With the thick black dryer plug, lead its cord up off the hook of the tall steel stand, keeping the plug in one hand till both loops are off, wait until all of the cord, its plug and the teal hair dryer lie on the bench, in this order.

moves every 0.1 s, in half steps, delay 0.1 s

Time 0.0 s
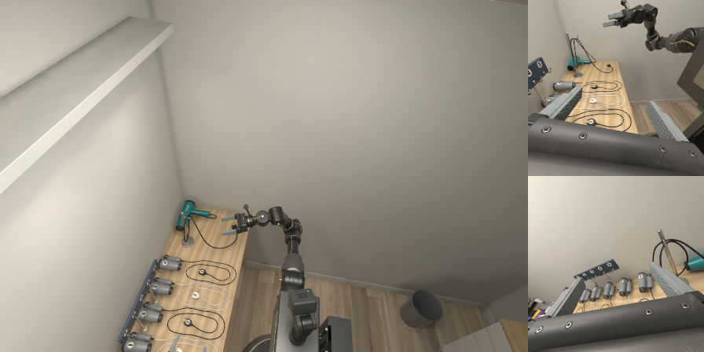C546 R474813455403516481487535593110e577850482 L457833326524528593593519470110e469845213

hold
R500496500 L500496500
R500490500e500490500 L500490500e500490500
R500478500e500480500 L500478500e500478500
R500466500e500468500 L502468499e502466499
R502458499e500458500 L502458499e500458500
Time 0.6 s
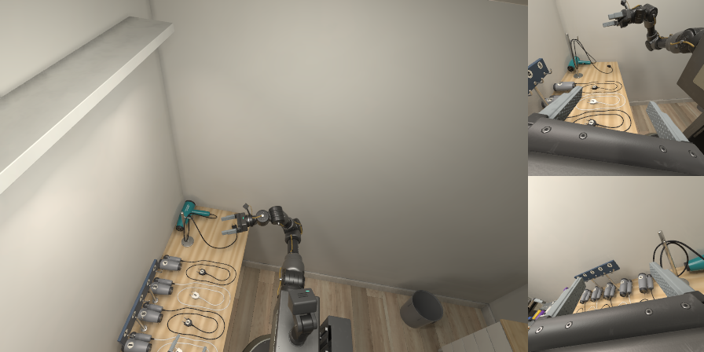C546 R473811455403516481487535593110e576848482 L457831326524528593593519470110e469843213

R502448499e501448502 L502448499e498452501
R500446500e499444503 L500444500e496450501
R500452500e498452501 L500452500e498456501
R499458498e500458500 L500458500e500458500
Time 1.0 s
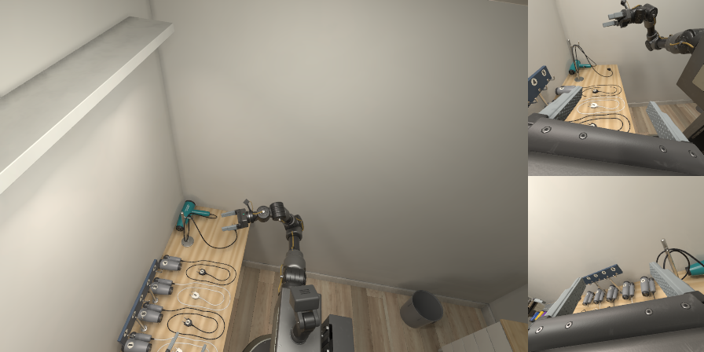C546 R474802455403516481487535593110e576838483 L457822326524528593593520470110e468834214

R499458498e500458500 L500458500e500458500
R500458500e500458500 L500458500e500458500
R500458500e500460500 L500458500e500458500
R500458500e500460500 L500460500e500458500
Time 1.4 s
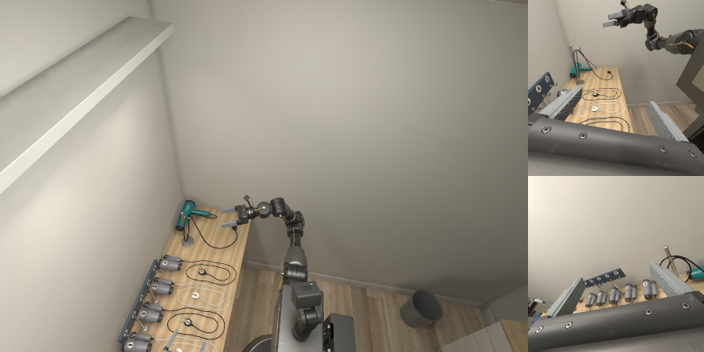C546 R474793455403516481487535593110e576830483 L457813326524528593593519470110e468826214

R500460500e500460500 L500460500e502460499
R502456499e500456500 L499456498e500458500
R502456499e500456500 L499456498e500458500
R502458499e500458500 L502458499e500458500
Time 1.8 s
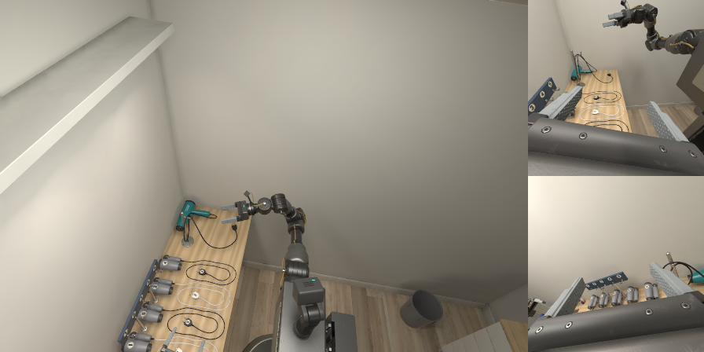C546 R474785455403516481487535593110e576821483 L457805326524528593593519470110e468817214

R500460500e500460500 L502460499e500460500
R500460500e500460500 L500460500e500460500
R500462500e500462500 L500462500e500462500
R500462500e500462500 L500462500e500462500
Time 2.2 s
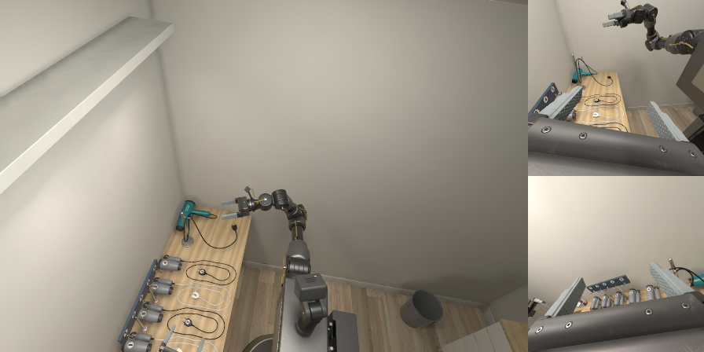C546 R474777455403516481487535593110e576813483 L457797325524528593593519470110e468810214

R500462500e500464500 L500464500e500462500
R500462500e500462500 L500462500e500462500
R500464500e499464498 L500464500e500464500
R500460500e500460500 L500460500e500460500
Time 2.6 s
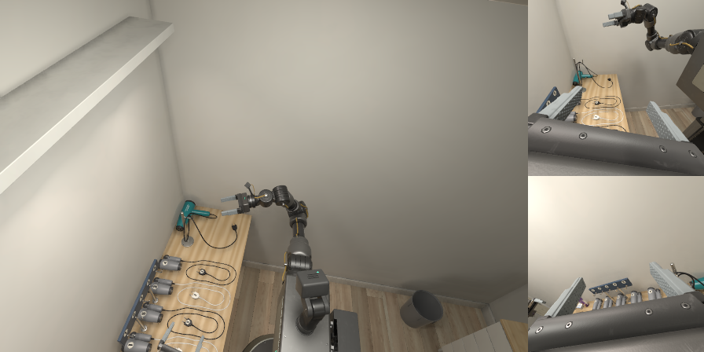C546 R474770455403516481487535593110e576806483 L457790326524528593593519470110e468802214

R499458498e500458500 L500458500e500458500
R499458498e500458500 L500456500e500458500
R500464500e501464497 L502462499e502462499
R502470499e501472496 L502472499e504466499
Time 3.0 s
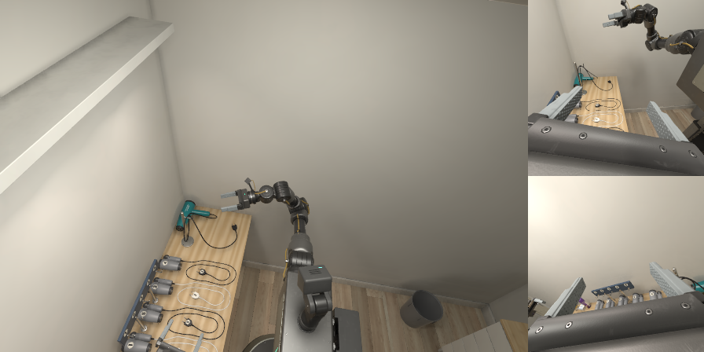C546 R474762455403516481487535593110e576798483 L457782326524528593593519470110e468794214

R502482499 L500484500
hold
hold
R498498501
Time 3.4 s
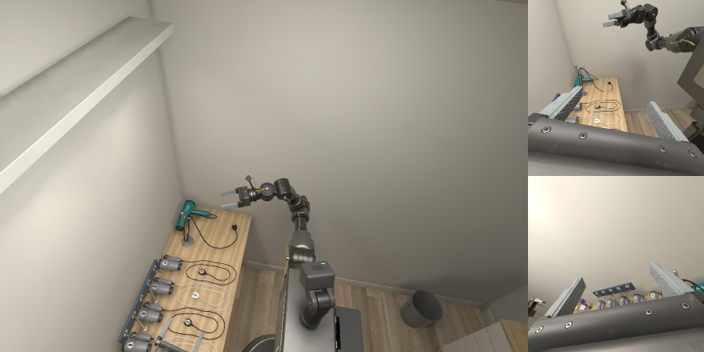C546 R474758455403516481487535593110e576795482 L457778326524528593593519470110e469790214

hold
hold
R503518509501506497460
R503544520500512494500
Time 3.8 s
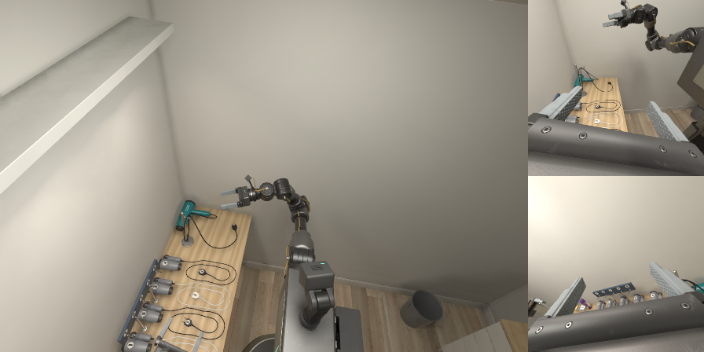C546 R474758455403516481487535593110e576794482 L457778326524528593593519470110e469790214

R503576535501520489500
R505596545500524487500
R507610552501528485500
R507612552501528483500e530546477
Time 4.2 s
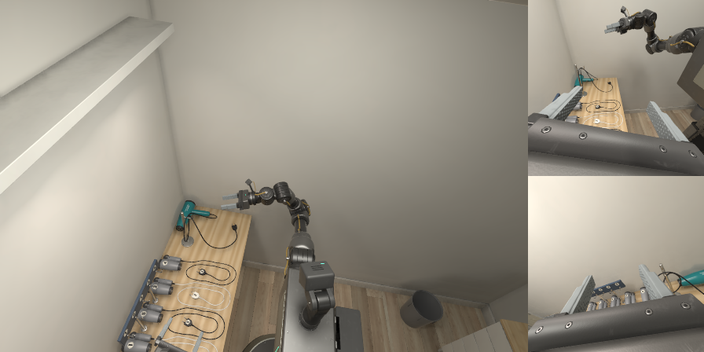C546 R474771461403521492500535594070e578802480 L457778326524528593593519470110e469790214

R509612552501530483500e543532479
R509610550501530483500e537534479
R511612551501530483500e525542475
R509610550501528485500e515550470
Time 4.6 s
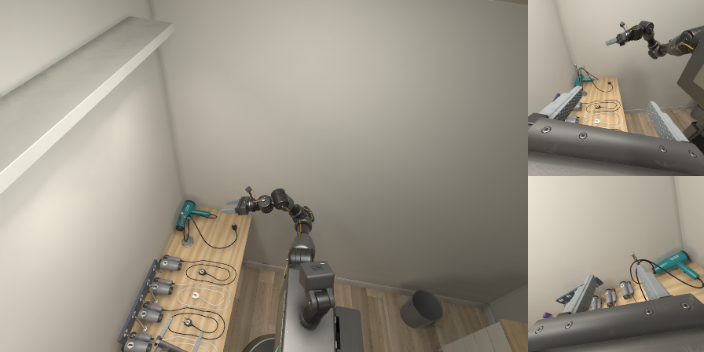C546 R476793471406532511522533592070e585811475 L457778326524528593593519470110e469790214

R509614552501530485500
R509612552501530485500 L500500500
R511612551501530483500
R510610549501528483500
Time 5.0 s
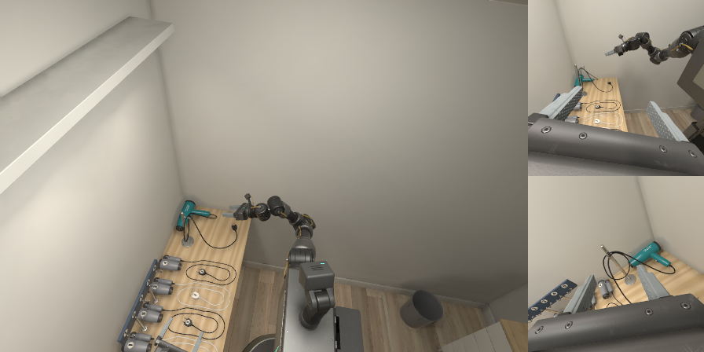C546 R478815481414541529543529586070e587822468 L457778326524528593593519470110e469790214

R510610549501528483500
R511612551501530485500
R511610551501530485500
R512610549501530485500
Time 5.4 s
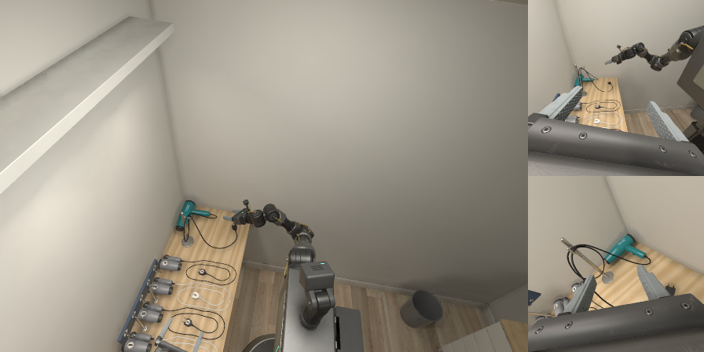C546 R480837491426550545561523576070e586834459 L457778326524528593593519470110e469790214

R512608549501528485500
R512608549501528485500
R512608549501530485500
R514608548501530485500
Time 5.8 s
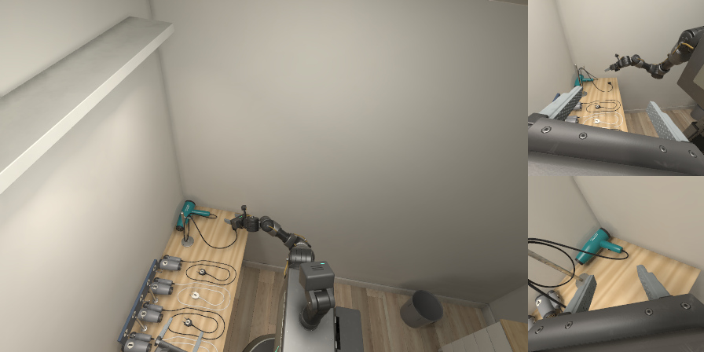C546 R482858501441557557576516563070e584846447 L457778326524528593593519470110e469790214

R515608550501530485500
R515604550502530487500
R514592546502526487500e460496514
R511574539502522489500e458500508
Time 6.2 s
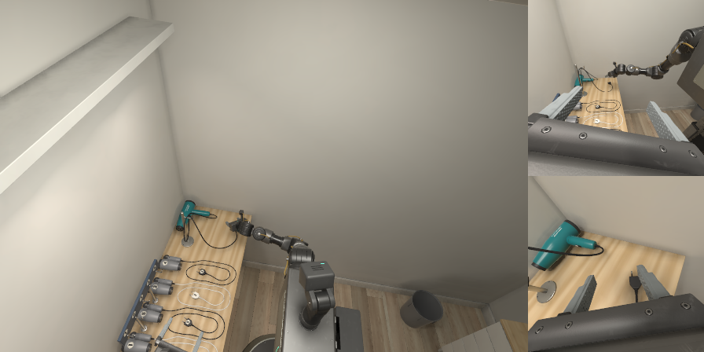C546 R485880510460563567588507546070e580846448 L457778326524528593593519470110e469790214

R507556527504516492500e463502504
R505540520502512495500
R502520512
hold
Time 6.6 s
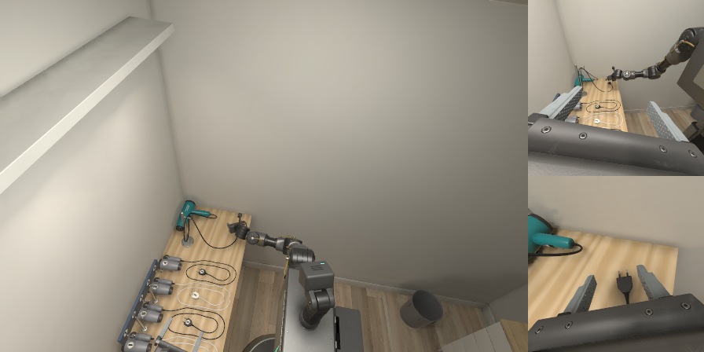C546 R486893516473564572593500535070e573846449 L457778326524528593593519470110e469790214

R501500502500502500500
hold
hold
hold
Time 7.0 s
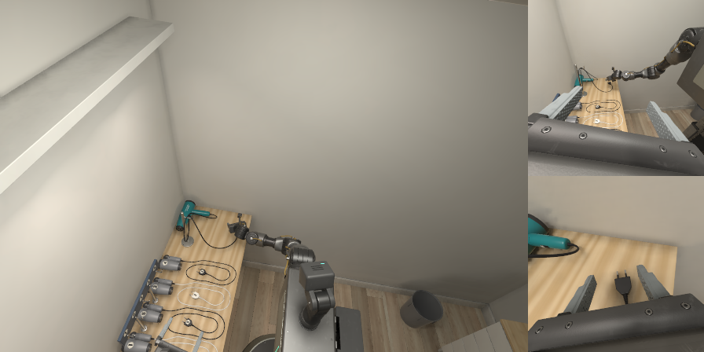C546 R487894516474564572594500534070e572846449 L457778326524528593593519470110e469790214

R499510504500500500490
R499524509
R496542514
R496554518
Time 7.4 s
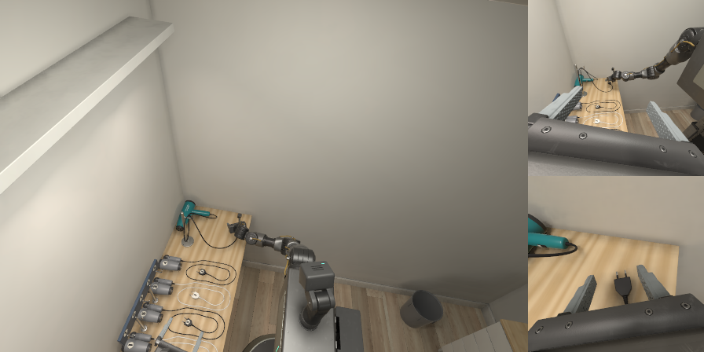C546 R486897518474564572594500534070e571846449 L457778326524528593593519470110e469790214

R496552518
R497544516
R498532511
R501524508500502500500
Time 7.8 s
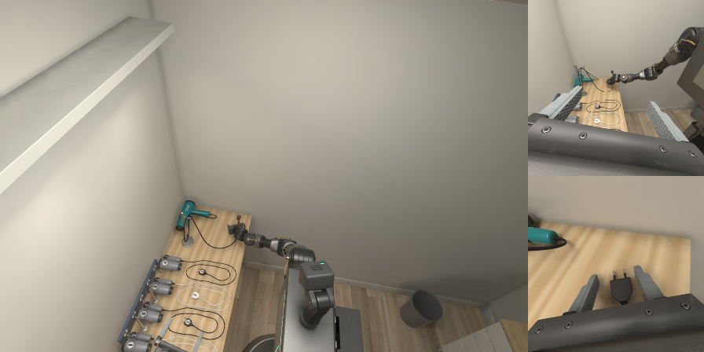C546 R485907521474564572594500534060e565847448 L457778326524528593593519470110e469790214

hold
R501502502500500500500
hold
hold
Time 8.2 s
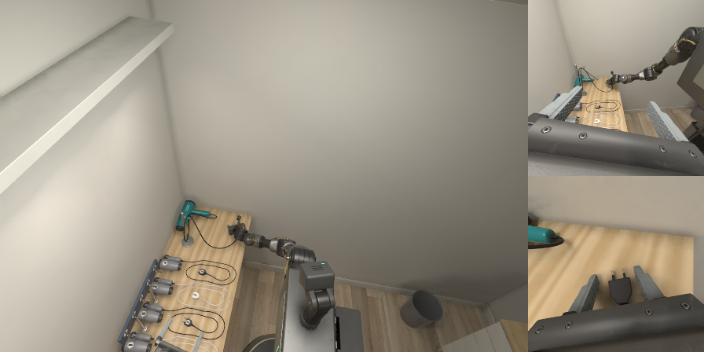C546 R485908521474564572594500534060e564847448 L457778326524528593593519470110e469790214

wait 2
R500500500500500500460
R500500500500500500460
R500500500500500500460
R500500500500500500460
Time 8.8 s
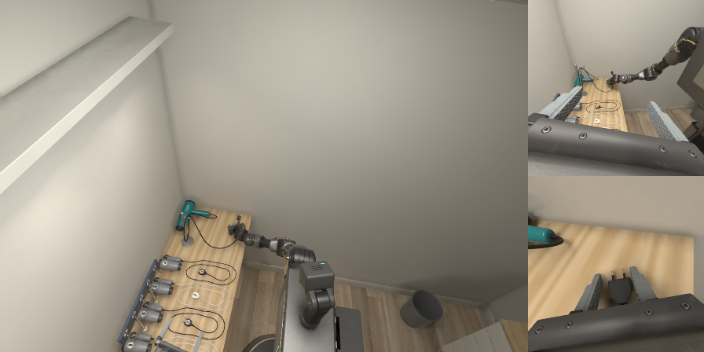C546 R485908522474564572594500534040e564847448 L457778326524528593593519470110e469790214

R500500500500500500465
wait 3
R500484500
R500466500
R500442500
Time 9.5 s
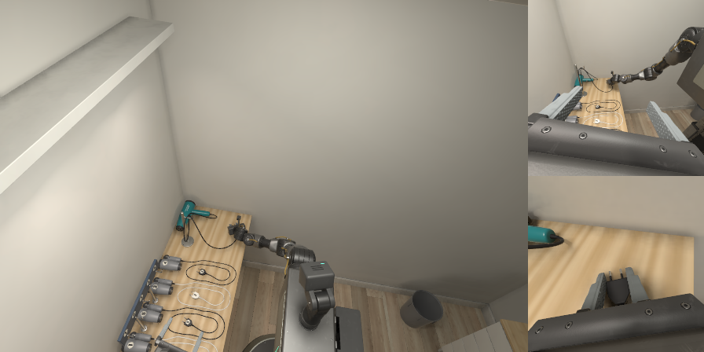C546 R485907521474564572594500534034e565847448 L457778326524528593593519470110e469790214

R500426500
R497404497503496501500e531484517
R492388494503492503500e533486516
R486378490504484505500e534486514
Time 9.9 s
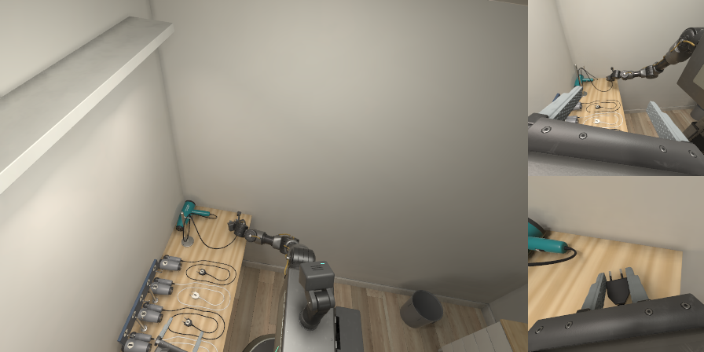C546 R485893521473564572594500535034e570845451 L457778326524528593593519470110e469790214

R480376486506478506500e530490509
R475376483510474509500e522496501
R475380481508474510500
R472378480508472510500
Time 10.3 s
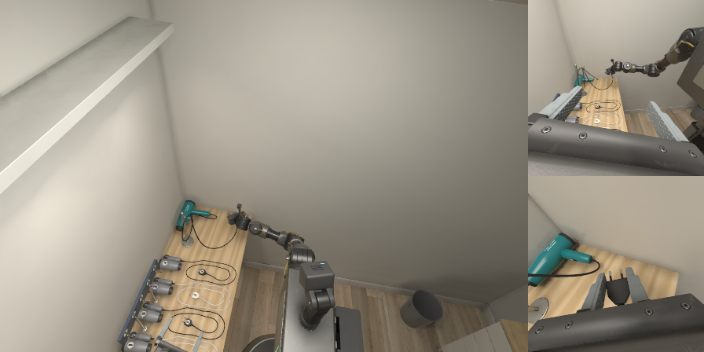C546 R482870519461560570588502547034e575843453 L457778326524528593593519470110e469790214

R474378479508472510500
R474376479508472510500e461504498
R474378479508472510500e448496509
R474380479508472510500e444478528
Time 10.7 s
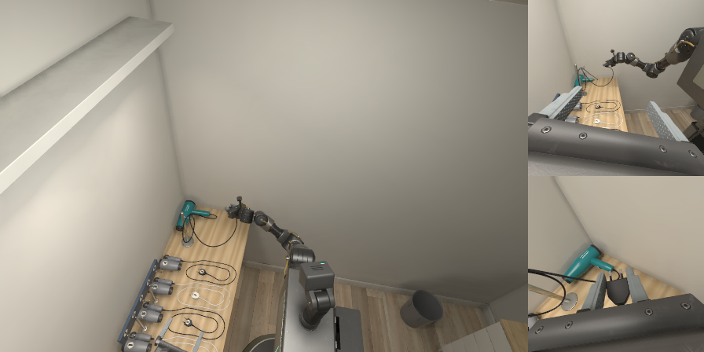C546 R477846515445552565578505562034e572843452 L457778326524528593593519470110e469790214

R474378479508472510500e451456548
R476378479507472508500e468434566
R478378478507472508500e503406583
R477378476507472508500e528386590
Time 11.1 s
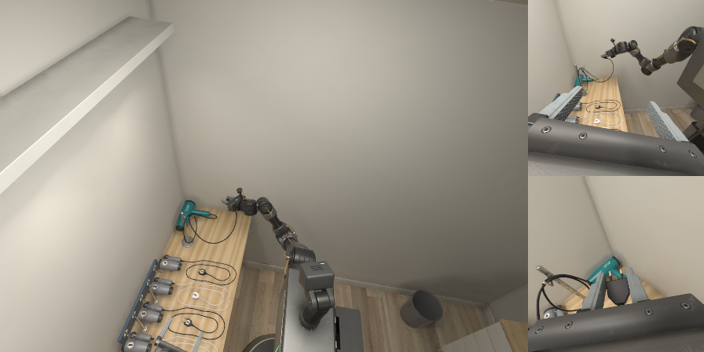C546 R472822510430544557565505576034e564836460 L457778326524528593593519470110e469790214

R476378474508472510500e516394573
R475376475506472511500e493412555
R475376475506470511500e483420544
R475376475507470508500e486416541
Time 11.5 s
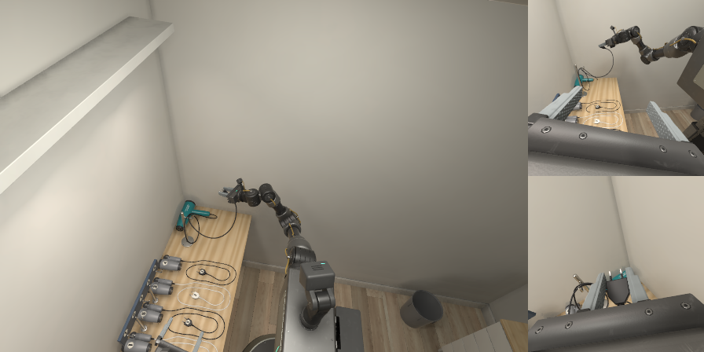C546 R468798506419537545550504586034e566817474 L457778326524528593593520470110e469790214

R477376476510472509500
R479376475508474510500
R482378477508478512500
R481374481510486516500
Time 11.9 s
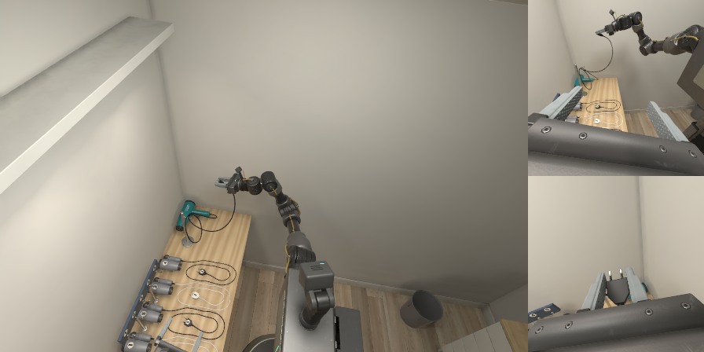C546 R463774501410530531533502594034e563800481 L457778326524528593593519470110e469790214

R480374486508496518500
R480376490510504522500e506416513
R480380492508510523500e519412513
R485398494507510521500e506430506
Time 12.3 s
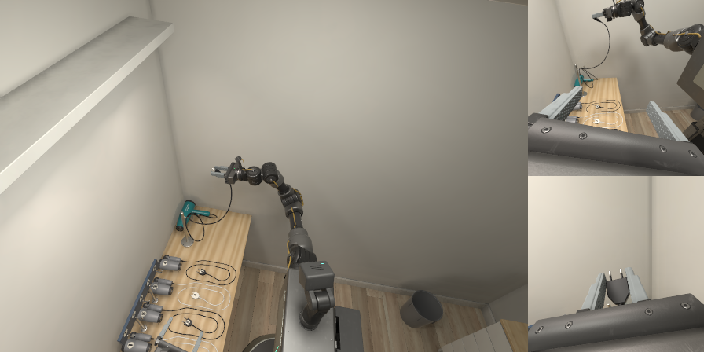C546 R459750498406518528529499596034e565783485 L457778326524528593593519470110e469790214

R491416499506510517500e482464504
R490430497505508515500e452500502
R487432498505508515500e437504496
R484414497506510517500
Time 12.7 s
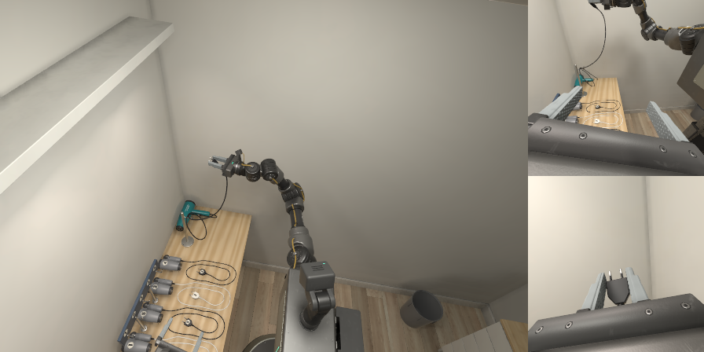C546 R457733498406505535535499594034e562774486 L457778325524528593593520470110e469790214

R485390493507514521500
R487376487508516525500
R493370486510516524500
R497368486512516523500
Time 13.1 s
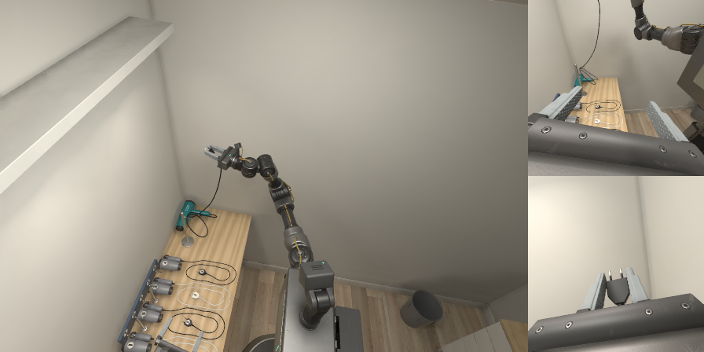C546 R454714497410492542542499591034e545772483 L457778326524528593593519470110e469790214

R504372486512514521500
R506374485512514521500
R509372484512514521500
R516376478512514521500
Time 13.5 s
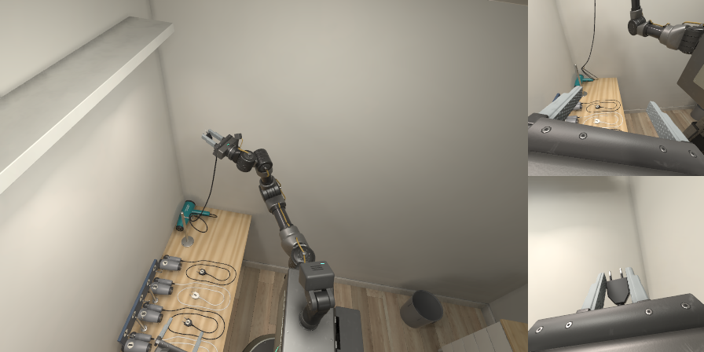C546 R453688494417476550551499586034e531763479 L457778326524528593593519470110e469790214

R523380469513512521500
R536386458516512522500
R549390452516510522500
R556396447516508522500
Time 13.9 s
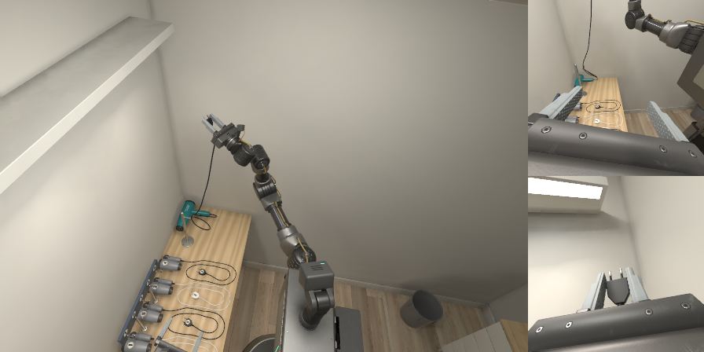C546 R457665489425461554559500581034e525753474 L456778326524528593593519470110e469790214

R557398445515506520500
R556400441515506520500
R555400439515506518500
R556402436515506518500
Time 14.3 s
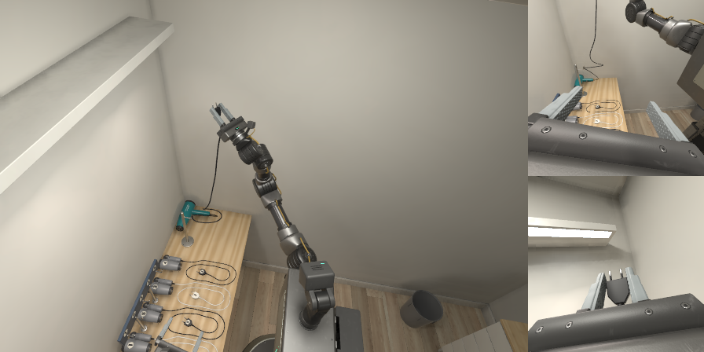C546 R468645478435446553563500578034e524744471 L457778326524528593593519470110e469790214

R558404436515506520500
R559406431515506520500
R559410431515506518500
R559408431515504518500
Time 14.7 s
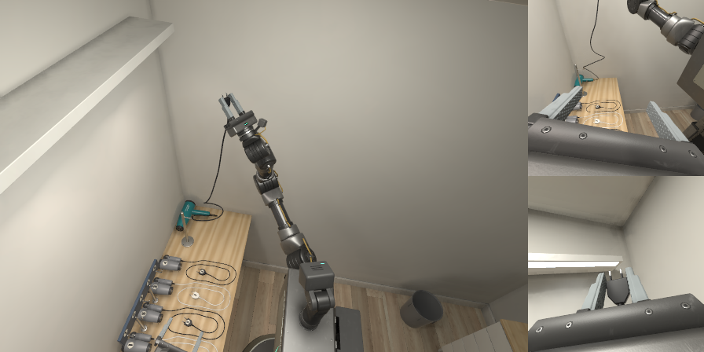C546 R479626466444433549566500575034e525733467 L457778326524528593593519470110e469790214

R557406432517504518500
R551400438516504516500
R548396448513504514500
R542388456513504514500
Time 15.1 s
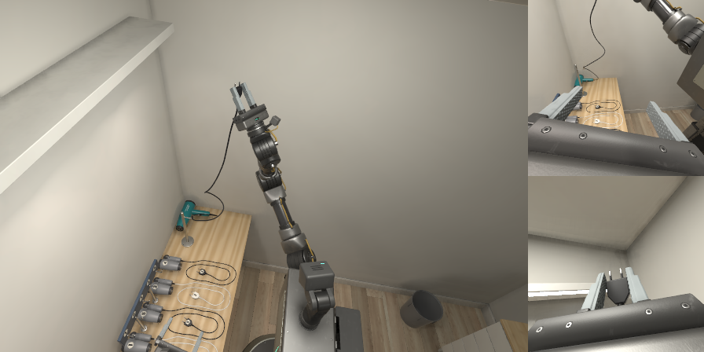C546 R490608453454423543568500573034e526720460 L457778326524528593593519470110e469790214

R536388464513502513500
R530394471510502511500
R527406474508502510500
R522420478507502508500
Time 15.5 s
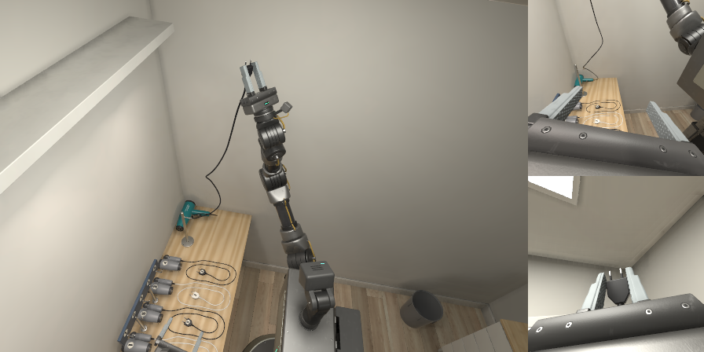C546 R497586446461416538570500572034e529705448 L457778326524528593593519470110e469790214

R517434482506502506500
R513450487506500504500
R510464492503500503500
R505480496
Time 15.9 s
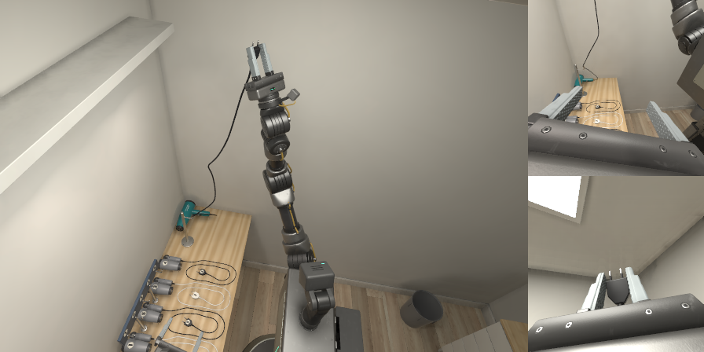C546 R501572442466413535571500571034e532696437 L457778325524528593593519470110e469790214

hold
hold
hold
hold
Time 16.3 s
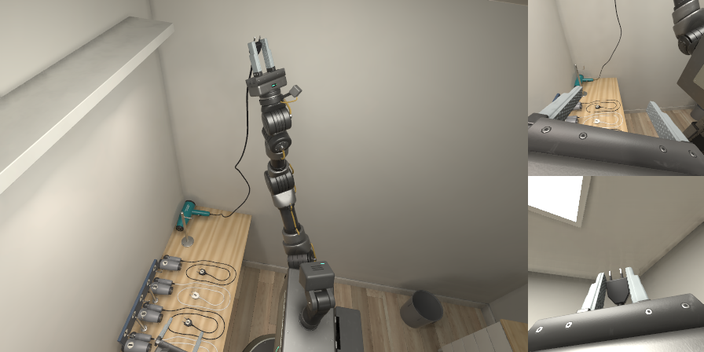C546 R501570441466412534571500571034e533694434 L457778326524528593593519470110e469790214

hold
hold
hold
hold
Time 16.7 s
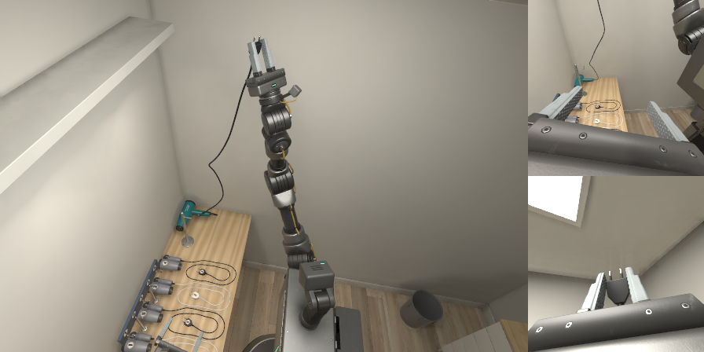C546 R501570441466412534571500571034e533694434 L457778326524528593593519470110e469790214

hold
hold
hold
hold
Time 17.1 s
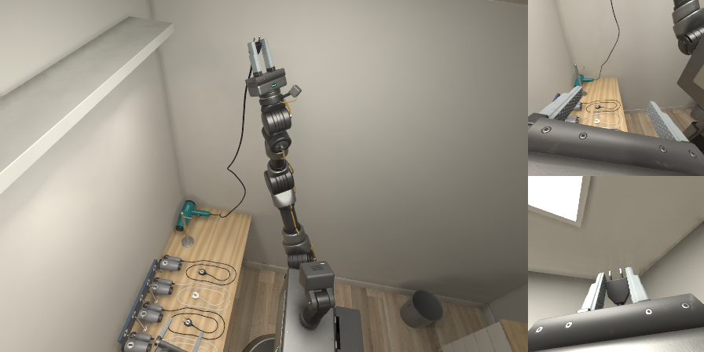C546 R501570442466412534571500571034e533694434 L457778326524528593593519470110e469790214

hold
hold
hold
hold
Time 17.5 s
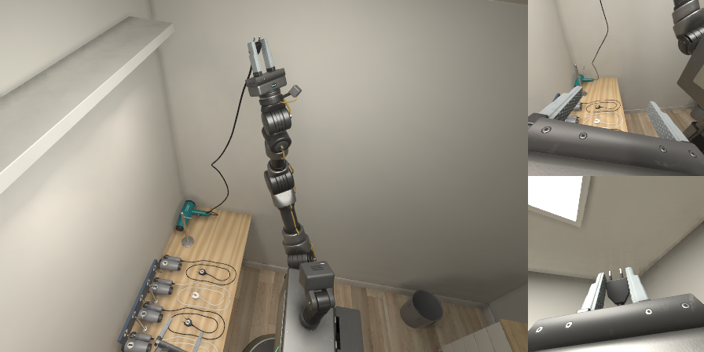C546 R501570441466412534571500571034e533694434 L457778326524528593593519470110e469790214

hold
hold
hold
hold
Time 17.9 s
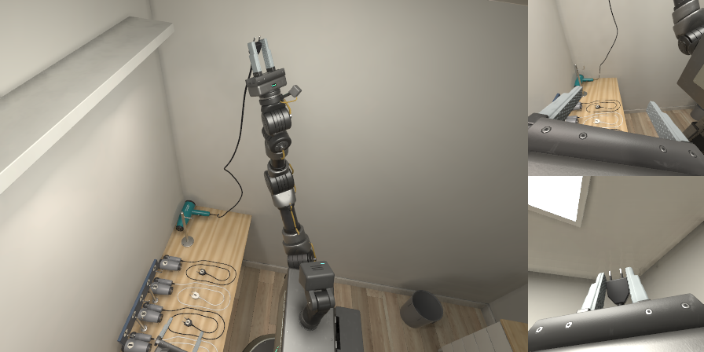C546 R501570442466412534571500571034e533694434 L457778326524528593593519470110e469790214

hold
hold
hold
hold
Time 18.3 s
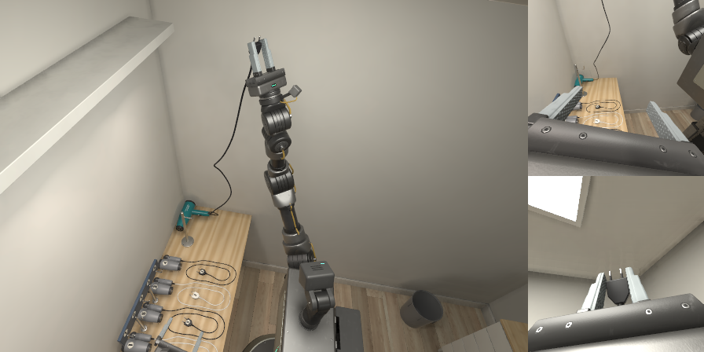C546 R501570442466412534571500571034e533694434 L457778326524528593593519470110e469790214

hold
hold
hold
hold
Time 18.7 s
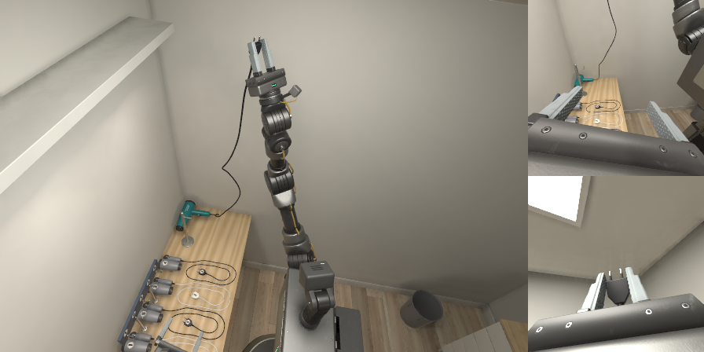C546 R501570442466412534571500571034e533694434 L457778326524528593593519470110e469790214

hold
hold
hold
hold
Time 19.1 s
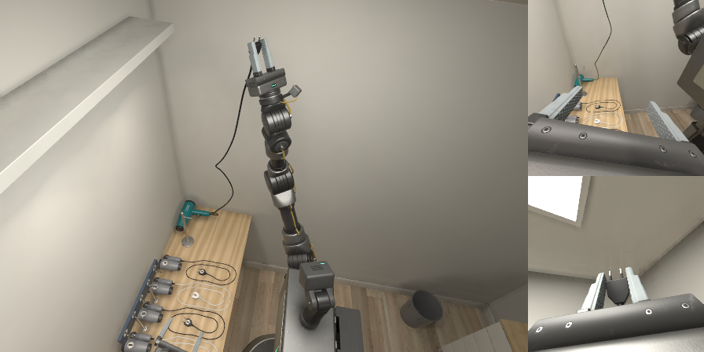C546 R501570442466412534571500571034e533694434 L457778326524528593593519470110e469790214

hold
hold
hold
hold
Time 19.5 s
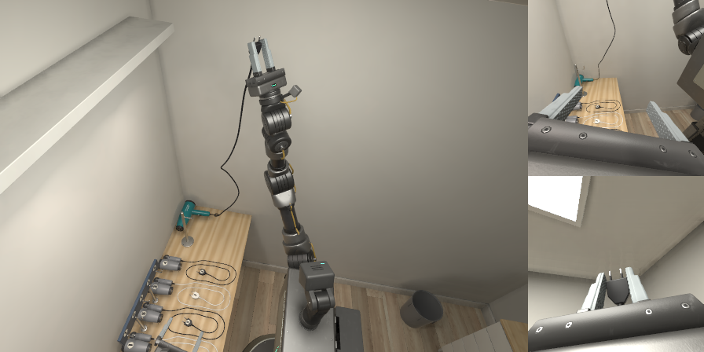C546 R501570442466412534571500571034e533694434 L457778326524528593593519470110e469790214

hold
hold
hold
hold
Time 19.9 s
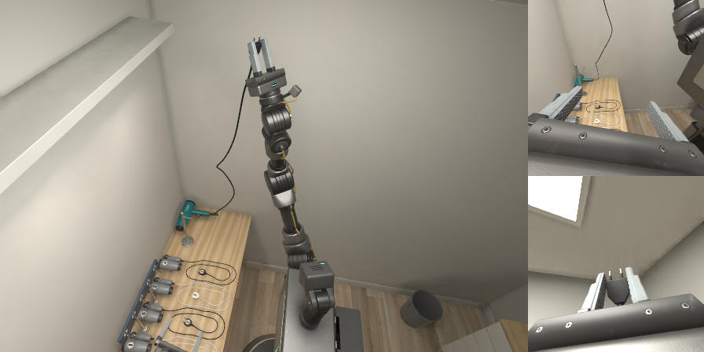C546 R501570442466412534571500571034e533694434 L457778326524528593593519470110e469790214

hold
hold
hold
hold
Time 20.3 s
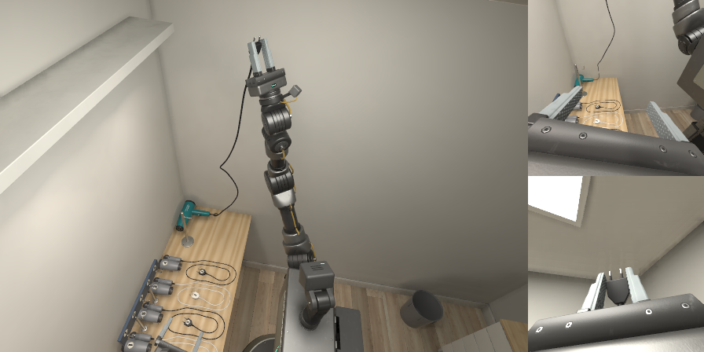C546 R501570442466412534571500571034e533694434 L457778326524528593593519470110e469790214

hold
hold
hold
hold
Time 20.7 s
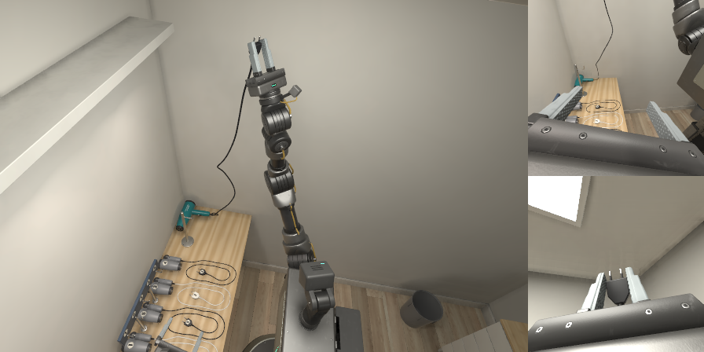C546 R501570442466412534571500571034e533694434 L457778326524528593593519470110e469790214

hold
R498512507
R497528516497500499500e487524530
R491548530494502496500
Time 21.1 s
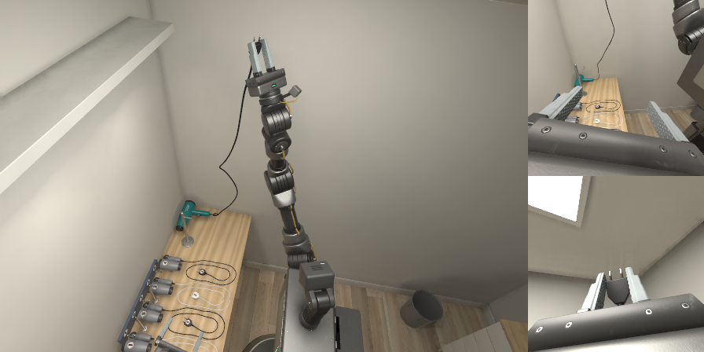C546 R501570442466412534571500571034e533694435 L457778325524528593593519470110e469790214

R486564539493502492500
R483584548490502491500
R483596556488502489500
R484602558488502489500
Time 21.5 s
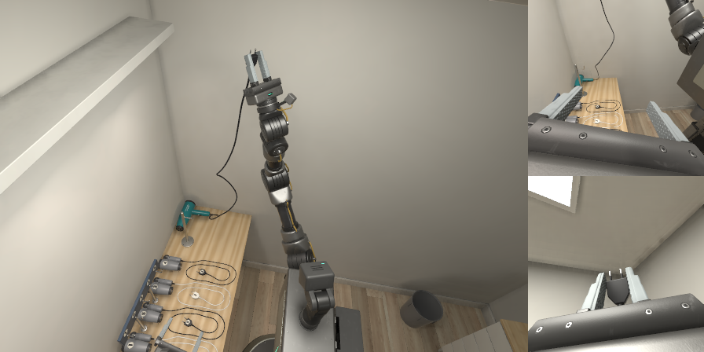C546 R499583448463416539572500570034e530704447 L457778326524528593593519470110e469790214

R482604559487502487500
R482606559487502487500
R480606560487502487500
R480606560487502487500
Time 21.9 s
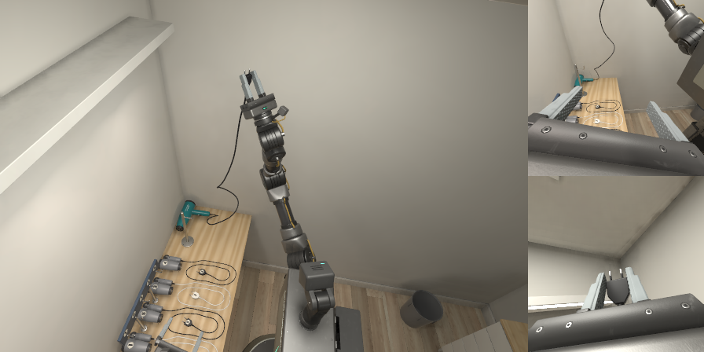C546 R495603460457422546573501569034e530718461 L457778326524528593593519470110e469790214

R480606560487502487500
R482604559487504487500e505572540
R482604559485504488500
R480606560483504487500
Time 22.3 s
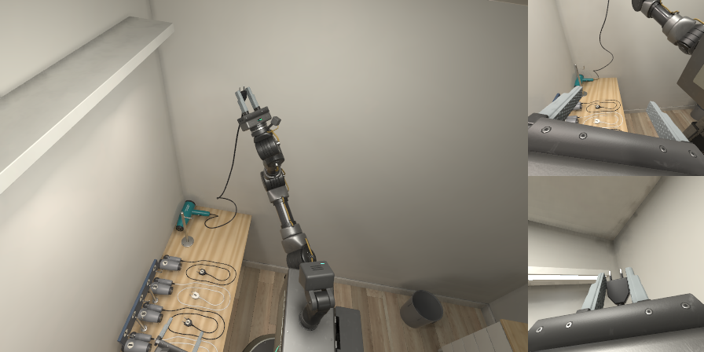C546 R492624472452430553574500567034e532733471 L457778326524528593593519470110e469790214

R478606560482504485500
R478604560482504483500
R480606560482504483500
R481608561480506484500
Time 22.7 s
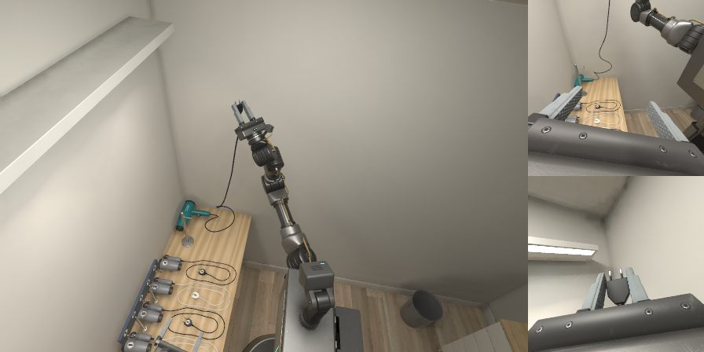C546 R487645483447441561576500565034e534746477 L457778326524528593593519470110e469790214

R478608560480506484500
R478606560480506484500
R478606560480504486500
R478606560480504486500
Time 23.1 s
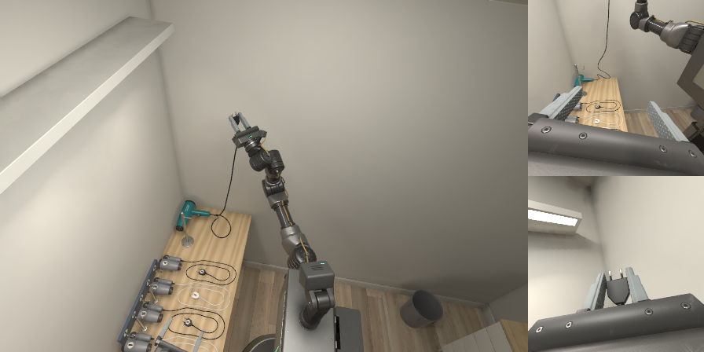C546 R484667495444455570578500562034e536757480 L457778326524528593593519470110e469790214

R476608559480504484500e499548504
R471608556480506484500
R464608555478506484500
R461608553478506484500
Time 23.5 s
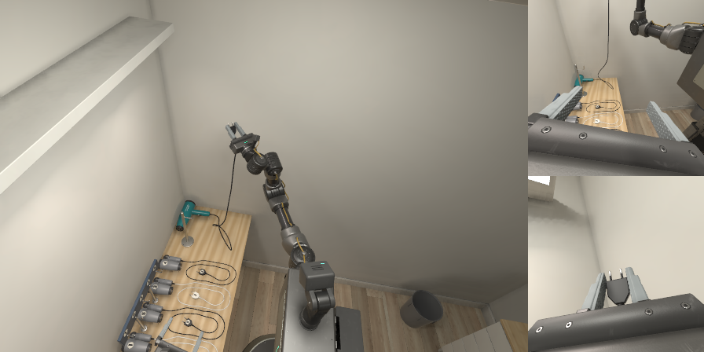C546 R479688506443470576580500560034e538766481 L457778326524528593593519470110e469790214

R460606551478504484500
R460606551478504484500
R460608550478504486500
R462612543478504486500
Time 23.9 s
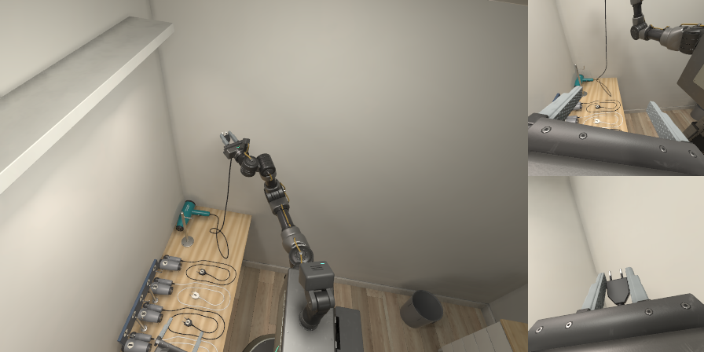C546 R471709517443487581582500558034e540773482 L457778326524528593593519470110e469790214

R463614534480502486500
R464616525480500486500e492538494
R466616518480500486500e487538492 Le503500501
R466618512478500486500e483540489
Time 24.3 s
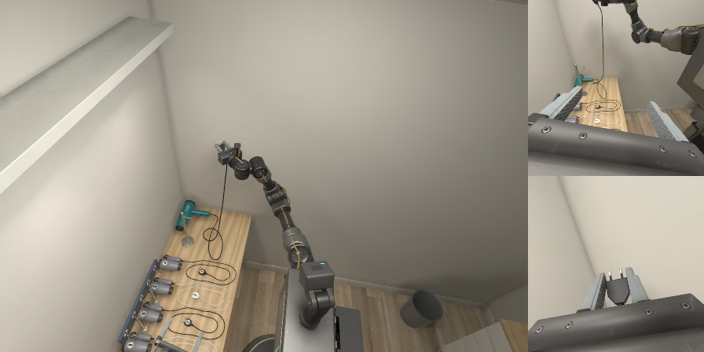C546 R464732524444504583583500556034e543779482 L457778326524528593593519470110e468790214

R468618511478500486500e492530490
R473624507478500486500
R479620505480500486500
R484622497480498486500
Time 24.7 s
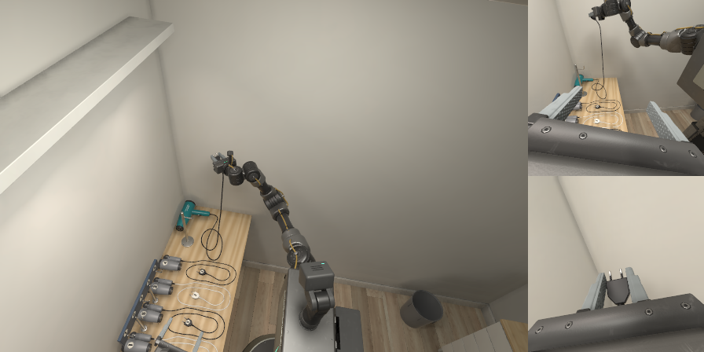C546 R458755526445521581583500556034e541787481 L457778326524528593593519470110e469790214

R489624491480496486500
R495624485481496487500
R499624484480496486500e508542491
R499622484480496486500e510542492
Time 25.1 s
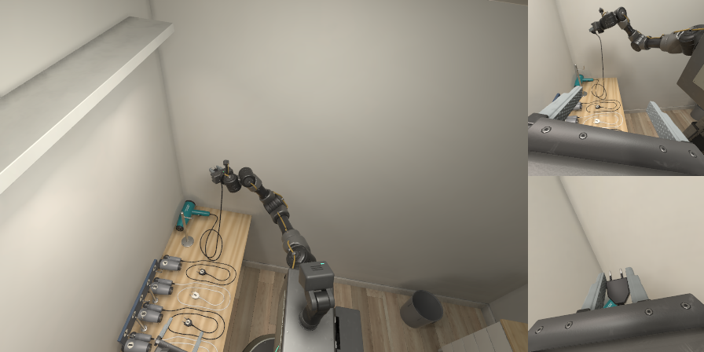C546 R455779525446536576582500558034e543794480 L457778326524528593593519470110e468790214

R499622485481496487500e516540490
R502624489483494489500
R506624492486492490500
R511622494490490491500
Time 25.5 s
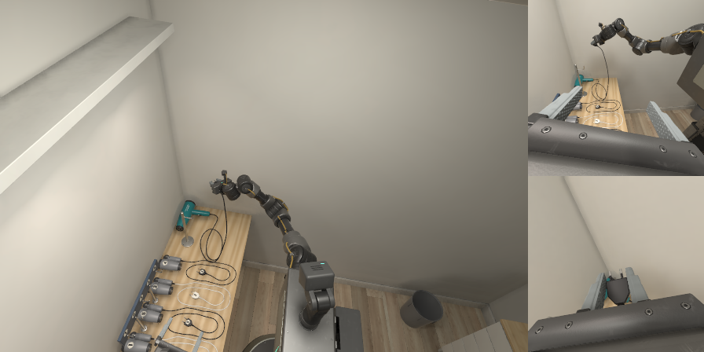C546 R455804522448549569580500560034e547801479 L457778326524528593593519470110e469790214

R514620497491490492500
R515620499494488494500e556522498
R515618501494488494500
R515618501494488494500
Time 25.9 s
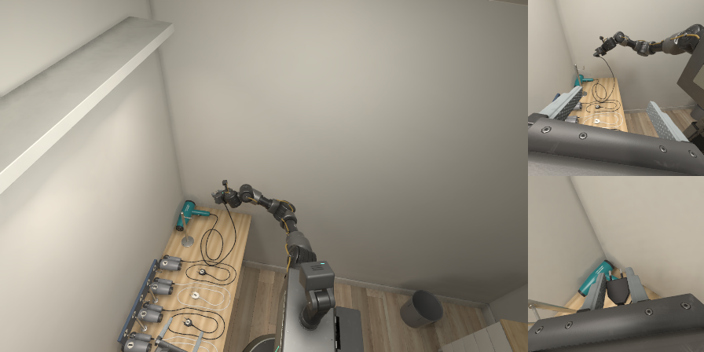C546 R457828521446556562576500566034e558805479 L457778326524528593593519470110e469790214

R515618501492488494500
R515618501494486496500
R516614503495484498500
R516614505497482497500e518534483
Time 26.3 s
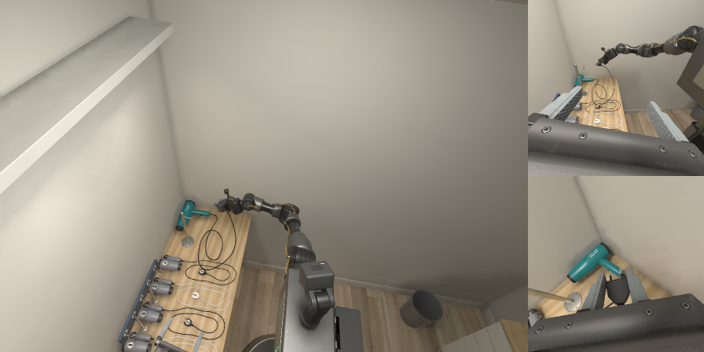C546 R460851522443561555570500572034e565810478 L457778326524528593593519470110e469790214

R517610507497480499500e511538482
R517608507499480498500
R515606507500478500500
R515606507500478500500
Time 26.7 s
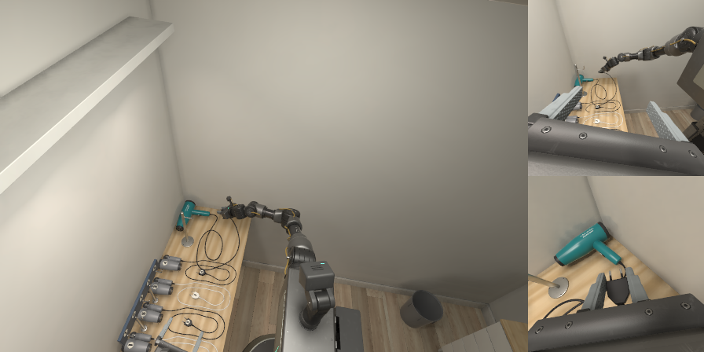C546 R463873523438563546560500580034e567816474 L457778326524528593593519470110e469790214

R517606507500480500500
R513598508500484500500
R510590505499486498500
R505574502
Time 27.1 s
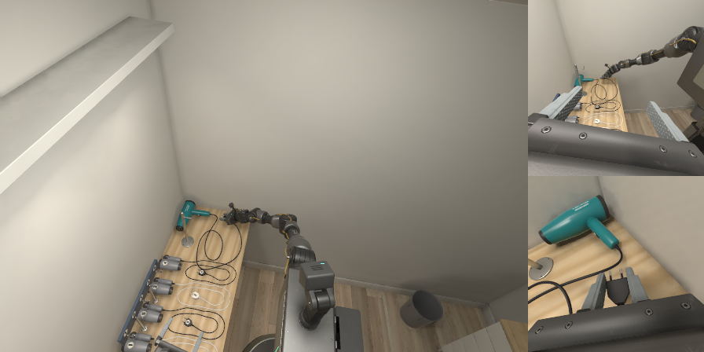C546 R466893525432563537548500588034e563824470 L457778326524528593593519470110e469790214

R504554501500496500500
R502538499500498500500
R502524499
R500514500
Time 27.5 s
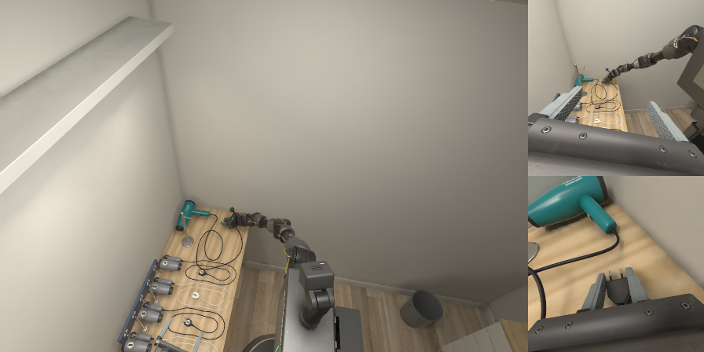C546 R467905525431564534544500590034e556828466 L457778326524528593593519470110e469790214

hold
hold
hold
R502498499
hold
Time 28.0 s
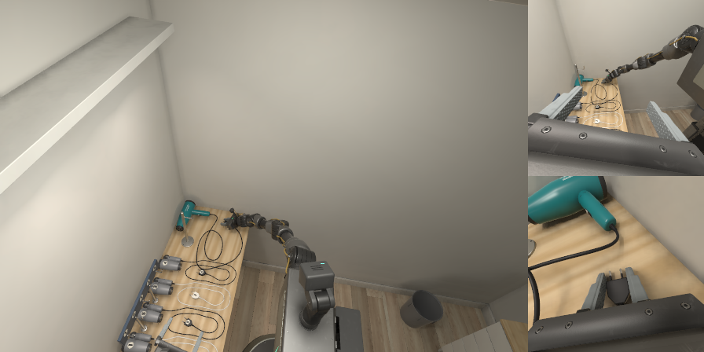C546 R467907525431564534544500590034e554829465 L457778326524528593593519470110e469790214

hold
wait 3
R500500500500500500540
R500500500500500500540
R500500500500500500540
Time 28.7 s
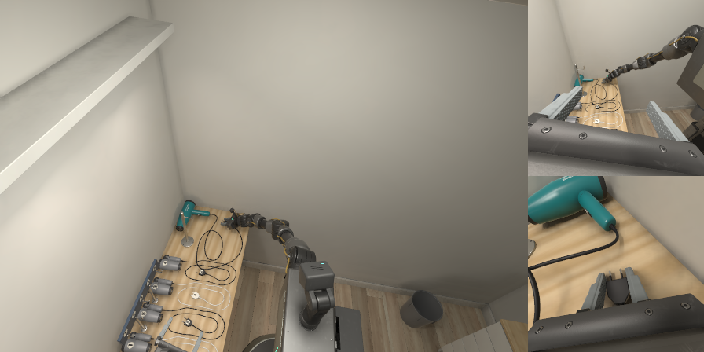C546 R467907525431564534544500590034e554829465 L457778326524528593593519470110e469790214

R500500500500500500540
hold
hold
R502498499
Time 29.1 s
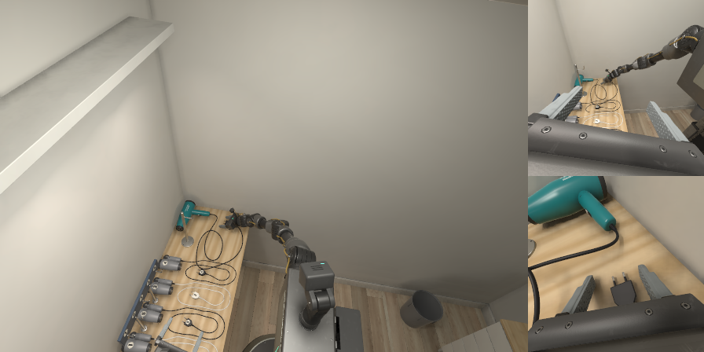C546 R467907525431564534544500590075e554829465 L457778326524528593593519470110e469790214

R508488497
R513472495
R524452490
R530438483e580468525
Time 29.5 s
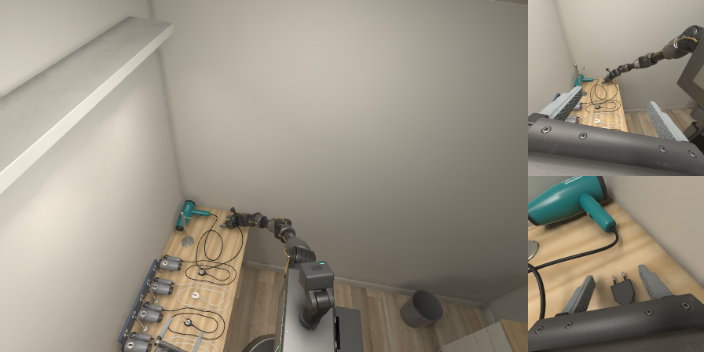C546 R469904525431564534544500590075e558828466 L456778326524528593593519470110e469790214

R536426475e586456528
R536420469500500500535e582444529
R536412462e579428532
R534412457e570420531
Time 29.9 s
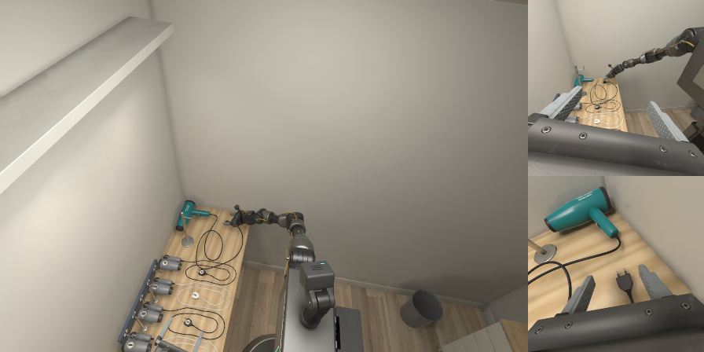C546 R476889520431564534544499590075e574820472 L457778326524528593593519470110e469790214

R531418456e556420529
R526432459e541428522
R519448468
R512460479
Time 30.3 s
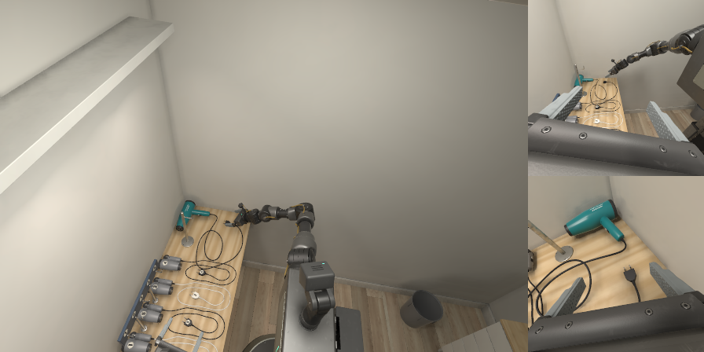C546 R482874512431564534544500590110e586805478 L457778326524528593593519470110e469790214

R507480489
hold
hold
R500500500
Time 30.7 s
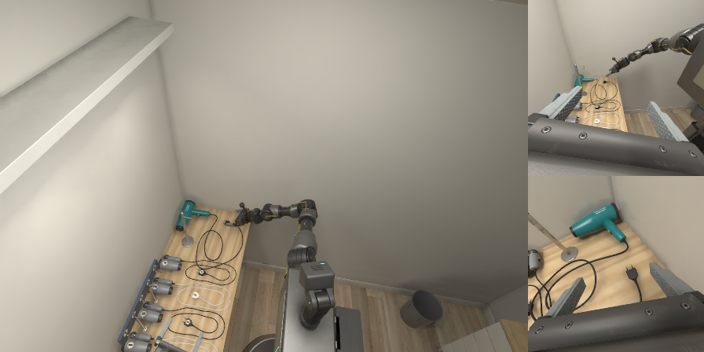C546 R483870510431564534544500590110e588799479 L457778326524528593593519470110e469790214

hold
hold
hold
hold
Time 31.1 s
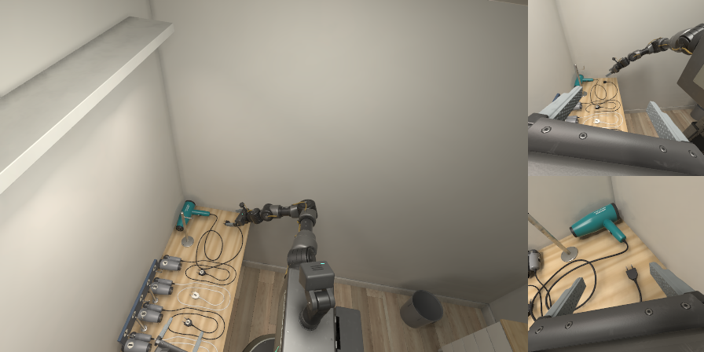C546 R483870510431564534544500590110e588799479 L457778326524528593593519470110e469790214

hold
hold
hold
hold
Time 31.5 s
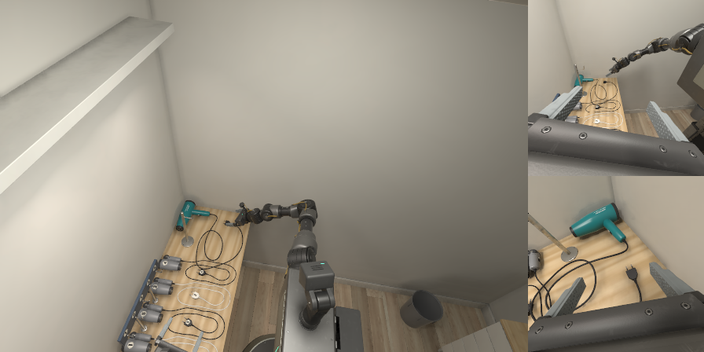C546 R483871510431564534544500590110e588799479 L457778326524528593593519470110e469790214

hold
hold
hold
hold
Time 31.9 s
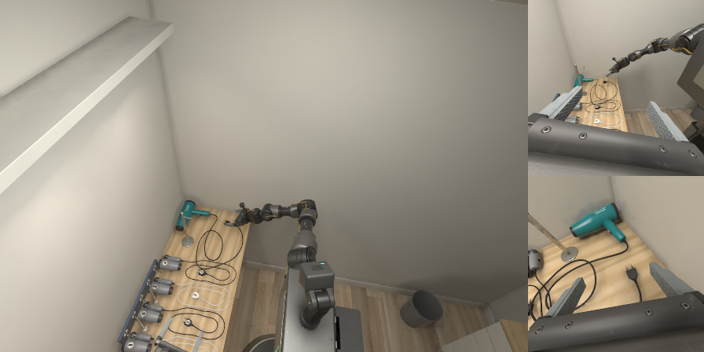C546 R483871510431564534544500590110e588799479 L457778326524528593593519470110e469790214

hold
hold
hold
hold
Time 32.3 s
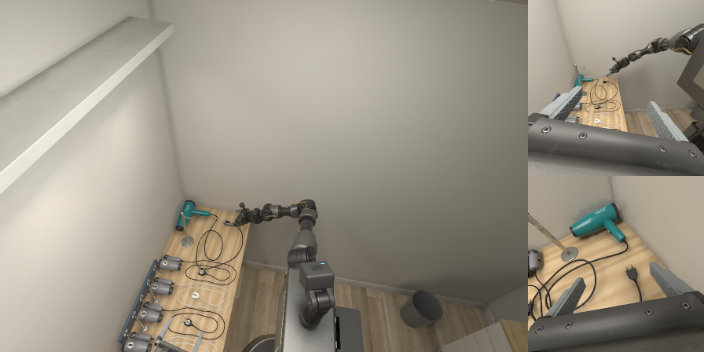C546 R483871510431564534544500590110e588799479 L457778326524528593593519470110e469790214

done
